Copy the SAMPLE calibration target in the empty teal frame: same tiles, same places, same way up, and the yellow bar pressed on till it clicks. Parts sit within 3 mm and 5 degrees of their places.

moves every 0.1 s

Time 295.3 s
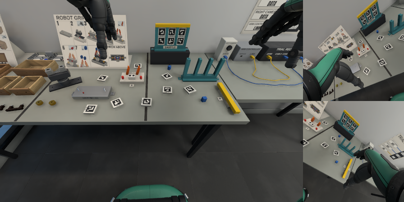C549 R573525318500600500495500600096t515488623i521606624m504606625r487607622l472604602e626505231 L472526328500600500505500400096t515512623i521394624m504394625r487393622l472396602e397505273

hold
R500496499 L500496499e501504503
R500488498e499488497 L500488498e504507507
R500479498501500500500e498477494 L500479498501500500500e508506510
R500473498e497468493 L500472499e511502509
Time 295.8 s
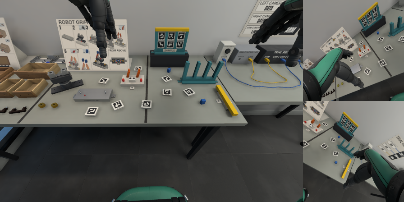C548 R573524319500600501495499600096t515488623i521606624m504606625r487607622l472604602e625505231 L472525329500600501505501400096t515512623i521394624m504394625r487393622l472396602e399512277

R500473499e497466494 L500473499e511497507
R500476500e498468496 L500478500e509494504
R500479501e498470496 L500480501e509494503
R500482502e498471497 L501482502e510496504
R500488502499500500500e499477498 L500488502499500500500e510502504
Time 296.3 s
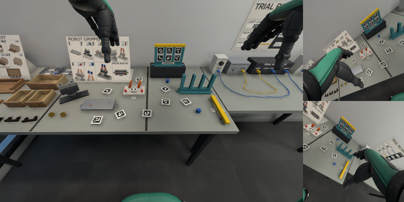C545 R573526324500600501495499600096t515488623i521606624m504606625r487607622l472604602e624502234 L472527334500600501505501400096t515512623i521394624m504394625r487393622l472396602e403523285

R500496502e500489500 L500497501e509508503
hold
hold
hold
hold
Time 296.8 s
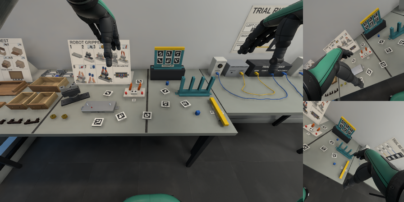C545 R573528325500600500495500600096t515488623i521606624m504606625r487607622l472604602e624501234 L472529335500600500505500400096t515512623i521394624m504394625r487393622l472396602e405527286

hold
B502501501
B508503504
B515506507
B521509510
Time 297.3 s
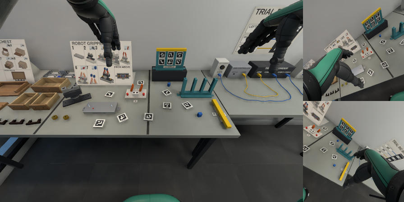C544 R573528325500600501495499600096t515488623i521606624m504606625r487607622l472604602e623502236 L472529335500600501505501400096t515512623i521394624m504394625r487393622l472396602e405527288

B527511512
B533513515
B537515517
B540517519
B542517520
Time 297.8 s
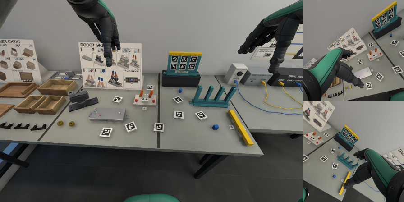C545 R573528325500600500495500600096t515488623i521606624m504606625r487607622l472604602e623501235 L472529335500600500505500400096t515512623i521394624m504394625r487393622l472396602e405527287

B544518520
B544518520
B542518519
B539516519
B536515517
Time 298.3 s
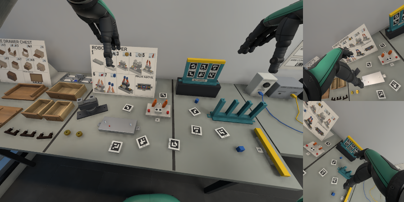C545 R573528325500600500495500600096t515488623i521606624m504606625r487607622l472604602e625501231 L472529335500600500505500400096t515512623i521394624m504394625r487393622l472396602e407527285

B532512515
B526510512
B520508509
B513506506
B506502503
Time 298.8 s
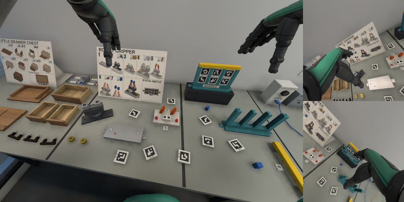C545 R573528325500600500495500600096t515488623i521606624m504606625r487607622l472604602e624501233 L472529335501600500505500400096t515512623i521394624m504394625r487393622l472396602e406527285

hold
hold
hold
hold
hold
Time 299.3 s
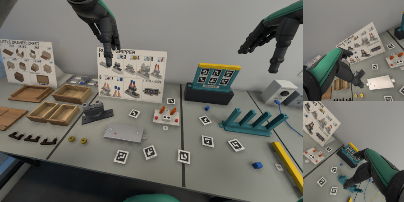C545 R573528325500600500495500600096t515488623i521606624m504606625r487607622l472604602e624501234 L472529335500600500505500400096t515512623i521394624m504394625r487393622l472396602e405527286

hold
hold
hold
hold
Ri501500500r500494501l500499500
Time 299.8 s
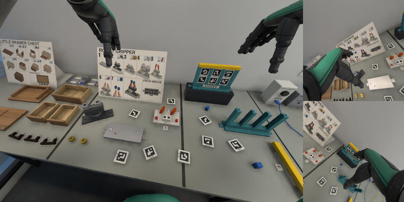C545 R573528325500600500495500600096t515488623i521606624m504606625r487606622l472604602e624501235 L472529335500600500505500400096t515512623i521394624m504394625r487393622l472396602e405527286

Ri502500500m501500500r500467498l502482507
Rm502500500r502439474l505451500
Rm502500500r502447453l507439474
Ri501500500r504473453l505459452
Rr502494475l503487463
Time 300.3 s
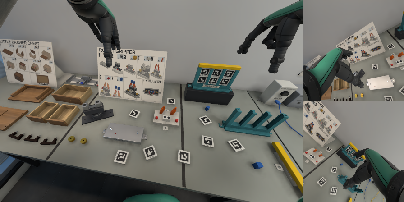C545 R573528325500600500495500600096t515488623i523605624m506606625r490540573l479537569e624501234 L472529335500600500505500400096t515512623i521394624m504394625r487393622l472396602e405527286

Rr500499492l500500483
Rr500501495l500501495
R501502499500499499500t500505501i500492501m500495500
R502507498499497497500t500510501i500486501m500489500
R504514497497491494500t500512501i500487500m500488500r500500499
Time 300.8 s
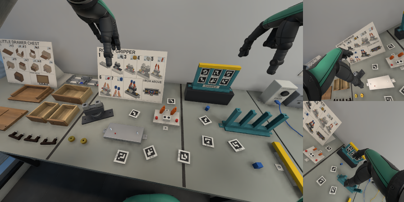C545 R573530324502600499492501600085t515496624i524594626m506598625r490541566l478539560e624502234 L472529335500600500505500400096t515512623i521394624m504394625r487393622l472396602e405527286

R506521496494484489500t500513500i500489500m500488500
R507526495492476485500t500511500i500495500m500489500
R508528494491471482500t500505500i500496500m500495500
R508529494490469483500t500502500i500499500m501500500
R507528493489468484500t500508500i500496500m500498500r500500499l501500499
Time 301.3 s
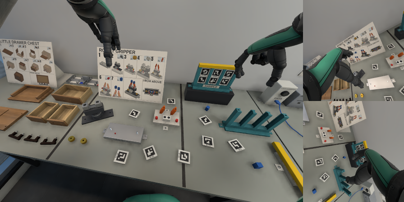C545 R578543321531595492453522585064t515507624i524586625m507588625r490540566l478539560e624504237 L472529335500600500505500400096t515512623i521394624m504394625r487393622l472396602e405527286

R507528493488467486500t500501500i500499500m500498500r500499500
R507527493488466488500t500506500i500496500m500496500r500500499
R508527493488465490500t500498500i500501500m500499500r500500501
R508526493487465491500
R508527493486465492500
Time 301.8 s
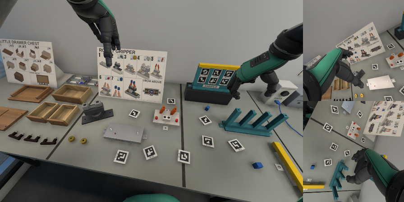C545 R582555318551586497423546544059t515510624i524584625m506585625r490540566l479539559e623503242 L472529335500600500505500400096t515512623i521394624m504394625r487393622l472396602e405527286

R507526493486464493500
R507526492486464495500t500499500
R508526492485464497500
R508526492485465498500
R509526492485465499500
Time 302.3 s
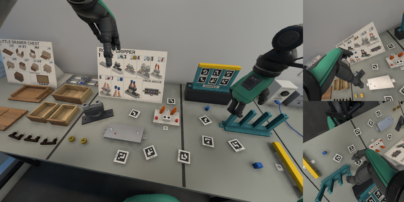C545 R587570314555583511421556474061t515509624i524585625m506585625r490540566l479539559e621502249 L472529335500600500505500400096t515512623i521394624m504394625r487393622l472396602e405527286

R508526492485465500500
R509526492485465501500
R509525492485465503500
R509525491485466504500
R509526492485467506500
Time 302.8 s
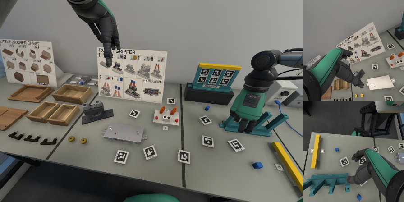C545 R591583311542589519452539421061t515509624i524585625m506585625r490540566l479539559e619504256 L472529335500600500505500400096t515512623i521394624m504394625r487393622l472396602e405527286

R509526492486467507500
R510526493486468508500
R510526493486469509500
R509527493486470511500
R509528493486471512500
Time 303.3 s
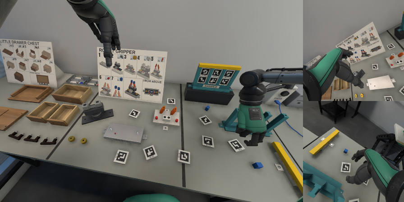C545 R595597307517598512498513401061t515509624i524585625m506585625r490540566l479539559e618507263 L472529335500600500505500400096t515512623i521394624m504394625r487393622l472396602e405527286

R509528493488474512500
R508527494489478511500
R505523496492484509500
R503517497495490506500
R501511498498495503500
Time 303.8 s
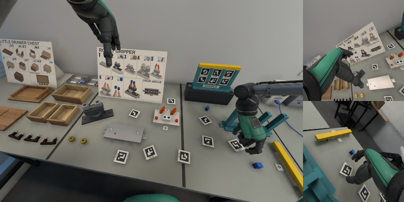C545 R597608304500600500527500404061t515509624i524585625m506585625r490540566l479539559e616512268 L472529335500600500505500400096t515512623i521394624m504394625r487393622l472396602e405527286

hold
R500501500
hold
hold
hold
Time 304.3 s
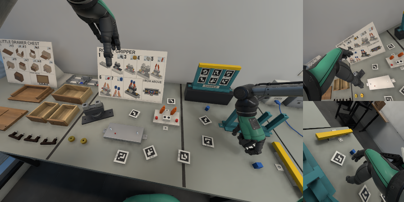C545 R597609304500600500527500404061t515509624i524585625m506585625r490540566l479539559e616512269 L472529335500600500505500400096t515512623i521394624m504394625r487393622l472396602e405527286

hold
hold
hold
R496496504500502500500
R490493508501504499500
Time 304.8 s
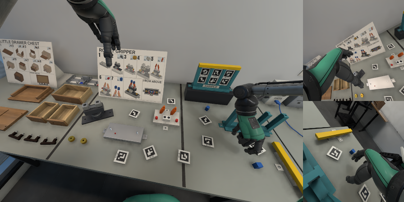C545 R596608305500600500526500403061t515509624i524585625m506585625r490540566l479539559e616512269 L472529335500600500505500400096t515512623i521394624m504394625r487393622l472396602e405527286

R482489514503510499500
R476487519504517499500
R472485522505524500500
R471486522505528501500
R471486522505530502500
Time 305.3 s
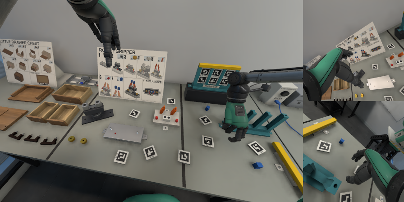C545 R585603314502600506495506400061t515509624i524585625m506585625r490540566l479539559e612510273 L472529335500600500505500400096t515512623i521394624m504394625r487393622l472396602e406527286

R472486522504532502500
R472485521503533503500
R472485520501533503500
R472485520499533504500
R472484520497532504500e494496505
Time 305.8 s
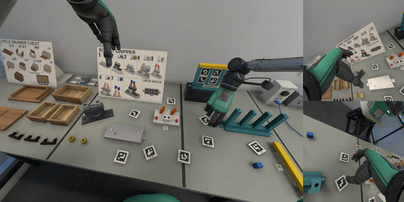C545 R570595325503600507438507422061t515509624i524585625m506585625r490540566l479539559e610510276 L472529335500600500505500400096t515512623i521394624m504394625r487393622l472396602e405527286

R472484520496530504500
R472484519495526503500
R478488515496517502500
R485491511498509502500
R493496505
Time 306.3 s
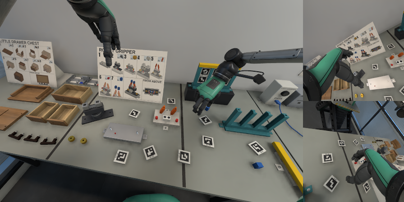C545 R559588333500600500417500445061t515509624i524585625m506585625r490540566l479539559e606508280 L472529335500600500505500400096t515512623i521394624m504394625r487393622l472396602e406527286

R497499501
hold
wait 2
B501504497
B505514488
R499499500 B510529476
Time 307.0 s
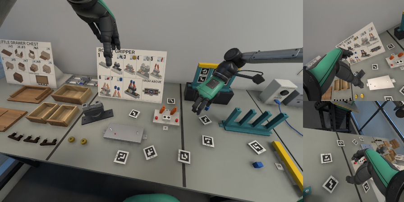C545 R558588333499600500417499445061t515509624i524585625m506585625r490540566l479539559e604508280 L471529335500600501505501400096t515512623i521394624m504394625r487393622l472396602e404527287

R496499501500500499500 B515543465
B518553457
B520556453
B519554455
B516547461
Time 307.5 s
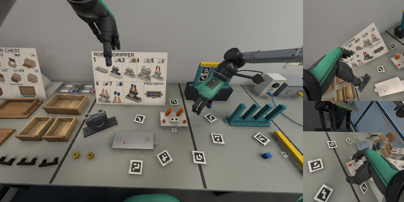C545 R559588333501600500417501445061t515509624i524585625m506585625r490540566l479539559e605508279 L472529335501600500505500400096t515512623i521394624m504394625r487393622l472396602e405527289

B512535470
B507520482
hold
hold
hold
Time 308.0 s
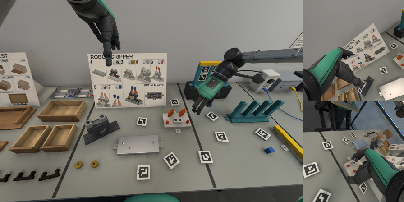C545 R559588333500600500417500445061t515509624i524585625m506585625r490540566l479539559e606508280 L472529335501600500505500400096t515512623i521394624m504394625r487393622l472396602e406527286

hold
hold
hold
hold
hold
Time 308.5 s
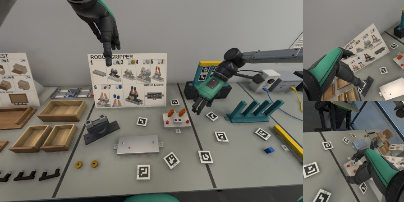C545 R559588333500600500417500445061t515509624i524585625m506585625r490540566l479539559e606508280 L472529335501600500505500400096t515512623i521394624m504394625r487393622l472396602e406527286

hold
hold
hold
R501499500
R506497500501501499500
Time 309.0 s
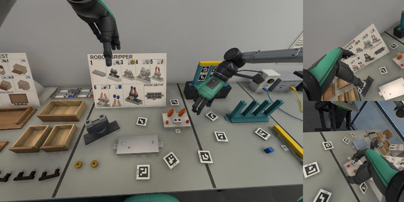C545 R559588333500600500417500445061t515509624i524585625m506585625r490540566l479539559e606508280 L472529335500600500505500400096t515512623i521394624m504394625r487393622l472396602e406527286

R513495501501502498500
R520492501501503497500e506495491
R526489501502504497500e508492487
R532487500502505496500e509490484
R536485498502507496500e511490481
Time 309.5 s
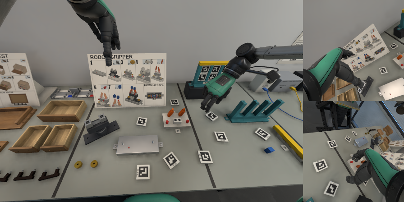C545 R569584333505600503414505450061t515509624i524585625m506585625r490540566l479539559e609505274 L472529335500600500505500400096t515512623i521394624m504394625r487393622l472396602e406527286

R541484496502508495500e513492478
R544483494503508496500e515493474
R546484491502508496500e515495473
R546485488502509497500e515497472
R545487485501510497500e515500470
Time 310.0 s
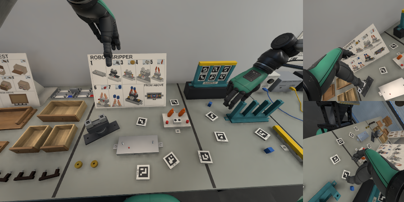C545 R591576330511599506408513463061t515509624i524585625m506585625r490540566l479539559e616502262 L472529335500600500505500400096t515512623i521394624m504394625r487393622l472396602e405527286

R543490481501510498500e516505469
R540493479500510500500e515508469
R535498478500509501500e514512470
R529503478499508502500
R522507479499506504500
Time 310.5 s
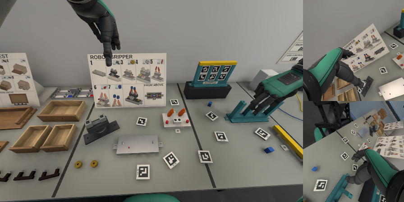C545 R609574320511599505403512479061t515509624i524585625m506585625r490540566l479539559e624508246 L472529335500600500505500400096t515512623i521394624m504394625r487393622l472396602e405527286

R515511482498505505500e510524480
R507514484498503505500e509528486
R499516488498501506500e507530490
R491516492498499506500e505531495
R486517496498497506500e503531500
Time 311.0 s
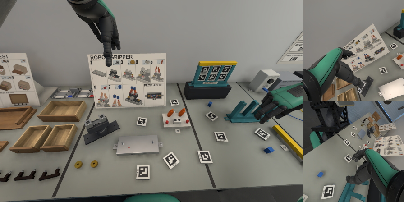C545 R611581313501600503402501482061t515509624i524585625m506585625r490540566l479539559e628522239 L472529335500600500505500400096t515512623i521394624m504394625r487393622l472396602e405527286

R481515500498495505500
R477513504498493504500
R474510506499492503500e498524514
R473507509500491503500e496520516
R472503510500491502500e495515519
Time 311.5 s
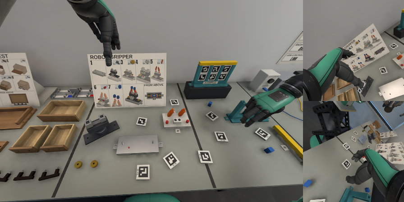C545 R600587315494600500405494470061t515509624i524585625m506585625r490540566l479539559e628535244 L472529335500600500505500400096t515512623i521394624m504394625r487393622l472396602e405527286

R472502510500491501500e494515520
R474500511500491499500e493512521
R476498511501491498500e493507520
R478496510501491498500e493504520
R481496508501492498500e494502517
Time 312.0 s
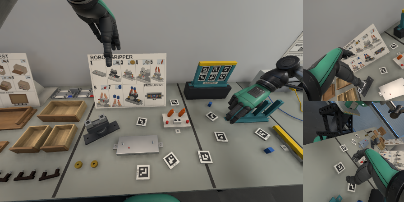C545 R587587321495600500411496455061t515509624i524585625m506585625r490540566l479539559e624540254 L472529335500600500505500400096t515512623i521394624m504394625r487393622l472396602e405527286

R484496507501493498500e494502516
R487495506501495498500e495500512
R490496505501496498500e496499510
R492497503501497498500e497499507
R495498502500498499500e498499505
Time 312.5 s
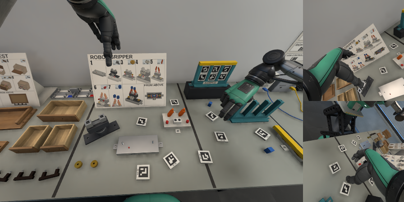C545 R581585323499600501415500448061t515509624i524585625m506585625r490540566l479539559e622540260 L472529335500600500505500400096t515512623i521394624m504394625r487393622l472396602e405527286

R498498501500499500500e499499502
hold
hold
hold
R501504505
R502509511
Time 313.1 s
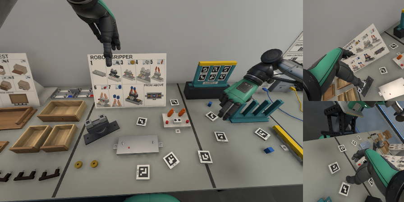C545 R581585325499600501415500447061t515509624i524585625m506585625r490540566l479539559e621540261 L472529335500600500505500400096t515512623i521394624m504394625r487393622l472396602e405527286

R504520521499499499500
R506528528498498499500
R507535534499497499500
R508537535
R507534531
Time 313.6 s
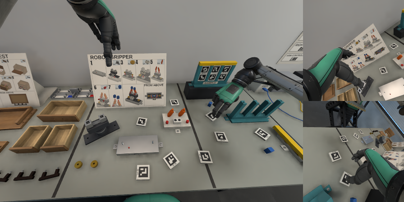C545 R583599338500600499417499444061t515509624i524585625m506585625r490540566l479539559e611547274 L472529335500600500505500400096t515512623i521394624m504394625r487393622l472396602e405527286

R505528524501501499500
R503520515
R502514507502501500500
R501508502
hold
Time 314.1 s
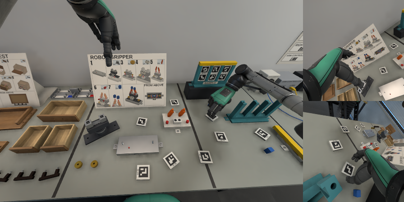C545 R585609346500600500416500445061t515509624i524585625m506585625r490540566l479539559e604551281 L472529335500600500505500400096t515512623i521394624m504394625r487393622l472396602e405527286

hold
hold
R498506501
R496512502499499500500
R496517502
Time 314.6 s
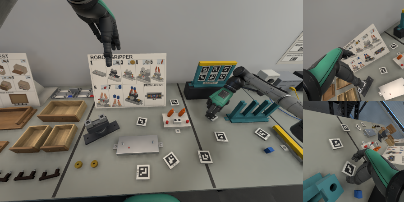C545 R584612346500600499417499445061t515509624i524585625m506585625r490540566l479539559e603552282 L472529335500600500505500400096t515512623i521394624m504394625r487393622l472396602e405527286

R498515501
R499510500
hold
hold
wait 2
R501501500
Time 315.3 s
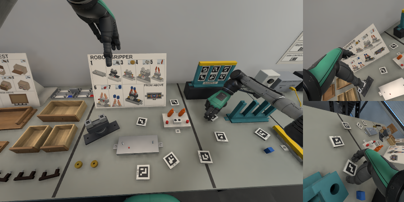C545 R583616346500600499417499444061t515509624i524585625m506585625r490540566l479539559e601553283 L472529335500600500505500400096t515512623i521394624m504394625r487393622l472396602e405527286

R501504500
R500506499
R499506499
R500506500
R500500500
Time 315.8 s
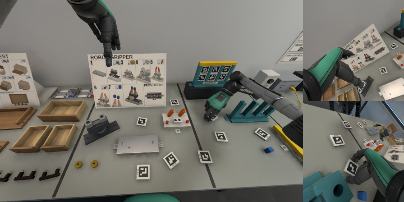C545 R584617347500600500417500444061t515508624i524585625m506585625r490540566l479539559e600554283 L472529335500600501505500400096t515512623i521394624m504394625r487393622l472396602e406527287

hold
hold
R500500500
hold
hold
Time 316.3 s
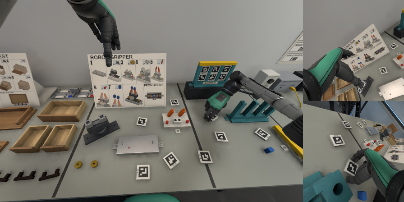C545 R584617346500600500417500444061t515509624i524585625m506585625r490540566l479539559e601554283 L472529335500600500505500400096t515512623i521394624m504394625r487393622l472396602e405527286

R500501500t500506500i500494500m500494500
R500502500t500511500i500489500m500489500
Rt500512500i500488500m500488500
Rt500511500i500495500m500490500
R499502499500500500500t500501500i500499500m500500499
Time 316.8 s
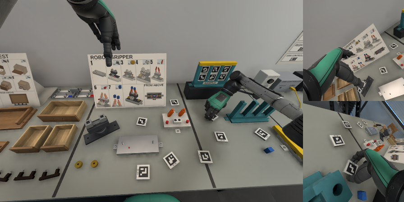C545 R584617347500600500417500444046t515513625i524575626m506575626r490540566l479539559e601554283 L472529335500600500505500400096t515512623i521394624m504394625r487393622l472396602e406527287

Rt500506499i500498499m500498499r500500498l500500499
Rt500512498i499495499m500496499r500500497l500500497
Rt501514498i499494499m500495499r500500497
R500499500t501515498i499493499m500493499r500500497l501500497
R501494500r500500497
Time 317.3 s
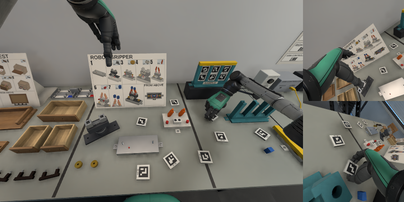C545 R583617346500600500417500444045t515515624i523575625m507575625r490540562l479539556e601554283 L472529335500600500505500400096t515512623i521394624m504394625r487393622l472396602e405527286

R501483500503499499500r500500497l501501498
R503471499508497497500r500500497l500500498
R506462497514494494500
R508458495519491492500r500501497l500501498
R510458494524489489500
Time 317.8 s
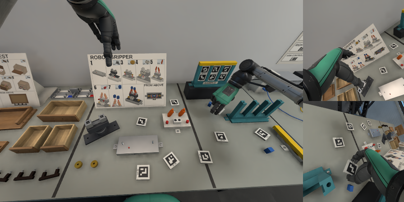C545 R586601346508597522423520439045t515515624i523575625m507575625r491540558l479540552e611548274 L472529335500600500505500400096t515512623i521394624m504394625r487393622l472396602e405527286

R513459493526487488500
R515461493527485487500r499501499l500501499
R517464493527483486500
R518468493526483484500
R519472493525484484500r500501499l500501499
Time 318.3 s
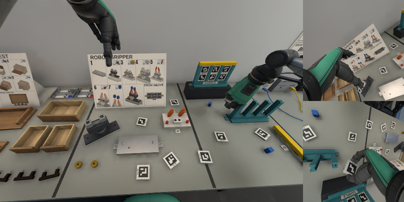C545 R595582344518572567451565442045t515515624i523575625m507575625r490541557l479541551e625537254 L472529335500600500505500400096t515512623i521394624m504394625r487393622l472396602e405527286

R519475493524486485500
R520479494524487486500
R521482495523487487500
R523485495523487487500
R525487495524487487500e498474454
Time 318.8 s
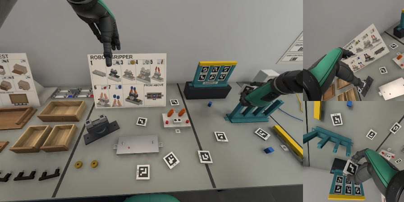C545 R605572343512535593480593468045t515515624i523575625m507575625r490542556l478542551e629523231 L472529335500600500505500400096t515512623i521394624m504394625r487393622l472396602e405527286

R527492495525486487500
R528501496524486488500
R527511496521487489500
R519518497514491493500
R510520498
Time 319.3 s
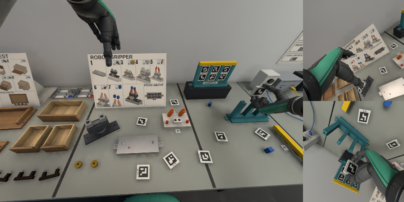C545 R616573342496502600499600498045t515515624i523575625m507575625r490542556l478542551e627515218 L472529335500600500505500400096t515512623i521394624m504394625r487393622l472396602e405527286

R503516500502499500500
R501511500
R500506500500500500500
R500504500
R500502500
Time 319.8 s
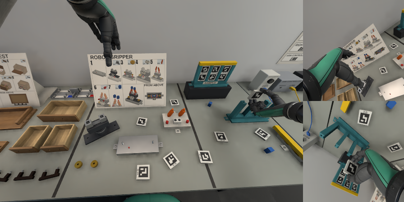C545 R616578342495500600500600500045t515515624i523575625m507575625r490542556l478542551e627518218 L472529335500600500505500400096t515512623i521394624m504394625r487393622l472396602e405527286

hold
hold
hold
R500502499
R501504499500499501500i500493499r500501500
R501505500
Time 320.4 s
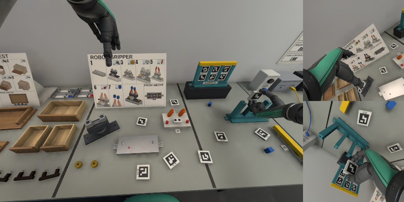C545 R617579341494500600499600500045t515515624i524575625m507575625r490543556l478542551e628518219 L472529335500600500505500400096t515512623i521394624m504394625r487393622l472396602e405527286

R501505500499499501500m499492497
R500506499499499501500
R500506499
R500506499
R500506500
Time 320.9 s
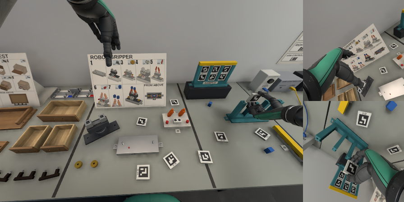C545 R617582341493501600498600499045t515514624i524575625m506575625r490543556l478542551e628518220 L472529335500600500505500400096t515512623i521394624m504394625r487393622l472396602e405527286

R500506500
R500506500
R500506500m500494499
R500507499
Rt497516498i500495499m500497499
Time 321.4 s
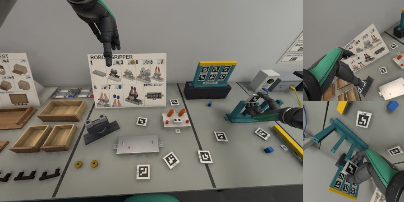C545 R617585342493500600498600500045t519511624i524573625m506571624r490543556l478542551e628519221 L472529335500600500505500400096t515512623i521394624m504394625r487393622l472396602e406527287

hold
R500499500
Rt494517498m500499500
hold
R500501500500500500500
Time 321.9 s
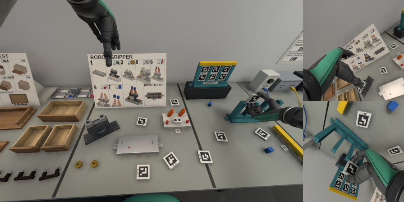C545 R617584341493500600498600500046t515512624i524573625m506573624r490543556l478542551e628519220 L472529335500600500505500400096t515512623i521394624m504394625r487393622l472396602e406527286

hold
hold
R500499500
R500496500499500500500
Rt500516498i499496500m500497500
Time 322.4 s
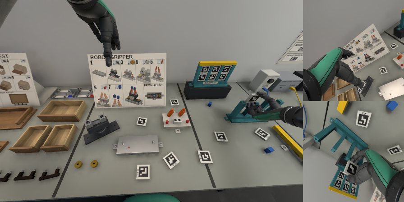C545 R617583341493501600497600499045t512514624i524574625m506575625r490543556l478542551e628518220 L472529335500600500505500400096t515512623i521394624m504394625r487393622l472396602e405527286

R500498500t502516498m500495499
hold
Ri499493499
hold
R500498500
R501496500499502500500
R501496499499503501500t502514498m500493498
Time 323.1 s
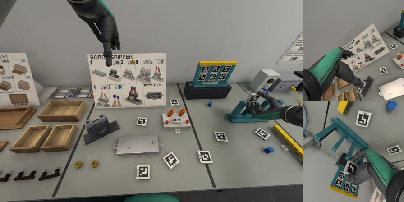C545 R617583341493501600497600499045t514515624i524575626m506575625r490543556l478542551e628517220 L472529335500600500505500400096t515512623i521394624m504394625r487393622l472396602e405527286

hold
hold
R500501500
hold
R500501500
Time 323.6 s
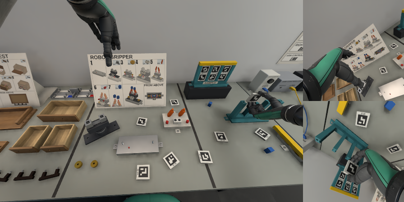C545 R617582341496502600496600498045t514515624i524575626m506575625r490543556l478542551e628518220 L472529335500600500505500400096t515512623i521394624m504394625r487393622l472396602e405527286

hold
R500500500
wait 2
R500500500499501498500
R499501500499502497500t502514499
R499502500
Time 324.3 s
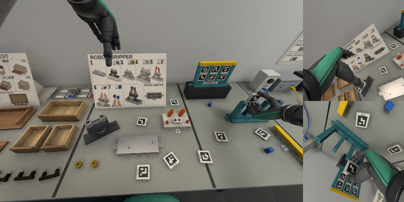C545 R617583341497503600499600497045t515514624i524575626m506575625r490543556l478542551e628519220 L472529335500600500505500400096t515512623i521394624m504394625r487393622l472396602e405527286

R500504500
R501506499
R500506500
R500505500
hold
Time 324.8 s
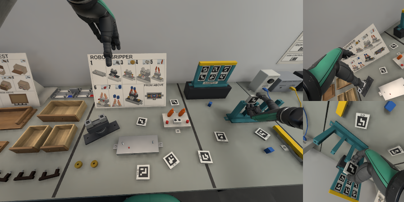C545 R617585341497502600499600497045t515514625i524575626m506575625r490543556l478542551e628520221 L472529335500600500505500400096t515512623i521394624m504394625r487393622l472396602e405527286

hold
hold
R500509499
R500519499
R500529499
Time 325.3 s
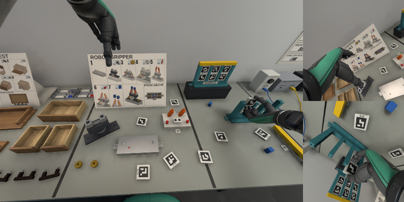C545 R617589341497502600499600498045t515514625i524575626m506575625r490543556l478542551e629522222 L472529335500600500505500400096t515512623i521394624m504394625r487393622l472396602e406527286

R500532499
R500529499
R500522499
R500512499
hold
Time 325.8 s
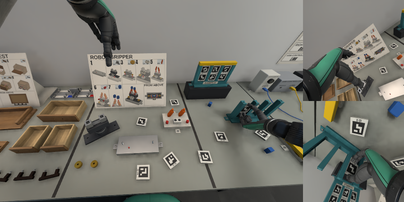C545 R617601341497502600499600498045t515514625i524575626m506575625r490543556l478542551e629528226 L472529335500600500505500400096t515512623i521394624m504394625r487393622l472396602e405527286

hold
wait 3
R500500498
hold
hold
Rt502514498m500495500
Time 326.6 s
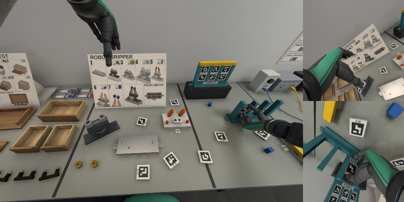C545 R617601341498503600499600497041t515517625i523573625m506573624r490543556l478542551e629528225 L472529335500600500505500400096t515512623i521394624m504394625r487393622l472396602e405527286

Rt501509498l500499501
Rt500505499i500498500r500499502l500499502
Rt499501500i501500500m500498499l501499502
R499499502t499495501i501506501m500504500r500499504l501499504
R499499501t499489501i500513501m500510500l500499503
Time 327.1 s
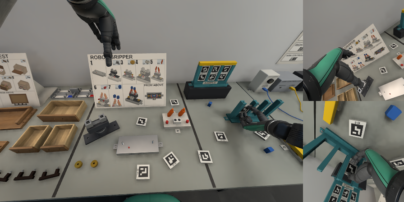C545 R617601340498502600499600498035t516522624i524571625m506573625r490542559l479541553e629528225 L472529335500600500505500400096t515512623i521394624m504394625r487393622l472396602e405527287

R499499500t499487500i500514500m500512500r500499507l500499506
R500500498t500489500l500499504
R500501495t500496500m500504500r500499503l501499503
R500500492r500499501
R500498488
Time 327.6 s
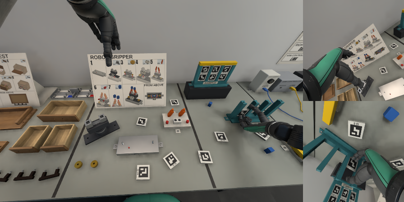C545 R617601338497502600499600498062t515508624i524585625m506585625r490540565l479539559e629527223 L472529335500600500505500400096t515512623i521394624m504394625r487393622l472396602e405527286

R501494484
R501489481
R502487481499503502500
R502491483497509507500e496490486
R502496487495515513500e498491491
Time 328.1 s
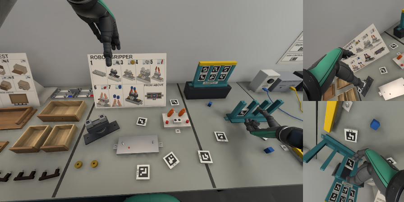C545 R618597330503504600495600496061t515509624i524585625m506585625r490540566l479539559e627522215 L472529335500600500505500400096t515512623i521394624m504394625r487393622l472396602e405527286

R502499490493520518500e499494495
R502499492493524520500
R502501492493526521500
R501500494495527521500
R501501495495527521500
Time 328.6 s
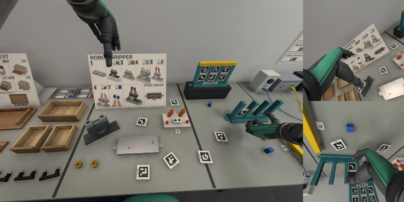C545 R621598325537523590460591494061t515509624i524585625m506585625r490540566l479539559e627522214 L472529335500600500505500400096t515512623i521394624m504394625r487393622l472396602e405527286

R500500496496528521500
R501500496497529521500
R501501497498530520500
R502501497499530519500
R502501498500531519500e502508505
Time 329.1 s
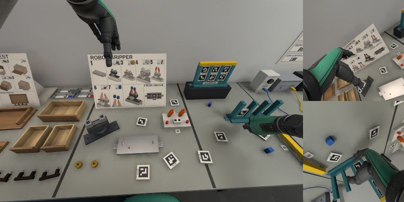C545 R622600322564546562432571517061t515509624i524585625m506585625r490540566l479539559e628524217 L472529335500600500505500400096t515512623i521394624m504394625r487393622l472396602e405527286

R503500498501532518500
R503500499501532517500
R502501499502532516500
R503501500503533515500
R503501500503534514500
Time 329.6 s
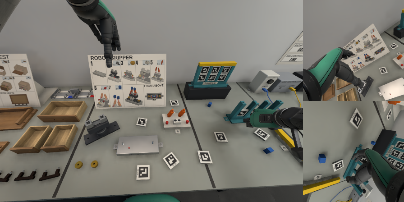C545 R624601320572565524435550557061t515509624i524585625m506585625r490540566l479539559e629527221 L472530335500600500505500400096t515512623i521394624m504394625r487393622l472396602e405528286

R503501500503535513500
R503501499504535511500e501507511
R504501500505535510500
R504501500505536509500
R504500500505537508500
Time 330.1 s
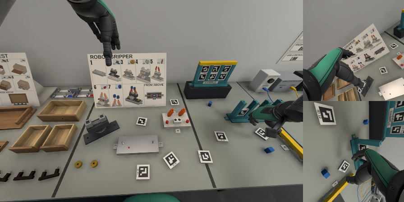C545 R625602318560579487473535590061t515509624i524585625m506585625r490540566l479539559e629529226 L472529334500600500505500400096t515512623i521394624m504394625r487393622l472396602e405527286

R504501500505537507500
R505501500505537506500
R504501500505537505500
R505501500505538504500
R505501499505538504500
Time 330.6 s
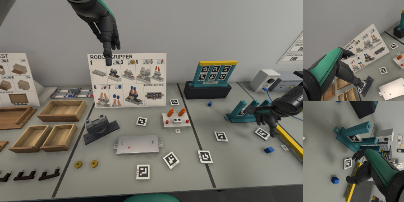C545 R627603317534586463530527591061t515509624i524585625m506585625r490540566l479539559e629530234 L472529335500600500505500400096t515512623i521394624m504394625r487393622l472396602e406527286

R505501499505539503500
R504501499505539502500
R504501499505539500500
R504502499505539499500
R504502499505539499500
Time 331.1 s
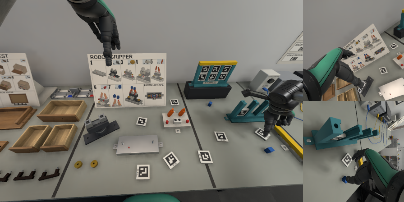C545 R628604317503591459581522554061t515509624i524585625m506585625r490540566l479539559e628531242 L472529335500600500505500400096t515512623i521394624m504394625r487393622l472396602e405527286

R504501499505539498500
R504500499504534498500
R502501499503527497500
R502500499503521497500e499497509
R501500500503519497500
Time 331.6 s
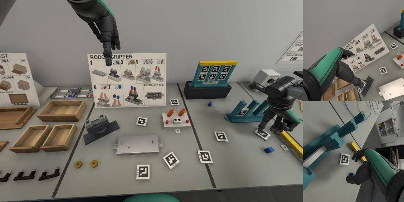C545 R629605316487594468599516506061t515509624i524585625m506585625r490540566l479539559e627532248 L472529335500600500505500400096t515512623i521394624m504394625r487393622l472396602e405527286

R502499500503519498500
R501502499502519497500
R501501499503518497500
R501501499503518497500
R501500499503518496500
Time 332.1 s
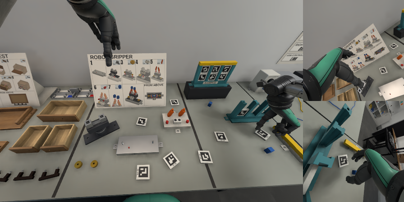C545 R630605317482596479596512474061t515509624i524585625m506585625r490540566l479539559e626532251 L472529335500600500505500400096t515512623i521394624m504394625r487393622l472396602e405527286

R501500500502518496500
R500500500503518495500
R501500500503518495500
R500501500503518495500
R500501500502517495500
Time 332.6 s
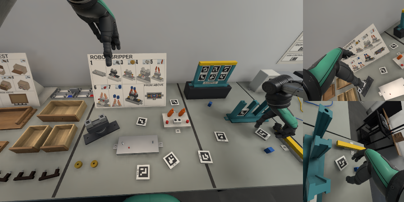C545 R630605317485598489584507446061t515509624i524585625m506585625r490540566l479539559e625533254 L472529335500600500505500400096t515512623i521394624m504394625r487393622l472396602e405527286

R500501500502517494500
R500501500503517494500
R500502500503516494500
R500502500502513495500
R500502501502511495500
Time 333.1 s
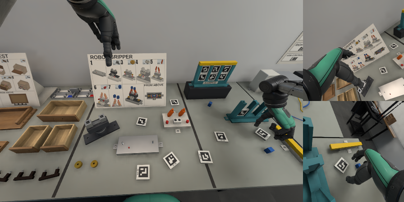C545 R630606317492600496568503426061t515509624i524585625m506585625r490540566l479539559e624534257 L472529335500600500505500400096t515512623i521394624m504394625r487393622l472396602e405527286

R500501501502511495500
R500502500501510496500
R500504500501508496500
R500504500501505497500
R500502500
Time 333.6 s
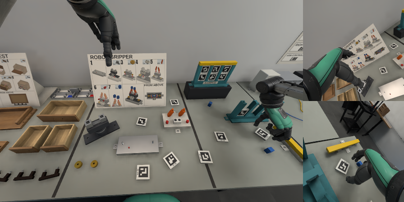C545 R631608318500600500554500416061t515509624i524585625m506585625r490540566l479539559e623535259 L472529335500600500505500400096t515512623i521394624m504394625r487393622l472396602e405527286

R500500500500501500500
hold
hold
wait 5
R507503503
R513507506500499500500
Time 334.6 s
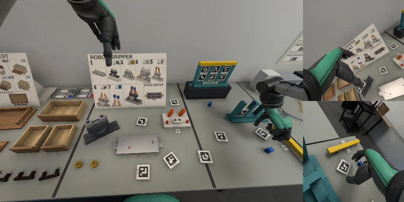C545 R631608318500600500553500415061t515509624i524585625m506585625r490540566l479539559e623535260 L472529335500600500505500400096t515512623i521394624m504394625r487393622l472396602e406527286

R513510506
R509512504
R505514501500499499500
R502515500
R500513500
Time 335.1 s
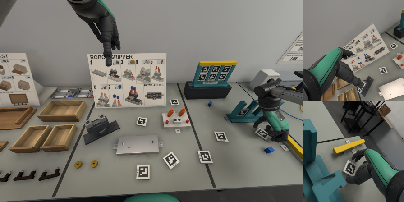C545 R636616320500600499555499416061t515509624i524585625m506585625r490540566l479539559e621538263 L472529335500600500505500400096t515512623i521394624m504394625r487393622l472396602e405527286

R500510500
hold
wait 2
R500502500
R500504500
R500500500t501500500
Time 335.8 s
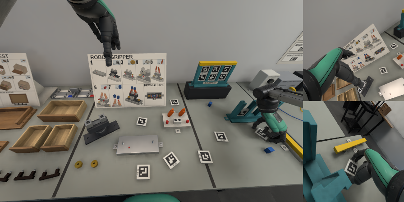C545 R636618321501600500555500416061t515509624i524585625m506585625r490540566l479539559e621539264 L472529335501600500505500400096t515512623i521394624m504394625r487393622l472396602e406527287

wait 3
Rm500499500
hold
Rt500502500i500498500m500498500
R500501500t500507500i500492500m500493500
R500502500t500512500i500488500m500488500
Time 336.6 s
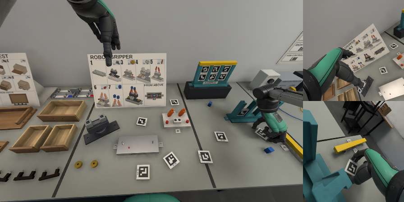C545 R636617320501600500555500416057t515510624i524582625m506582625r490540566l479539559e621539263 L472529335500600500505500400096t515512623i521394624m504394625r487393622l472396602e406527286

Rt500512500i500488500m500488500
Rt500511500i500495500m500495500
Rt500503500i499500500m500500499
Rt500508499i499498499m500498499r500501498l500501499
Rt501513498i499494499m500495498r500500497l500500497
Rm500494499r500500497l501500497
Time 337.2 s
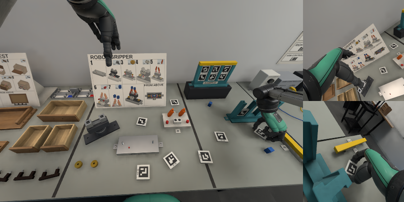C545 R636617321500600500555500416046t515514624i523575625m506575625r490540563l479539557e621539263 L472529335500600500505500400096t515512623i521394624m504394625r487393622l472396602e406527286

R500500499t501514498i500493499m500493499r500500497l501500497
R500496499t501514498r500500497
R500488499499495504500r500500497l500500498
R499479499498488509500i499493499r500500497l500500498
R497474499497480513500
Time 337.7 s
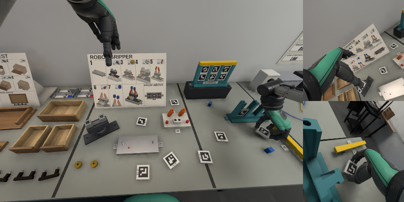C545 R635612320493600498563503423045t515515624i524575625m506575625r491540559l479539554e622537261 L472529335500600500505500400096t515512623i521394624m504394625r487393622l472396602e405527286

R494473499496473516500r499501498l500501498
R494475499496469517500
R493479500496467516500
R492481501497466515500r500501499l500501499
R491482501497465513500
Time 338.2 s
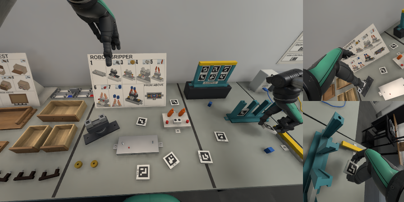C545 R631602319473595483590518461045t515515624i524575625m506575625r490541557l479541552e625533254 L472529335500600500505500400096t515512623i521394624m504394625r487393622l472396602e405527286

R492482501498465512500
R491483502499464510500t500514498r500501499l500501499
R490483503499463509500
R489484503500462507500
R488485503501462506500
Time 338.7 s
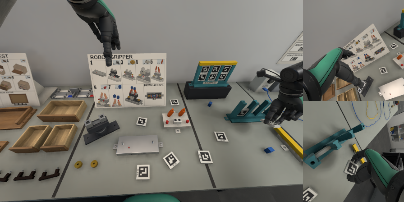C545 R626593320476590463592534520045t515515624i524575625m506575625r490542556l478542551e627531248 L472529335500600500505500400096t515512623i521394624m504394625r487393622l472396602e405527286

R488485502501462505500
R488485502501462504500
R488485503502462503500
R488486503503462501500
R487487503503461500500
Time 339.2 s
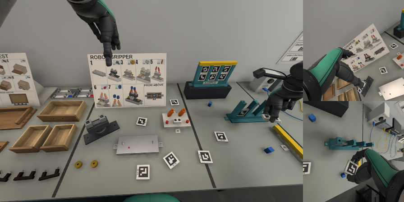C545 R621585321502590457553536577045t515515624i524575625m506575625r490542556l478542551e629529241 L472529335500600500505500400096t515512623i521394624m504394625r487393622l472396602e405527286

R487487503503461499500
R487488503504462498500
R487488503504462496500
R487489503504462495500e501502486 Le501500500
R487489503503463494500
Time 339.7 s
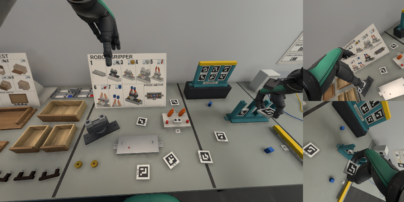C545 R615579323533591474495529595045t515515624i524575625m506575625r490542556l478542551e629528233 L472529335500600500505500400096t515512623i521394624m504394625r487393622l472396602e406527286

R487489504503463494500
R487491503503463492500
R488491504504464491500
R488492504504464489500
R488492504504465488500
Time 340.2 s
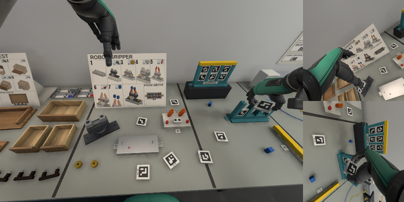C545 R610574327554584507443530577045t515515624i524575625m506575625r490542556l478542551e629528228 L472529335500600500505500400096t515512623i521394624m504394625r487393622l472396602e406527286

R488492504504465487500
R489493505504466486500
R489493506504466485500
R489494506504467484500
R490494507505468483500e500502497
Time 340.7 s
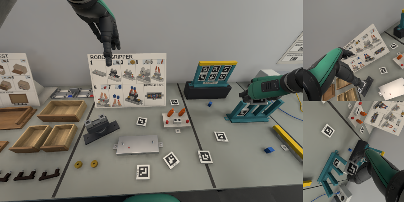C545 R605571330558569543419542542045t515515624i524575625m506575625r490542556l478542551e629528225 L472529335500600500505500400096t515512623i521394624m504394625r487393622l472396602e406527286

R490495507505469482500e500503497
R491495507505473484500t502514498i500493499m499492498r500501500
R493497505504479487500
R495497504503484489500
R495497505503485490500
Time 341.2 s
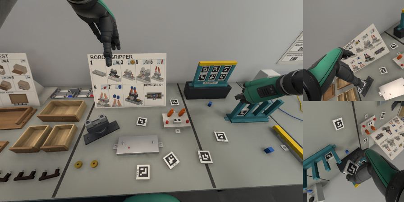C545 R600568334549550571422561511045t516515624i524575625m506575625r490543556l478542551e629528224 L472529335500600500505500400096t515512623i521394624m504394625r487393622l472396602e406527286

R495497505504485490500
R495498505504485490500
R495498505504486489500
R495498505504486489500
R495497506504486489500
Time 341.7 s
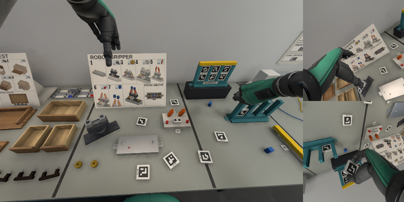C545 R597566338536536586435576496045t516515624i524575625m506575625r490543556l478542551e629528224 L472529335500600500505500400096t515512623i521394624m504394625r487393622l472396602e406527286

R495497506504486489500t500514498m500493498
R495498506504486489500
R495498506505486489500
R495498506505487489500
R494498507505487489500
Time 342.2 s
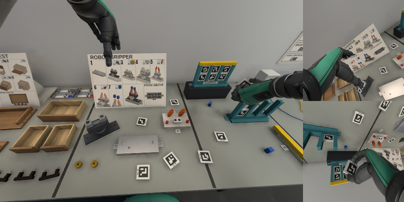C545 R594565341520523595452587489045t516515624i524575625m506575625r490543556l478542551e629528224 L472529335500600500505500400096t515512623i521394624m504394625r487393622l472396602e405527286

R494498507505487489500
R495497508505487488500
R495497508505487488500
R494497509506487489500
R494497509506487489500
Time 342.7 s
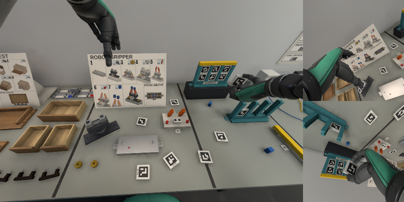C545 R590563346501511599473596490045t516515624i524575625m506575625r490543556l478542551e629528226 L472529335500600500505500400096t515512623i521394624m504394625r487393622l472396602e406527286

R494497509506487489500
R493496509506488489500
R493496510506489490500
R492495510505490490500
R493495510505490491500
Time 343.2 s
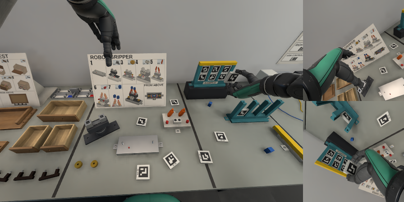C545 R586561351482503598493600496045t516515624i524575625m506575625r490543556l478542551e629528229 L472529335500600500505500400096t515512623i521394624m504394625r487393622l472396602e405527286

R492494509504492493500t499514498
R492494508503494495500
R494495505502497497500
hold
hold
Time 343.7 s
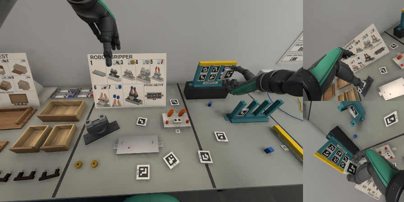C545 R583559354475500597499600500045t514515624i524575625m506575625r490543556l478542551e629528232 L472529335500600500505500400096t515512623i521394624m504394625r487393622l472396602e406527286

R500499500
hold
B500498498
B498491490
B496480477
B493469464
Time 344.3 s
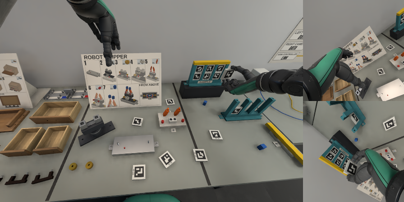C545 R583558354475500597500600500045t514515624i524575625m506575625r490543556l478542551e630528234 L472529335501600500505500400096t515512623i521394624m504394625r487393622l472396602e405527285

Rt502514498i499493499 B491461455
B489458452
R502500498500499500500 B490460454
B492467460
R495498499500500499500 B495477471
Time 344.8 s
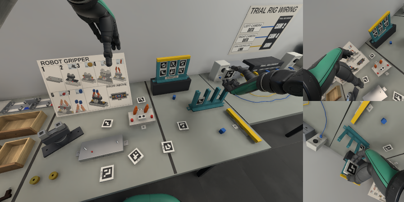C545 R583559354475500597499600500045t515515624i524575625m506575625r490543556l478542551e627528234 L471529335500600500505500400096t515512623i521394624m504394625r487393622l472396602e402527286

B497488486
hold
hold
hold
hold
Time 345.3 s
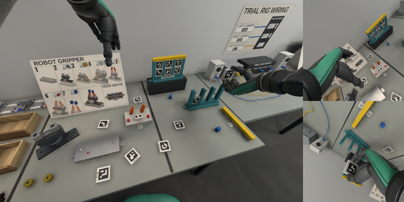C545 R583559353475500597500600500045t515515624i524575625m506575625r490543556l478542551e630528232 L472529335501600500505500400096t515512623i521394624m504394625r487393622l472396602e406527286

hold
R505502503500502500500
R509505508501504500500
R514514514501511499500
R519521519502517498500
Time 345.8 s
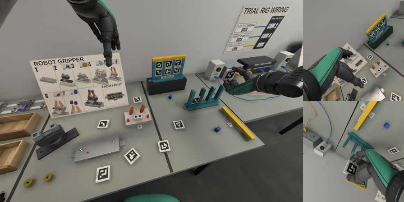C545 R587562358485499599501600501045t515515624i524575625m506575625r490543556l478542551e629529235 L472529335500600500505500400096t515512623i521394624m504394625r487393622l472396602e406527286

R519526527502513499500
R517528532501503501500
R511526529499492502500
R506523521498485502500
R503517512498486501500
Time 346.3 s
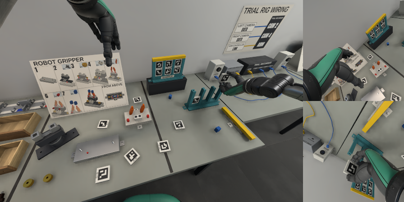C545 R593575371479499598499600500045t515515624i524575625m506575625r490543556l478542551e628532245 L472529335500600500505500400096t515512623i521394624m504394625r487393622l472396602e405527286

R501514506499491500500
R499512502500496500500
R499510501500498500500
R500506500
R500504500
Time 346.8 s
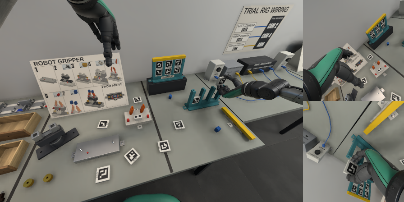C545 R593580372473500596499600500045t515515624i524575625m506575625r490543556l478542551e627533248 L472529335500600500505500400096t515512623i521394624m504394625r487393622l472396602e406527286

hold
Rt500514498
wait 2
R500500499
R500503499499500500500
R500505499
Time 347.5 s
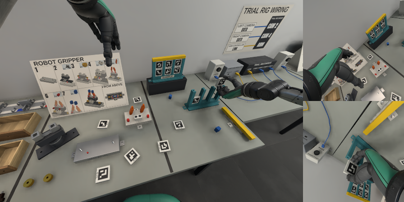C545 R592581372473501596499600499045t515515624i524575625m506575625r490543556l478542551e627533248 L472529335500600500505500400096t515512623i521394624m504394625r487393622l472396602e406527286

R499506500
R499506500
R500506500
R500506499
R500504499
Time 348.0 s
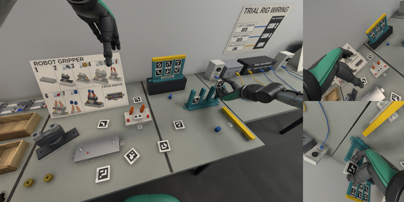C545 R592584372473501596499600499045t515515624i524575625m506575625r490543556l478542551e627534249 L472529335500600500505500400096t515512623i521394624m504394625r487393622l472396602e406527286

hold
hold
hold
R500509500
R500519500
R500529499
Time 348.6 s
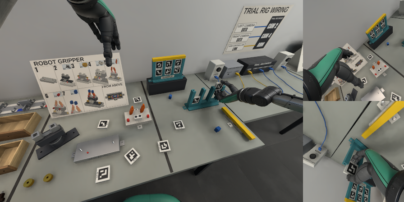C545 R592590372473501596499600499045t515515624i524575625m506575625r490543556l478542551e626535250 L472529335500600500505500400096t515512623i521394624m504394625r487393622l472396602e406527286

R500531499
R500529499
R500522499
R500511499
R500504499
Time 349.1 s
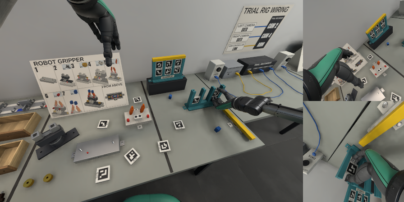C545 R592600372473501596499600499045t515514624i524575625m506575625r490543556l478542551e625538253 L472529335500600500505500400096t515512623i521394624m504394625r487393622l472396602e405527286

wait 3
Rt500510499i500495499m500494498
R501499498t500503500i500498500m500498500
R501499497t500499500i500501500m500501500
R501500495t500499500i500501500m500501500
R501500494t500499500i500502500m500502500
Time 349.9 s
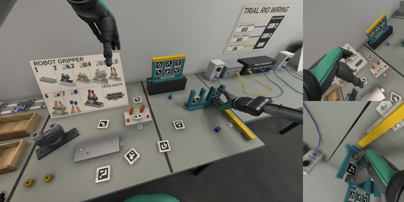C545 R593601371474501596499600499048t515513624i524576625m506576625r490543556l478542551e625538252 L472529335500600500505500400096t515512623i521394624m504394625r487393622l472396602e406527286

R501500493t500498500i500503500m500503500
R502499491t500495500i500507500m500507500r500499501l500499501
R504497487i500508500m500507500r500500503
R505491483t500498500r500499504l501498505
R504487480499500501500r500498507l501499504
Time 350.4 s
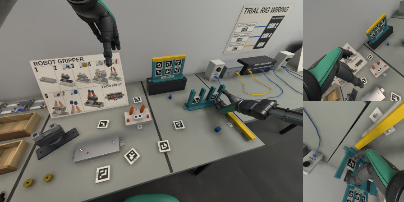C545 R594599365474501596499600499061t515509624i524584626m506584626r490542559l478541553e627536247 L472529335500600500505500400096t515512623i521394624m504394625r487393622l472396602e406527286

R495488478497503504500l501499506
R485493477493506509500r500499505
R473498476489508514500r500500502l500499503
R466500475485510517500r500500501
R462501475483512519500l500500501
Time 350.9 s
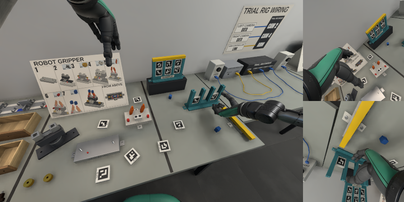C545 R586597353483512598481597485061t515509624i524585626m506585626r490540565l479539559e629532240 L472529335500600500505500400096t515512623i521394624m504394625r487393622l472396602e405527286

R461502475481513520500
R460502476480513520500
R459502476479513519500
R459502476478514518500
R459502476477514518500
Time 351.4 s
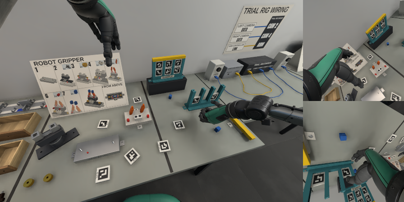C545 R567599340497542591446576463061t515509624i524585625m506585626r490540566l479539560e628533243 L472529335500600500505500400096t515512623i521394624m504394625r487393622l472396602e405527286

R460502477477514517500
R460501477477514516500e495503520
R460501477476514515500
R460501477476514515500
R459503476475515513500
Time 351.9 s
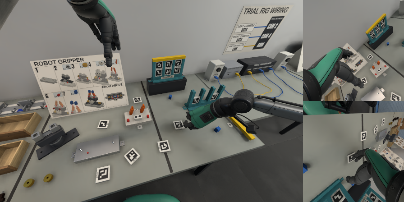C545 R548601327501575566420540456061t515509624i524585625m506585626r490540566l479539560e625536253 L472529335500600500505500400096t515512623i521394624m504394625r487393622l472396602e405527286

R459502476475515512500
R459502476475515510500
R459502476475515508500
R458503475475514506500
R459505476475514505500e482509528
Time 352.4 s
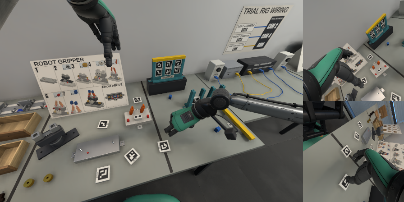C545 R527604313500596528406509468061t515509624i524585625m506585626r490540566l479539560e619541266 L472529335500600500505500400096t515512623i521394624m504394625r487393622l472396602e405527286

R464507478478512503500
R470508482482510501500
R480509487488506501500
R489508492493503501500
R496505497
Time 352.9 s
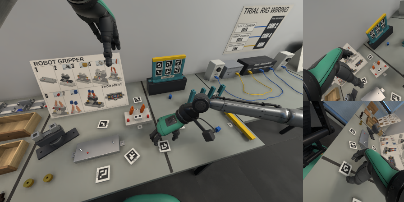C545 R514608304500600500402500481061t515509624i524585625m506585626r490540566l479539560e612545275 L472529335500600500505500400096t515512623i521394624m504394625r487393622l472396602e406527286

R499502499
hold
hold
hold
R502507499
R503515497
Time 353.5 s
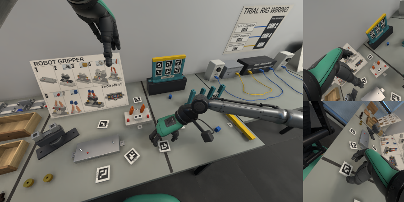C545 R514608304500600500402500481061t515509624i524585625m506585626r490540566l479539560e612546275 L472529335500600500505500400096t515512623i521394624m504394625r487393622l472396602e406527286

R503519497
R501518499
R500514500
R500510500
R500505500
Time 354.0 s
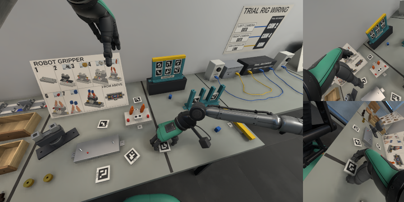C545 R515616303500600500402499481061t515509624i524585625m506585626r490540566l479539560e611549274 L472529335500600500505500400096t515512623i521394624m504394625r487393622l472396602e405527286

hold
hold
Rt500503500i500497500m500497500
Rt500508500i500492500m500492500
Rt500512500i500488500m500488500
Rt500511500i500488500m500488500
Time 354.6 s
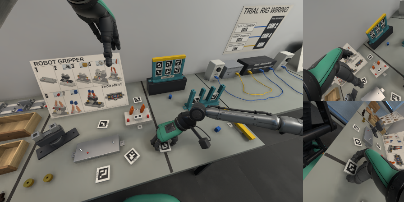C545 R515617303499600500402499481052t515512625i524579626m506579625r490540566l479539560e611549274 L472529335500600500505500400096t515512623i521394624m504394625r487393622l472396602e406527286

R500501500t500502500i500498500m501500500
Rt501504499i499499499m500499499
Rt501510499i499497499m500497499r500500498l500500498
Rt501514498i499494499m499494498r500500497l501500497
hold
Rt501515498i499493499m500493499r500500497l501501497
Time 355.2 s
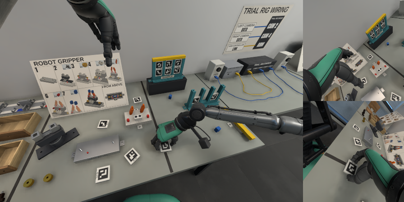C545 R515617303500600500402500481046t515515624i524576625m506575625r491540563l479539557e611549274 L472529335500600500505500400096t515512623i521394624m504394625r487393622l472396602e405527286

Rt501514498r500500497
Rl500500498
Rr500500497l500500498
hold
Rr499501497l500501498
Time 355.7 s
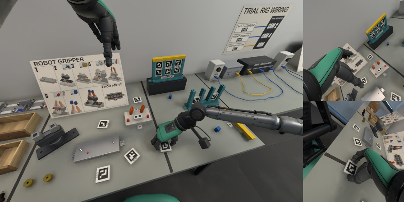C545 R515617303500600500402500481045t515515624i524575625m506575625r491540558l479540553e611549274 L472529335500600500505500400096t515512623i521394624m504394625r487393622l472396602e405527286

R500498500
R501494501501500500500
R506487506507497500500i500493499r500501499l500501499
R513480512514492500500
R521476519521488498500
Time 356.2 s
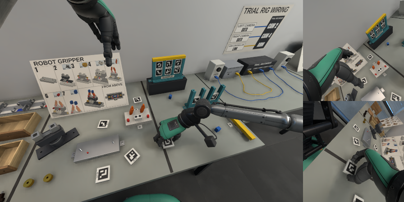C545 R518612307499599513403502475045t515515624i524575625m506575626r490541556l478542551e613546272 L472529335500600500505500400096t515512623i521394624m504394625r487393622l472396602e406527286

R527475525525485497500r500502499
R529476528526484495500
R529477528526483493500e512483485
R528477528526483490500
R528477528526483488500
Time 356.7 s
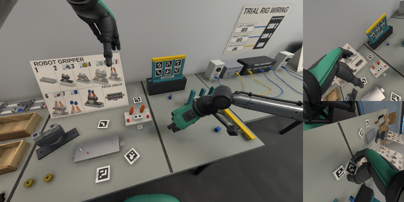C545 R532599322500583555415529455045t515515624i524575625m507575626r490543556l478542551e620539265 L472529335500600500505500400096t515512623i521394624m504394625r487393622l472396602e405527286

R528477527525484487500
R528477527525484486500
R527477528525485485500
R526477528525485483500
R526476528524486482500
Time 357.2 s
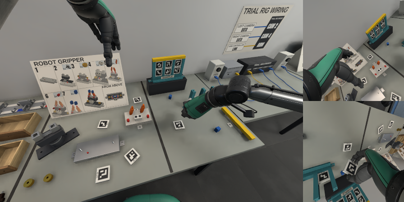C545 R544588336498556583437564455045t515515624i524575625m507575626r490543556l478542551e624535258 L472529335500600500505500400096t515512623i521394624m504394625r487393622l472396602e405527286

R525476529524486482500
R525477529524486481500
R524478529523486481500
R524479530522486480500
R523482531522486480500
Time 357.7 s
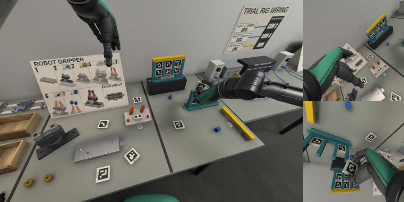C545 R557574354486517597476595480045t515515624i524575625m507575626r490543556l478542551e625533253 L472529335500600500505500400096t515512623i521394624m504394625r487393622l472396602e405527286

R521492530521487480500
R519503527518488481500
R512512518511492487500
R506516509505496494500
R501515502
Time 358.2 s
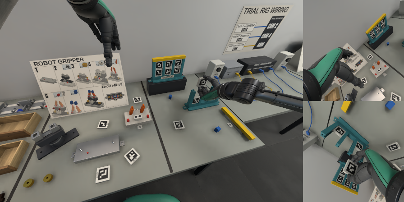C545 R563577363473500596500600500045t515515624i524575625m507575626r490543556l478542551e625535253 L472529335500600500505500400096t515512623i521394624m504394625r487393622l472396602e405527286

R500511499
R499507499
R500504499
R500502500
hold
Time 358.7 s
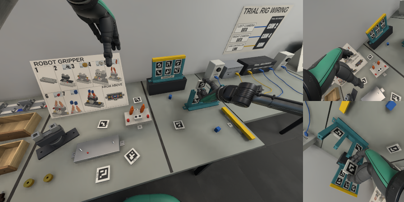C545 R563579363473500596499600500045t515515624i524575625m507575626r490543556l478542551e625536254 L472529335500600500505500400096t515512623i521394624m504394625r487393622l472396602e405527286

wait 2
R500500500
R500503500500500499500
R500505500
R500506500500499499500
R500506500500499499500
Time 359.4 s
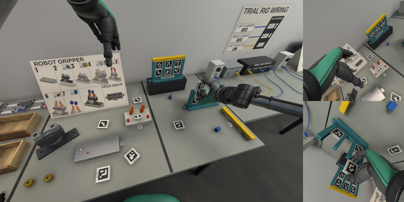C545 R563581364473501596500600500045t515515624i524575625m507575626r490543556l478542551e625536254 L472529335500600500505500400096t515512623i521394624m504394625r487393622l472396602e405527286

R500506500
R499506500
R499506500
R500506500
R500506500
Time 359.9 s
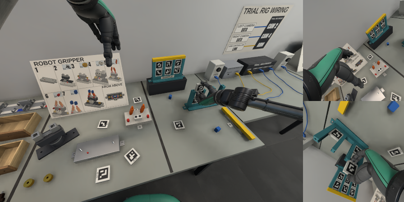C545 R563585364472501596501600500045t515515624i524575625m507575626r490543556l478542551e624537255 L472529335500600500505500400096t515512623i521394624m504394625r487393622l472396602e405527286

R500506499
R500506499
R500505500
R500506500
R500506500
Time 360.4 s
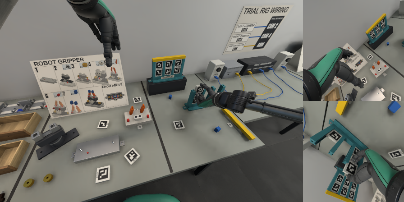C545 R563587364472501596501600500045t515515624i524575625m507575626r490543556l478542551e624538256 L472529335500600500505500400096t515512623i521394624m504394625r487393622l472396602e405527286

R500506499m499492497
R500505499
hold
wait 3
R501499499t501512499i499494500m500494499
R501499498t500505500i500498500m500498500
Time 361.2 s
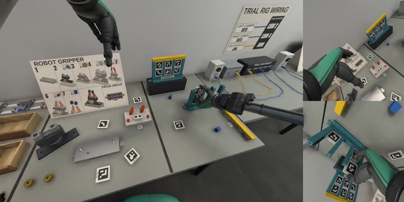C545 R563590364472501596501600500045t515515624i524575625m506575625r490543556l478542551e624539256 L472529335500600500505500400096t515512623i521394624m504394625r487393622l472396602e405527286

R501499497t500499500i500501500m500501500
R501500496t500499500
R501501494t500498500i500501500m500501500
R501501493t500498500i500502500m500502500
R502499490t500495500i500505500m500505500
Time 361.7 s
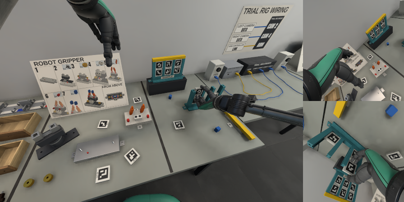C545 R563590361472501596501600500050t515512624i524577626m506577625r490543556l478542551e625538254 L472529335500600500505500400096t515512623i521394624m504394625r487393622l472396602e405527286

R503497487i500507500m500507500r500499502l500500503
R505491483i500506500m500506500r500498506l501498505
R504488480499501500500r500499504l500499503
R495492478494502504500r500499506l500498504
R483501477488504508500r500499505l501498503
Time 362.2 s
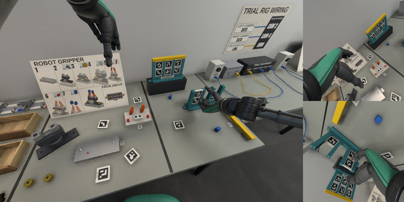C545 R564587353474503596499600497061t515508624i524585626m506584625r490541561l478540556e627535247 L472529335500600500505500400096t515512623i521394624m504394625r487393622l472396602e405527286

R472509475481503512500l501499503
R464514474476501514500
R461515473474497514500r500500501l500500501
R460515473473494512500l500500501e494502520
R461514474474489509500e492500524
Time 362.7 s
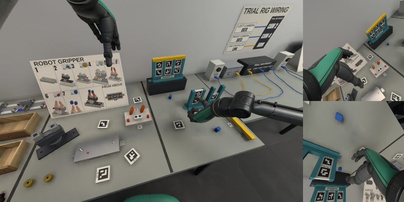C545 R548594339469535589480589458061t514508624i524585626m506585625r490540566l479539559e626536252 L472529335500600500505500400096t515512623i521394624m504394625r487393622l472396602e405527286

R461513475474485506500e489501529
R460512475476481503500e486507531
R460511475477478501500e481508536
R459511475479476498500
R459509476481475495500
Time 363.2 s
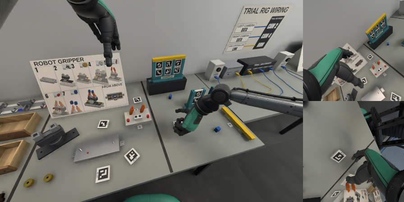C545 R528601324445564554498563422061t515508624i524585626m506585625r490540566l479539560e618538269 L472529335500600500505500400096t515512623i521394624m504394625r487393622l472396602e405527286

R457508475483475491500
R456506475484476488500
R455505474486477484500e444502549
R455504473489478482500e435499546
R454503472492480479500e427497541
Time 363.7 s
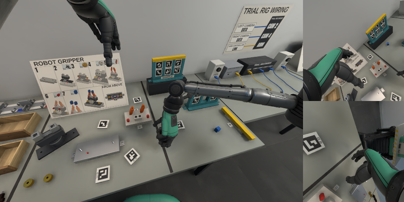C545 R506605310449585511543537417061t515508624i524585626m506585625r490540566l479539560e593541292 L472529335500600500505500400096t515512623i521394624m504394625r487393622l472396602e405527286

R453502472494483477500e420498533
R453500472496487475500e414497524
R454500472498490475500e412498513
R459502475501493477500e421500503
R466503479502495481500e434506495
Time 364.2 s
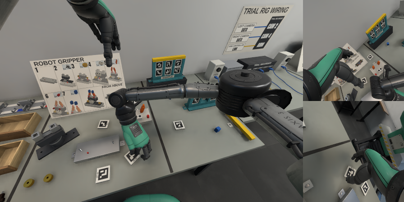C545 R488607297484599497568509428061t514508624i524585626m506585625r490540566l479539560e552540302 L472529335500600500505500400096t515512623i521394624m504394625r487393622l472396602e406527286

R478505486502498487500e457511493
R488506491502499493500e477512494
R496504497
R499501499
hold
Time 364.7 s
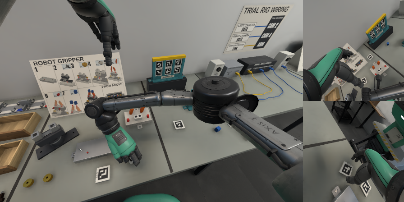C545 R480608292500600501571500430061t514508624i524585626m506585625r490540566l479539560e539543300 L472529335500600500505500400096t515512623i521394624m504394625r487393622l472396602e406527286

hold
R501507503e501509498
R503514505499499500500e501517496
R503518504e501518495
R502517501e500517495
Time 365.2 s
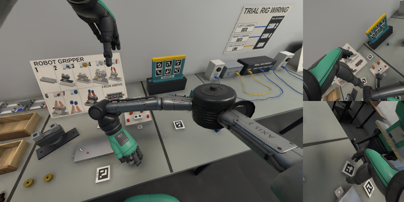C545 R481613293500600499572500431061t514508624i524585626m506585625r490540566l479539560e540549299 L472529335500600500505500400096t515512623i521394624m504394625r487393622l472396602e406527286

R501514500e500514496
R500510500e500512496
R500505500
hold
Rt500501500
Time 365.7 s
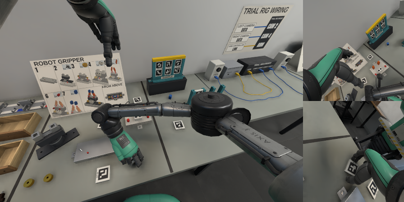C545 R481617293500600500572500431062t515508624i524585626m506584625r490540566l479539560e540553297 L472529335500600500505500400096t515512623i521394624m504394625r487393622l472396602e405527286

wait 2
Rt500506500i500495500m500494500
Rt500511500i500489500m500489500
Rt500512500i500489500m500488500
Rt500511500i499489500m500495500
Rt500500499i499499500m500499500
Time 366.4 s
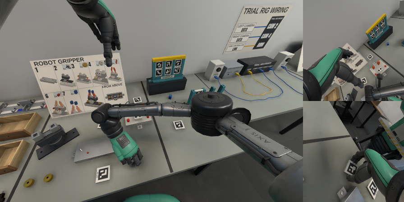C545 R481617293500600500572500431046t515514625i524576626m506576626r490540566l479539560e540553297 L472529335500600500505500400096t515512623i521394624m504394625r487393622l472396602e406527286

Rt500505499i499497499m500497499r500500499l500500499
Rt501511498i499495498m500495498r500500497l501500497
Rt501514499i499494499m500494498
R500500500r500500497l501501497
R500497500t501514499i500494500m500494499r500500497l501500497
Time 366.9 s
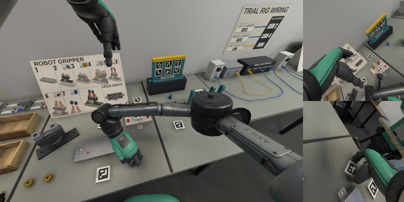C545 R481617293500600500572500431045t515514624i523575625m506575625r490540562l479539556e540553297 L472529335500600500505500400096t515512623i521394624m504394625r487393622l472396602e406527286

R506491504500502502500i500493499l500500498e511492505
R517484512500504507500r500500497l500500498e531483511
R531479521500507514500e555481512
R542478528501509519500t500514498m500493498r499501497l500501498e575485506
R549478533503512522500e585489496
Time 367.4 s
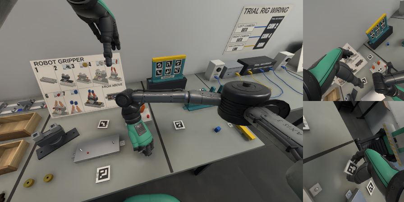C545 R493609302480598502563515424045t515514625i524575625m506575625r490541558l479540553e559547301 L472529335501600500505500400096t515512623i521394624m504394625r487393622l472396602e406527286

R551479534505514521500
R551479533508515520500r500501498l500501499
R550479532510516519500
R550479532512517517500
R550478532514518515500t501514498r500502499l500501499
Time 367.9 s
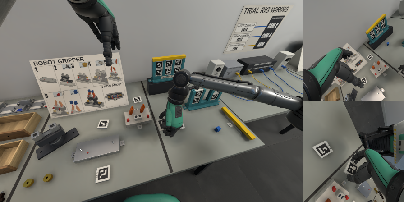C545 R517597320452584527531544416045t514514624i524575625m506575625r490542556l478541551e598543288 L472529335501600500505500400096t515512623i521394624m504394625r487393622l472396602e406527286

R549478531516518513500
R548478531518518511500
R547477530519518508500
R546477530520518506500
R545477531522517504500
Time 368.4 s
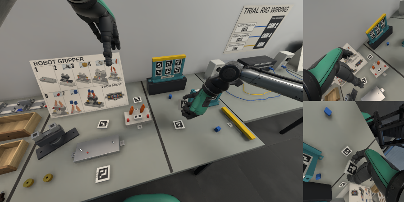C545 R540585337454560565496572431045t515514624i524575625m506575625r490543555l478542551e619538267 L472529335501600500505500400096t515512623i521394624m504394625r487393622l472396602e406527286

R545477532524516502500
R545477532525514500500
R545478532525512498500
R545479533526509495500
R546481534527507492500
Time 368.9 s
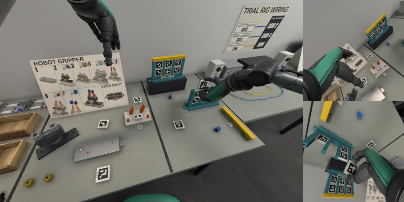C545 R563573355471525592488595470045t515514624i524575625m506575625r490543555l478542551e626534252 L472529335500600500505500400096t515512623i521394624m504394625r487393622l472396602e406527286

R545491534526504491500
R542505533523501490500
R532516525517499491500
R518520513510499494500
R506519504
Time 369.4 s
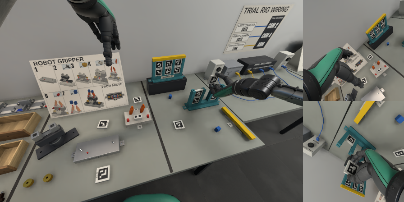C545 R578576367474500596499600500045t515514624i524575625m506575625r490543555l478542551e627534248 L472529335500600500505500400096t515512623i521394624m504394625r487393622l472396602e405527286

R500514500
R499509500
R499506500
hold
R500502500t502514498
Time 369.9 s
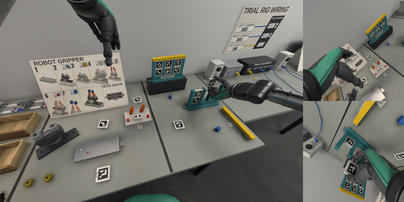C545 R578579368474500596500600500045t515514624i524575625m506575625r490543555l478542551e627536249 L472529335500600500505500400096t515512623i521394624m504394625r487393622l472396602e406527286

hold
hold
hold
R500501500
R500503500
R500505500500499499500
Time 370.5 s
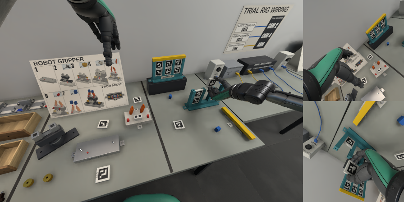C545 R578580368474500597500600500045t515514624i524575625m506575625r490543555l478542551e627536249 L472529335500600500505500400096t515512623i521394624m504394625r487393622l472396602e406527286

R499506500
R499506499
R500506499
R500506500
R500506500
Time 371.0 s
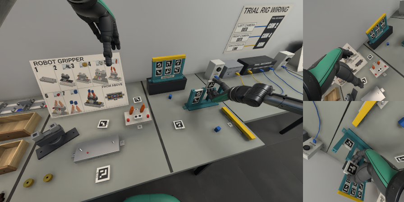C545 R578583368473500596500600500045t515514624i524575625m506575625r490543555l478542551e626537250 L472529335500600500505500400096t515512623i521394624m504394625r487393622l472396602e406527286

R500505500
hold
hold
hold
R500509499
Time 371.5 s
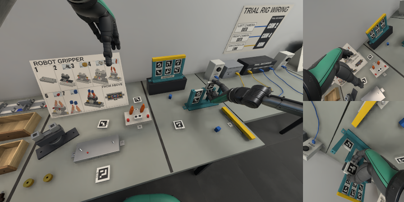C545 R578585368473500596500600500045t515514624i524575625m506575625r490543555l478542551e626537250 L472529335500600500505500400096t515512623i521394624m504394625r487393622l472396602e406527286

R500519499
R500529499
R500532500
R500529499
R500521499
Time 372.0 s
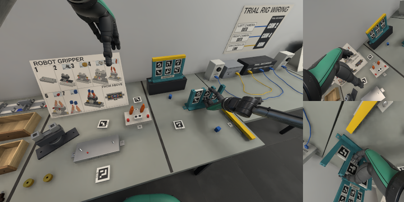C545 R578599368473500596500600500045t515514624i524575625m506575625r490543555l478542551e625541252 L472529335500600500505500400096t515512623i521394624m504394625r487393622l472396602e406527286

R500511499
hold
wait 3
Rt500514498i500494499
hold
hold
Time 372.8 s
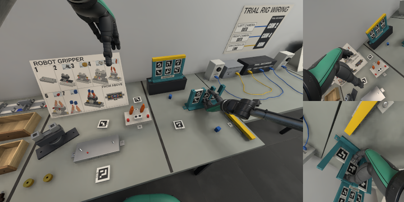C545 R578601368473500596500600500045t515514624i525575625m506575625r490543555l478542551e624543253 L472529335500600500505500400096t515512623i521394624m504394625r487393622l472396602e406527286

R501499498t500507499i500497499m500497499
R501499497t501500500i499500500m500499500
R501500496t500499500i500501500m500501500
R501500496t500498500i500501500m500501500
R501501495t500498500i500502500m500503500
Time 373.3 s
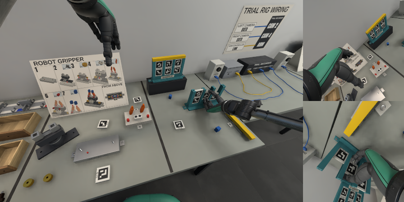C545 R579601366473500596500600500049t515513624i524576625m506576625r490543555l478542551e625542252 L472529335500600500505500400096t515512623i521394624m504394625r487393622l472396602e406527286

R501501494t500497500i500503500m500503500
R502499490t500494500i500508500m500508500r500498504l500498503
R503496487t500497500l500499503
R505491483i499505500r500498507l501498506
R503487480r500500504l501500504
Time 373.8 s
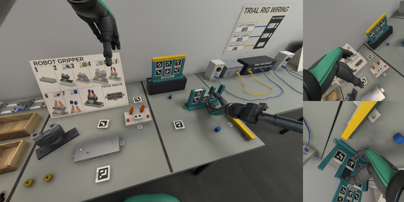C545 R580599360473500596500600500061t515508624i524585625m506584625r490541562l478540556e626539247 L472529335500600500505500400096t515512623i521394624m504394625r487393622l472396602e406527286

R494489480497503504500r500500504l500500503
R481495481494506508500l500500502
R468500481491509513500r500500502
R460502480488511517500
R455503479486512520500r500499501l501500501
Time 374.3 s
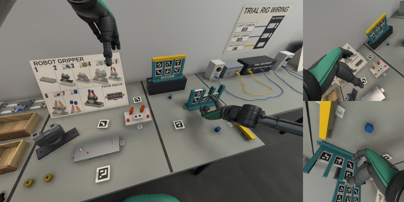C545 R568598350485510598480597487061t515508624i523585625m506585625r490541565l478540558e627537245 L472529335500600500505500400096t515512623i521394624m504394625r487393622l472396602e406527286

R454503479484512520500r500499501
R454503478483511520500l500499501e494508517
R453503478483511521500e493509518
R452503477482510521500e493509518
R451503476481509522500
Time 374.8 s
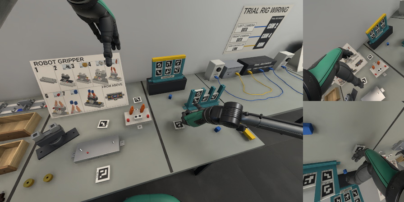C545 R545601338495537593444576467061t515508624i523585625m506585625r490540566l478539560e624542253 L472529335500600500505500400096t515512623i521394624m504394625r487393622l472396602e406527286

R452501476480508521500
R452502475479508521500
R452502474479507520500
R451502473478507519500
R451501473478507518500
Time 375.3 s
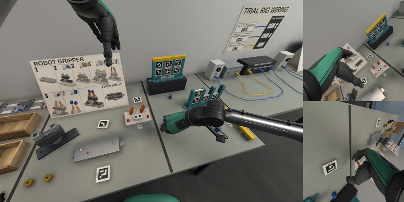C545 R520603324489566574419537455061t515508624i523585625m506585625r490540566l478539560e619549262 L472529335500600500505500400096t515512623i521394624m504394625r487393622l472396602e406527286

R451501472478506516500
R451501471478506514500
R451500471477506512500
R451500470477506510500e474519521
R451500469478505508500
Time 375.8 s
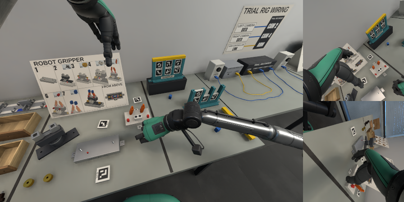C545 R498604310481585549410504457061t515508624i523585625m506585625r490540566l478539560e608559272 L472529335500600500505500400096t515512623i521394624m504394625r487393622l472396602e406527286

R451500468479505505500
R451501468480506501500
R451501467481506498500
R451501466482506496500
R452501465483506493500
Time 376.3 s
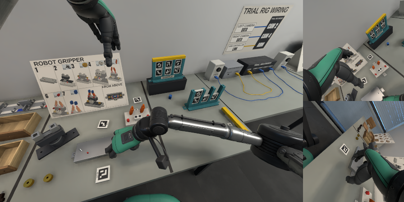C545 R472605290485598516406490469061t515508624i523585625m506585625r490540566l478539560e587570283 L472529335500600500505500400096t515512623i521394624m504394625r487393622l472396602e406527286

R453501465485506491500
R458503469489505491500
R465505474492505492500
R478507482495503494500
R488507490497502497500
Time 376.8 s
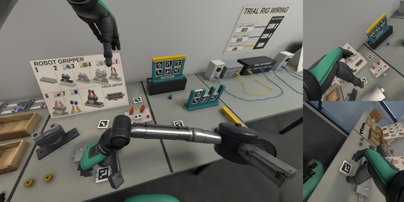C545 R456608277500600500403500477061t515508624i523585625m506585625r490540566l478539560e562574287 L472529335500600500505500400096t515512623i521394624m504394625r487393622l472396602e406527286

R496505496
R499501499500500500500
hold
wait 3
R500500500
hold
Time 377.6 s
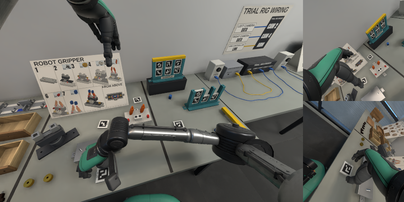C545 R455608276500600500403500477061t515508624i523585625m506585625r490540566l478539560e561575287 L472529335500600500505500400096t515512623i521394624m504394625r487393622l472396602e405527286

hold
R500507499
R501514498
R501518499
R501517499
R500514500
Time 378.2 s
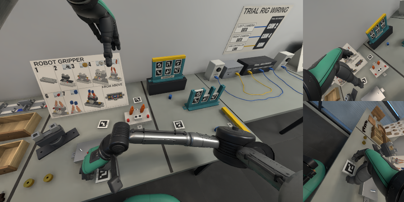C545 R455614276500600500403500477061t515508624i523585625m506585625r490540566l478539560e561577286 L472529335500600500505500400096t515512623i521394624m504394625r487393622l472396602e405527286

R500510500
R500505500
hold
hold
R501501500500500501500t500506500i500495500m500494500
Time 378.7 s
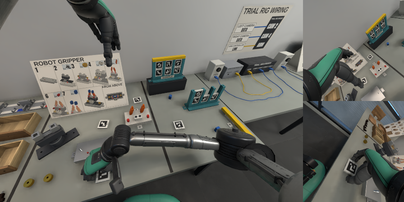C545 R455617276500600500403500477061t515508624i523585625m506584625r490540566l478539560e562578285 L472529335500600500505500400096t515512623i521394624m504394625r487393622l472396602e405527286

R501501500499500502500t500511500i500489500m500489500
Rt500512500i500488500m500488500
Rt500512500i500490500m500494500
Rt500501500i500499500m500500499
Rt500505499i500498499m500498499r500500499l501500499
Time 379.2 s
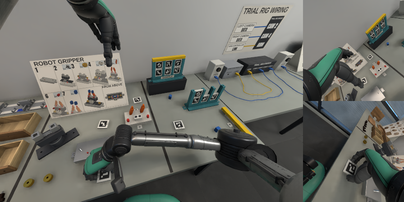C545 R455617276498600499403498477047t515513625i524575626m506575625r490540566l478539560e562578284 L472529335500600500505500400096t515512623i521394624m504394625r487393622l472396602e405527286

Rt501511499i499496499m500495499r500500497l501500497
Rt501514498i499494499m500494499
R500499500r500500497l501500497
R501495501501500501500t501515498i500494499m500494499r500500497
R510487508503498502500t501515498i500493499r500500497l501501498
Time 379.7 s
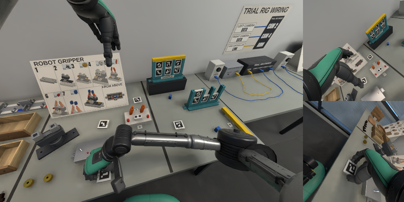C545 R455616276498600500403498477045t515514624i523575625m507574625r490540562l479539556e563578284 L472529335500600500505500400096t515512623i521394624m504394625r487393622l472396602e405527286

R521481516507495503500r500500497l500500498
R534478526510492504500
R543478531513490504500m499493498r500501497l500500498e545477505
R547478534515489504500
R547479534516489502500
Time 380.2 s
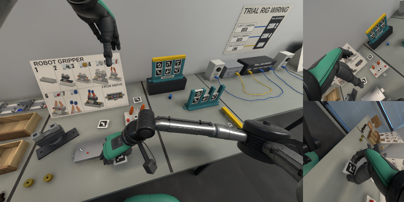C545 R471606289490598517407497464045t515514624i524575625m506574625r491541557l479539553e581569286 L472529335500600500505500400096t515512623i521394624m504394625r487393622l472396602e405527286

R546480534517489500500r499501499l500501499
R546481534518489499500
R547481534519489498500
R547481533519489496500r500502499l500501499
R547480533520490494500
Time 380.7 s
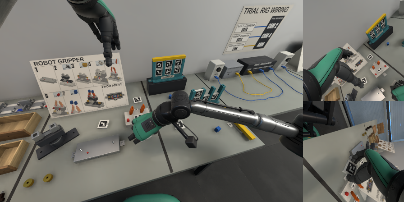C545 R494596307485588545415512448045t515514624i524575625m506574625r490542556l478541551e601557281 L472529335501600500505500400096t515512623i521394624m504394625r487393622l472396602e405527286

R546481533520491492500
R546481533520491491500
R546481533520491490500
R546481532521491489500
R546481531521492488500
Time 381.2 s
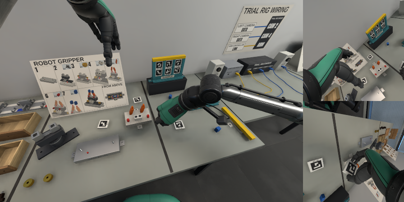C545 R517586325488569571428543445045t515514624i524575625m506574625r490543556l478541551e614546271 L472529335501600500505500400096t515512623i521394624m504394625r487393622l472396602e406527286

R546481531521493487500
R546482532521493486500
R546482532521492486500
R546482531521492485500
R546483531521492484500
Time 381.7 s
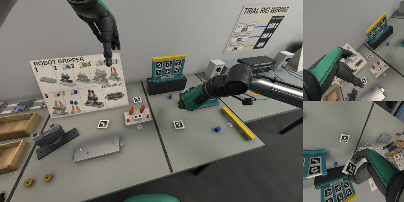C545 R541576342489542590449576459045t515514624i524575625m506574625r490543556l478541551e622539260 L472529335500600500505500400096t515512623i521394624m504394625r487393622l472396602e406527286

R546484530520492484500
R547486530519492484500
R547488530519492483500
R547492531518491482500
R546497530517491482500
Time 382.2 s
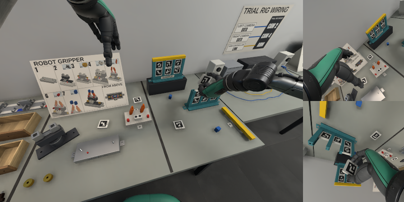C545 R563568358483513598478596483045t515514624i524575625m506574625r490543556l478541551e626535250 L472529335500600500505500400096t515512623i521394624m504394625r487393622l472396602e406527286

R542510526515491483500
R535522521512492485500
R522526513508495491500
R509523506503498496500
R501517501
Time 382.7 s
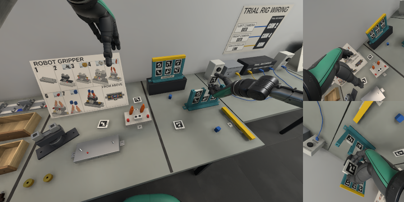C545 R577575367474500596499600500045t515514624i524575625m506574625r490543556l478541551e627536248 L472529335500600500505500400096t515512623i521394624m504394625r487393622l472396602e405527286

R499511499500500500500
R499507499
R500504500
hold
hold
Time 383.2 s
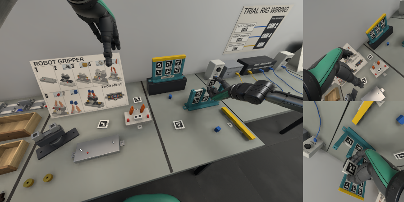C545 R577580368473500596499600500045t515514624i524575625m506574625r490543556l478541551e626537249 L472529335500600500505500400096t515512623i521394624m504394625r487393622l472396602e405527286

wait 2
R500502499500500499500
R500504499499500497500
R499506499499501497500
R499505500499501498500
R499506500
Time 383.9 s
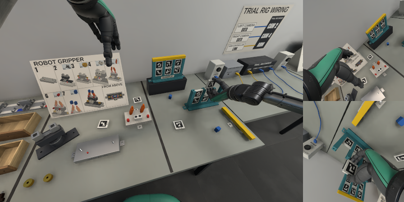C545 R577582367474502597502600499045t515514624i524575625m506574625r490543556l478541551e626537250 L472529335500600500505500400096t515512623i521394624m504394625r487393622l472396602e405527286

R500506500
R500506499
R500506499
R500506500
R500506500
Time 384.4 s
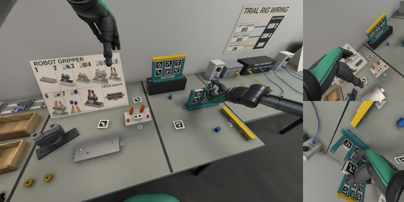C545 R577585367474502597503600499045t515514624i524575625m506574625r490543556l478541551e626538250 L472529335500600500505500400096t515512623i521394624m504394625r487393622l472396602e406527286

R500505499
R500505499
R500506500
R500507500
R500506499
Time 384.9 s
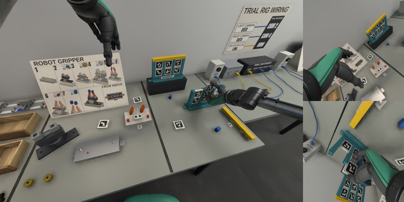C545 R577588367474502597502600499045t515514624i524575625m506574625r490543556l478541551e626539251 L472529335500600500505500400096t515512623i521394624m504394625r487393622l472396602e406527286

R500505499
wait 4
R500500500
R500500499
hold
hold
R500499499t500513499i498493499m501493498
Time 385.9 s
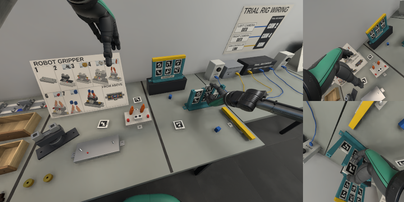C545 R577590367474502597502600499045t515514624i524575625m506574625r490543556l478541551e625540251 L472529335500600500505500400096t515512623i521394624m504394625r487393622l472396602e406527286

R501499498t500506499i499497499m500497499
R501499497t500500499i501500500m499500500
R501499496t500499500i501501500m499501500
R501500496t500498500i500502500m500502500
R501501496t500497500i500503500m500503500
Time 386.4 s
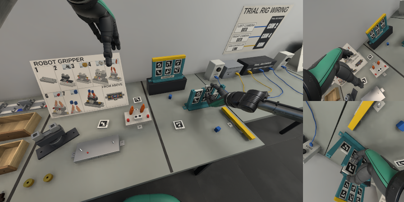C545 R578590366474502597502600499049t515512624i524576625m506576625r490543556l478541551e626539250 L472529335500600500505500400096t515512623i521394624m504394625r487393622l472396602e405527286

R501501494t500496500i500504500m500504500
R502499491t500495500i500508500m500508500r500499502l501498502
R503497487t500498500r500498506l500498505
R505491483r500499504l500499504
R504487480499500500500r500497504
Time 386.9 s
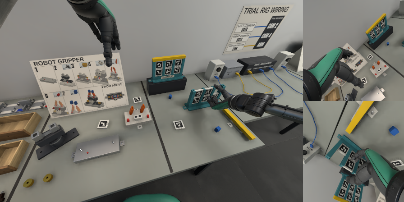C545 R579588360475502597502600498061t515508624i524584625m506584625r490541561l478539555e627536245 L472529335500600500505500400096t515512623i521394624m504394625r487393622l472396602e405527286

R498490480494503502500r500498504l501500502
R489497482488507505500
R479504485480510508500l500500502
R473509486473510509500r500501501l500500502
R470511486469506510500r500501501e492510529
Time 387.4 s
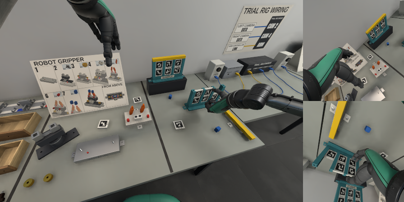C545 R572590351485530594490594469061t515509624i524584625m506584625r490540565l478539558e627535246 L472529335500600500505500400096t515512623i521394624m504394625r487393622l472396602e406527286

R470511487467502510500r500501501l500500502
R471509488467497509500r500500501
R471510488466493507500
R471510489466489505500
R469510489466487502500l501500500
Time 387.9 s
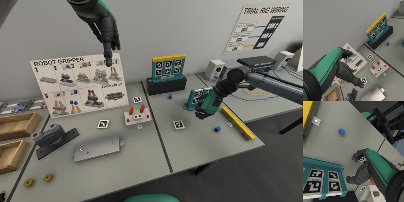C545 R558597343472574561488561421061t515509624i524585625m506584625r490540566l478539560e620541264 L472529335500600500505500400096t515512623i521394624m504394625r487393622l472396602e405527286

R468510488467486498500
R466510487468486493500e456509552
R464511486470487487500
R463510485473489482500
R466512485478494480500e446500539
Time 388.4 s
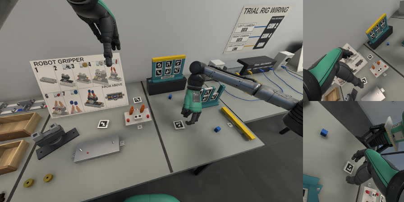C545 R541603334482598511513513402061t515509624i524584625m506584625r490540566l479539560e598546288 L472529335500600500505500400096t515512623i521394624m504394625r487393622l472396602e405527286

R472512488485497480500e453493530
R483512493492499485500e468493518
R491510496496500492500e482496509
R497507497
hold
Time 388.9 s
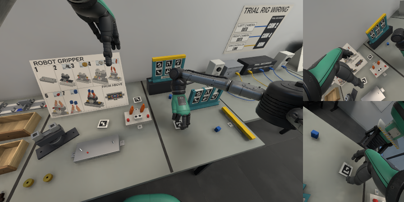C545 R536608331500600500515500401061t515509624i524584625m506584625r490540566l479539560e583544296 L472529335500600500505500400096t515512623i521394624m504394625r487393622l472396602e406527286

R500500500
hold
hold
hold
R500508501
R501517503500499500500
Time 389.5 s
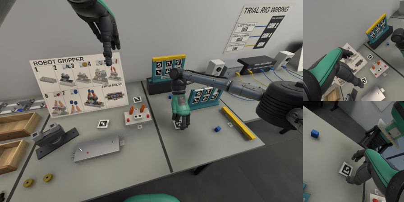C545 R536608331500600500515500401061t515509624i524584625m506584625r490540566l479539560e583544296 L472529335500600500505500400096t515512623i521394624m504394625r487393622l472396602e406527286

R501521503
R501518501
R500514500
R500510499
R500505500
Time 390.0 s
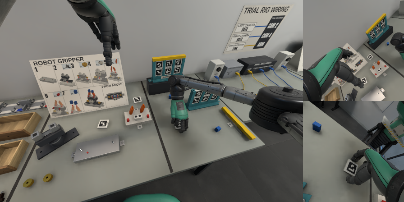C545 R536617332500600500516500401061t515509624i524584625m506584625r490540566l479539560e581548296 L472529335500600500505500400096t515512623i521394624m504394625r487393622l472396602e406527286

hold
hold
Rt500504500i500497500m500497500
Rt500510500i500491500m500492500
Rt500513500i500488500m500488500
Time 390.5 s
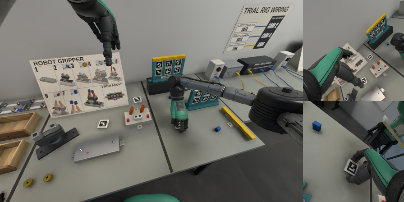C545 R536617332500600500516500401050t515514624i524579625m506579625r490540566l479539560e581548296 L472529335500600500505500400096t515512623i521394624m504394625r487393622l472396602e406527286

Rt500512500i500488500m500488500
Rt500501500i500501500m500501500
Rt501507499i499500499m500500499r500500498l500500499
R500502500t501513498i499497499m500498498r500500497l500500497
Rm500495499r500500497
Rt501513499i500493500m500493499r500500497l501500497
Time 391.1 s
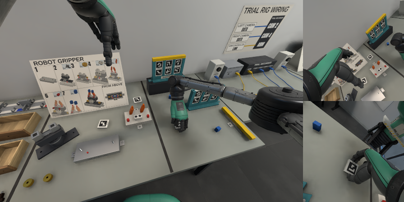C545 R536617332500600500516500401046t515516624i524577625m506577625r490540563l479539557e581548296 L472529335500600500505500400096t515512623i521394624m504394625r487393622l472396602e406527286

Rr500500497
Ri499492499r500500497l501501498
Rt501514498i499493499r500500497l500500498
hold
Rr500501498l500500498
R501501500
R501499500
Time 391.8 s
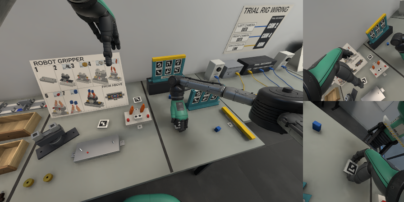C545 R536617332500600500516500401045t515516624i524576625m506577625r491541558l479540552e581548297 L472529335500600500505500400096t515512623i521394624m504394625r487393622l472396602e406527286

R502495500t500514498r499501499l500501499
R510485501503500499500
R521476504507500498500e523483494
R534470507513500497500r500501499l500501499e535478488
R543470510518500496500e541476482
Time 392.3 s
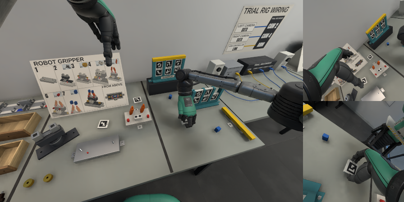C545 R546608334503599513516512402045t514516624i524576626m506577625r490542557l478541551e589543294 L472529335501600500505500400096t515512623i521394624m504394625r487393622l472396602e406527286

R546471511522500494500e543477477
R545472513525500493500
R543474515528500493500
R542474517529500494500
R540475518530500496500
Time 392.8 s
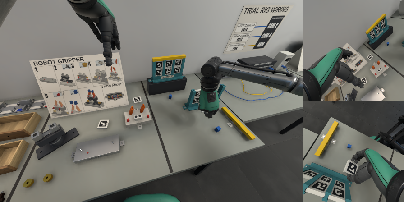C545 R568594344512582556520553418045t514516624i524576626m506577625r490542556l478542551e609533280 L472529335501600500505500400096t515512623i521394624m504394625r487393622l472396602e406527286

R539475520531499497500
R536476522532498500500
R534478523531497503500
R531480524529495507500
R527482525528492510500
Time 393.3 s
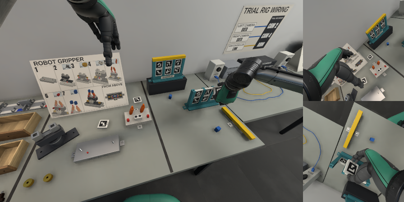C545 R585581357505543590518588457045t514516624i524576626m506577625r490542556l478542551e623531260 L472529335501600500505500400096t515512623i521394624m504394625r487393622l472396602e406527286

R523485525526489512500
R520489525524487513500
R517493525521486513500
R513498523519486512500
R509503517514489509500
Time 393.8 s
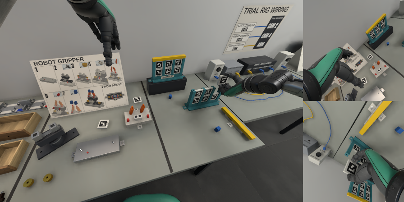C545 R591575369478506597502600495045t514516624i524576626m506577625r490542556l478542551e627532247 L472529335500600500505500400096t515512623i521394624m504394625r487393622l472396602e405527286

R505508511509493505500t502514498r500501499
R502510505504497502500
R501509501
R500506500
R500505500
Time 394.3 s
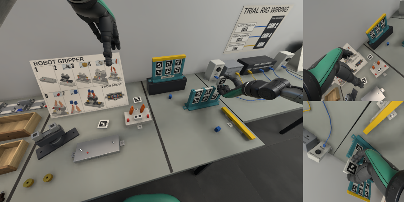C545 R592579371474500597499600500045t515516624i524576626m506577625r490543556l478542551e627533247 L472529335500600500505500400096t515512623i521394624m504394625r487393622l472396602e406527286

hold
hold
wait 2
R499502500
R499504500500500501500
R499506499
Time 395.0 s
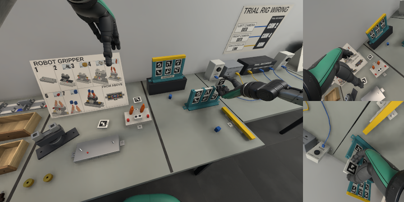C545 R592580371474500597499600500045t515516624i524576626m506577625r490543556l478542551e627533248 L472529335500600500505500400096t515512623i521394624m504394625r487393622l472396602e406527286

R500506499
R500506499
R500506500
R500506500
R500506500
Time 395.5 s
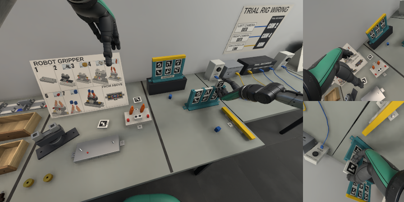C545 R592584371474500597498600500045t515516624i524576626m506577625r490543556l478542551e627534248 L472529335500600500505500400096t515512623i521394624m504394625r487393622l472396602e406527286

R500506499
R500506499
R500506499
R500506500
R500506500
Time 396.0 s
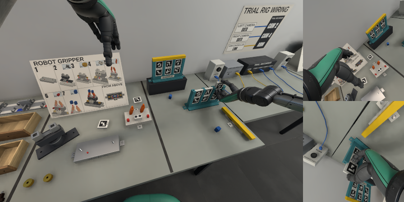C545 R592587371474500597498600500045t515516624i524576626m506577625r490543556l478542551e627534249 L472529335500600500505500400096t515512623i521394624m504394625r487393622l472396602e406527286

R500505499
R500505499
R500505499
hold
hold
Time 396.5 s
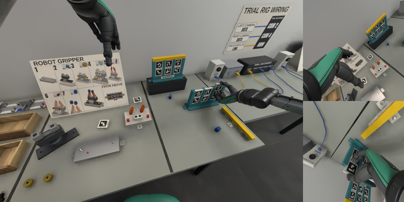C545 R592589371474500597498600500045t515516624i524576626m506577625r490543556l478542551e626535250 L472529335500600500505500400096t515512623i521394624m504394625r487393622l472396602e406527286

hold
Rt500508499i500497499m500497499
R501499498t500501500i500499500m500499500
R501499497t500499500i500501500m500501500
R501500496t500498500i500501500m500501500
R501501495t500498500i500502500m500502500
R501501493t500497500i500503500m500503500
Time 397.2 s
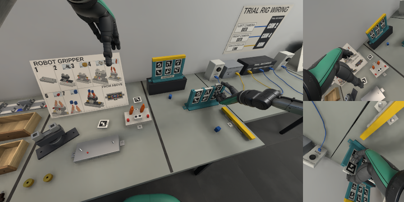C545 R592590370474500597498600500050t515514624i524579625m506579625r490543556l478542551e627535249 L472529335500600500505500400096t515512623i521394624m504394625r487393622l472396602e406527286

R502499490t500494500i500507500m500506500r500499502l500499501
R503496487t500495500r500498506l501498505
R505491483t500497500r500499504l500499504
R506488480499500500500i500501500r500498504l500499503
R507490481496505502500m500501500r500499505l500500502
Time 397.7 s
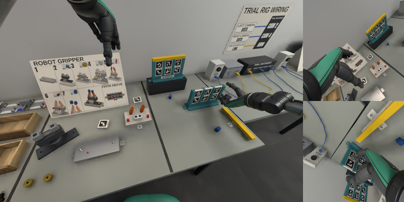C545 R595586362475501597498600499061t515509624i524585625m506584625r490540562l478540555e628532241 L472529335500600500505500400096t515512623i521394624m504394625r487393622l472396602e406527286

R508496484491510504500
R508502486485516508500l500500502
R509506488480520511500r500500502
R508507489478522514500l500500502
R508508489476522515500
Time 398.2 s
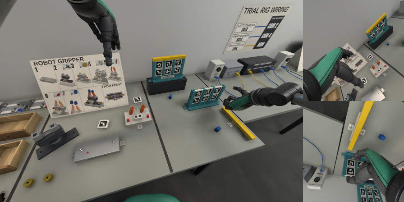C545 R600589355502528596477594473061t515508624i524585625m506585625r490540566l478540558e629531239 L472529335500600500505500400096t515512623i521394624m504394625r487393622l472396602e406527286

R509508489475521518500l501499502
R509507490475521519500
R509507491475520521500
R508507491475519521500
R508507490475519522500e495501521
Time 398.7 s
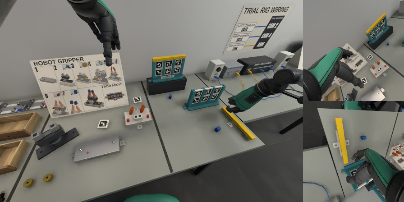C545 R605595349515570570437561452061t515508624i524585625m506585625r490540566l479539560e627532247 L472529335500600500505500400096t515512623i521394624m504394625r487393622l472396602e406527286

R508506489475519521500e494501522
R508506488475519519500e493502523
R508508487474518518500e492504522
R509508487473518516500
R509508486473518513500
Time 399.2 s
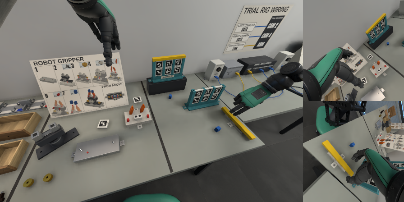C545 R609599341504596528410516460061t515508624i524585625m506585625r490540566l479539560e623533258 L472529335500600500505500400096t515512623i521394624m504394625r487393622l472396602e406527286

R507509486475516509500
R506511487479513505500
R504511491486509502500
R502510494492505501500
R501506497
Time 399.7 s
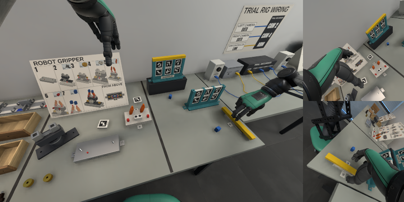C545 R611604335500600500403500474061t515508624i524585625m506585625r490540566l479539560e619537266 L472529335500600500505500400096t515512623i521394624m504394625r487393622l472396602e406527286

R500503499
hold
R500500500
hold
R498503500t500505500i500495500m500494500
R495510499t500511500i500489500m500489500
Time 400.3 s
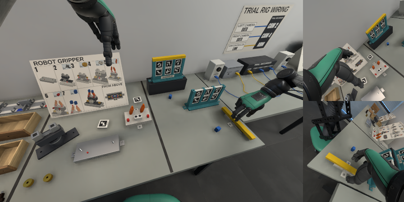C545 R611605335500600500403500474059t515510624i524584625m506583625r490540566l479539560e619537266 L472529335500600500505500400096t515512623i521394624m504394625r487393622l472396602e406527286

R494516499t500512500i500489500m500489500
R497518499t500504500i500499500m500499500r500500499l500500499
R499515500t500499500i500498500m500498500
R500510500t500499500i500499500m500499500
R500505500t500505499i500496499m500496499
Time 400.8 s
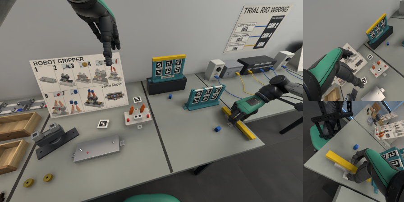C545 R610613335500600500404500474041t515518625i524574626m506574625r490540566l479539559e618540267 L472529335500600500505500400096t515512623i521394624m504394625r487393622l472396602e406527286

Rt500502500i500498500m500498500
Rt500502500m500499500
R500500500t501506499i500496499m500497499r500501499l500501499
Rt500501500i500499500m501500500r500501500l500500501
Rt500501500i500498500m500498500r500500501l500500501
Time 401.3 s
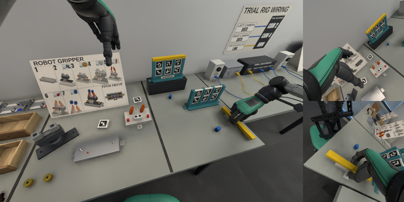C545 R610613335500600500403500474032t515524624i524570625m506571625r490540565l479539559e618540268 L472529335500600500505500400096t515512623i521394624m504394625r487393622l472396602e406527286

Rt500503501i500497501m500496501
Ri500496500
Rt500504500i500495500m500495500
Rt500505500i500494500m500495500
Rt499505500i500495500m500495500
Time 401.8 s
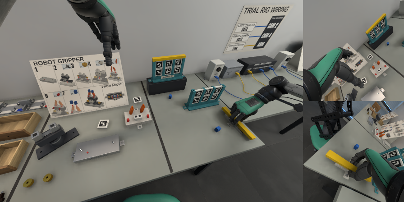C545 R610613335500600500403500474020t515528625i524564626m506564626r490540566l479539560e618540268 L472529335500600500505500400096t515512623i521394624m504394625r487393622l472396602e406527286

Rt499505500i500494500m500495500
Rt500502499i500498499m500499499
Rt501507498i499497499m500497499r500500498l500500499
Rt501512496i499496498m500496497r500500497l501500497
R500499500t501511497m500496498
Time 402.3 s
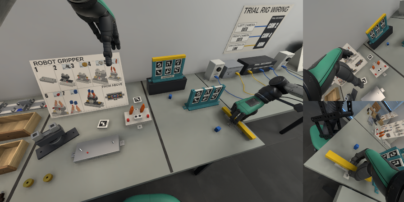C545 R610613335500600500403500474018t515530624i524563625m507563625r490540564l479539558e618540268 L472529335500600500505500400096t515512623i521394624m504394625r487393622l472396602e406527286

R500497500t501511497i499494498m499495498r500500497l501501497
R500495500m499494498r500500497
R499491500r500500497l500500498
R499486500r500500497l500500498
R498479503498505497500
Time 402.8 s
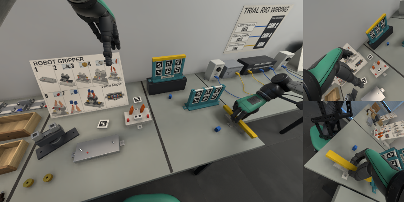C545 R610609335500600500403500474018t515530624i524563625m506563625r491540560l479540554e619539267 L472529335500600500505500400096t515512623i521394624m504394625r487393622l472396602e406527286

R495475507496512495500r499501497l500501498e503487497
R492472511495520493500
R488472514495526492500
R486473515497529491500r500501499l500501498
R484474517500530491500
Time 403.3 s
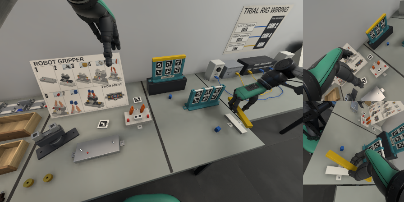C545 R605596341512599491402513513017t515530624i524563625m506563625r490541557l478541551e621533264 L472529335500600500505500400096t515512623i521394624m504394625r487393622l472396602e406527286

R483475518502531492500
R482475518503531493500r500501499
R480476519505530494500
R479477521506530495500
R477478523506530498500
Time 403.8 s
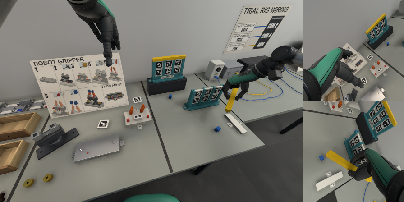C545 R596584350518598490424520562017t515530624i524563625m506563625r490542556l478542551e623530260 L472529335500600500505500400096t515512623i521394624m504394625r487393622l472396602e406527286

R476478524507530500500e498493505
R474479526507529503500e496492508
R473481527508528505500e495493510
R472486529508526508500
R473491528507524509500
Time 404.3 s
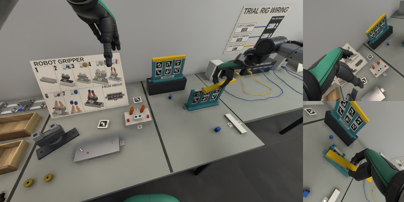C545 R582576364506600496461506592017t515530624i524563625m506563625r490542556l478542551e621527265 L472529335500600500505500400096t515512623i521394624m504394625r487393622l472396602e406527286

R479499522506517507500
R488506514504510505500
R495510505
R499508501501502501500
R500507499
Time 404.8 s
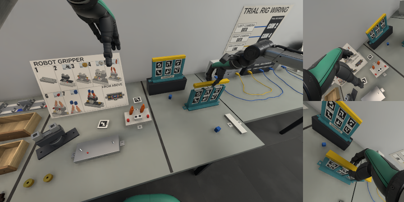C545 R577578369499600500473500596017t515530624i524563625m506563625r490542556l478542551e618528268 L472529335500600500505500400096t515512623i521394624m504394625r487393622l472396602e405527286

R500505500
hold
R500501500
hold
hold
hold
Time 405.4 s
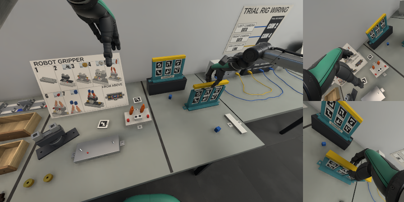C545 R577580369499600500473500596017t515530624i524563625m506563625r490542556l478542551e618528268 L472529335500600500505500400096t515512623i521394624m504394625r487393622l472396602e405527286

R499500500
R499502501
R499504501501500499500
R499505501
R499505500
R500505500
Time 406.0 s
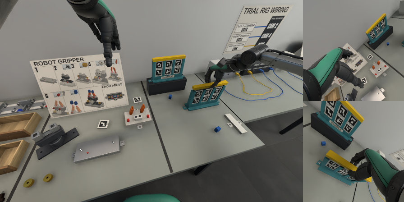C545 R577582370500600501473499596017t515530624i524563625m506563625r490542556l478542551e618529269 L472529335500600500505500400096t515512623i521394624m504394625r487393622l472396602e405527286

R500506499
R500506499
R500506499
hold
R500502500
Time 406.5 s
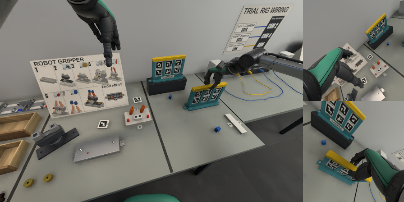C545 R577584370500600501473499596017t515530624i524563625m506563625r490542556l478542551e618530269 L472529335500600500505500400096t515512623i521394624m504394625r487393622l472396602e406527286

R500500500
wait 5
R501501500t501514496i499492498m500493498l500500501
R501502500t502527490i498486495m500487495r500500501
R501504499t505539481i497479492m499481491
R501506499t505540480r500501500
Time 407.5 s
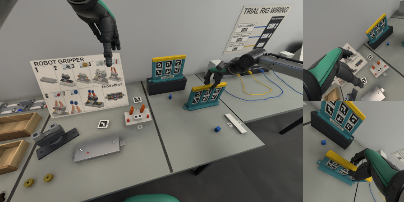C545 R577584370500600502473498596015t515531624i525562625m506562625r490542557l478542552e618530269 L472529335500600500505500400096t515512623i521394624m504394625r487393622l472396602e406527287

R500510499
R500513499m499481490
R500514500i495479491l501500499
R501515500
R502515500
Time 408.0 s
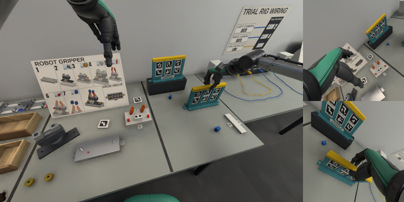C544 R577585371500600503473497596015t513531624i522561625m503561624r490543556l479542551e619530270 L472529335501600501505501400096t515512623i521394624m504394625r487393622l472396602e406528287

hold
R503510500
R503504500
R502499500
R502495500
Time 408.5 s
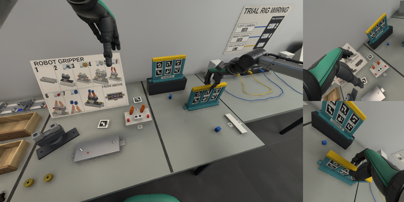C545 R576585370500600501473499596015t514531624i522562625m503561625r490543556l479542551e618530269 L472529335500600500505500400096t515512623i521394624m504394625r487393622l472396602e406527286

R502494500
R502494500500500500500
hold
hold
R501498499500500500500t504531487i499484494m502485493
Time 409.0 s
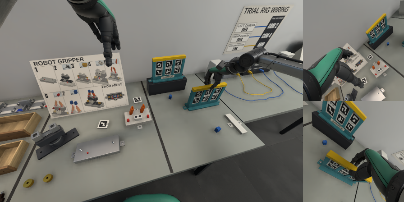C545 R576584369500600500472500596016t514531624i522562625m503562625r490543556l479542551e618530268 L472529335500600500505500400096t515512623i521394624m504394625r487393622l472396602e406527286

R501501499t501511497i500494498m501495498
Rt500499500i500501500m499500500
R501500499t500499500m499501500
R501498499499500500500t500498500i499501500m499501500
R501494500t500498500i499501500m500501500
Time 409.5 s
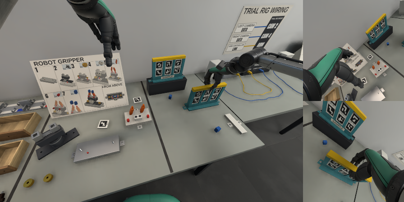C545 R576584370500600500472500596021t514529624i522565626m502565626r490543556l479542551e618530269 L472529335500600500505500400096t515512623i521394624m504394625r487393622l472396602e406527286

R500487499t500494500i500505500m500505500r500499501l500499501
R500479498t501490500i501512499m502512499r500498504l501497503
R500471494t501486500i502515500m502516500r500499504l500498505
R500467489t501485500i502515500m503515500r500499503
R500467481i501509500r500498504l500500502
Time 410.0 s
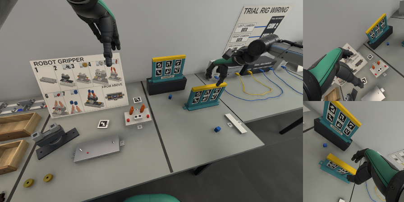C545 R577572367500600500472500596056t515511624i523583625m505583625r490541561l478539556e619528267 L472529335500600500505500400096t515512623i521394624m504394625r487393622l472396602e406527286

R501470476t500495500l500501503
R501476474i500501500r500499503
R501482475l500500502
R501489481r500501502
R500493488l500500501
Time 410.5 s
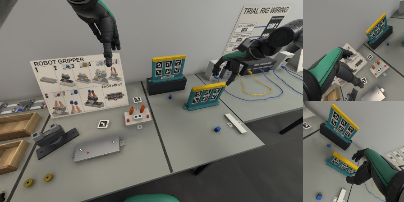C545 R577563356500600500472500596061t515509624i523585625m506585625r490540565l478539558e624526258 L472529335500600500505500400096t515512623i521394624m504394625r487393622l472396602e405527286

R500497495l501500501
hold
hold
hold
hold
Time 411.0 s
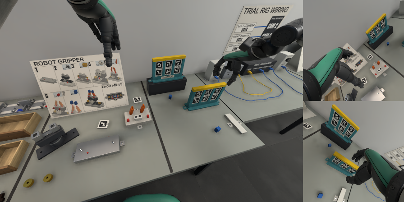C545 R577562355500600500472500596061t515509624i523585625m506585625r491540566l479540559e624526257 L472529335500600500505500400096t515512623i521394624m504394625r487393622l472396602e405527286

hold
hold
hold
hold
hold
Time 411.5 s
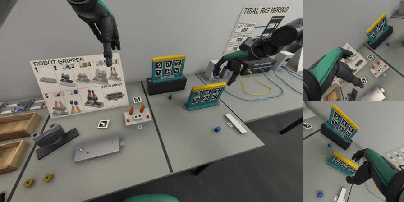C545 R577562355500600499472500596061t515509624i523585625m506585625r491540566l479540559e624526257 L472529335500600500505500400096t515512623i521394624m504394625r487393622l472396602e406527286

done
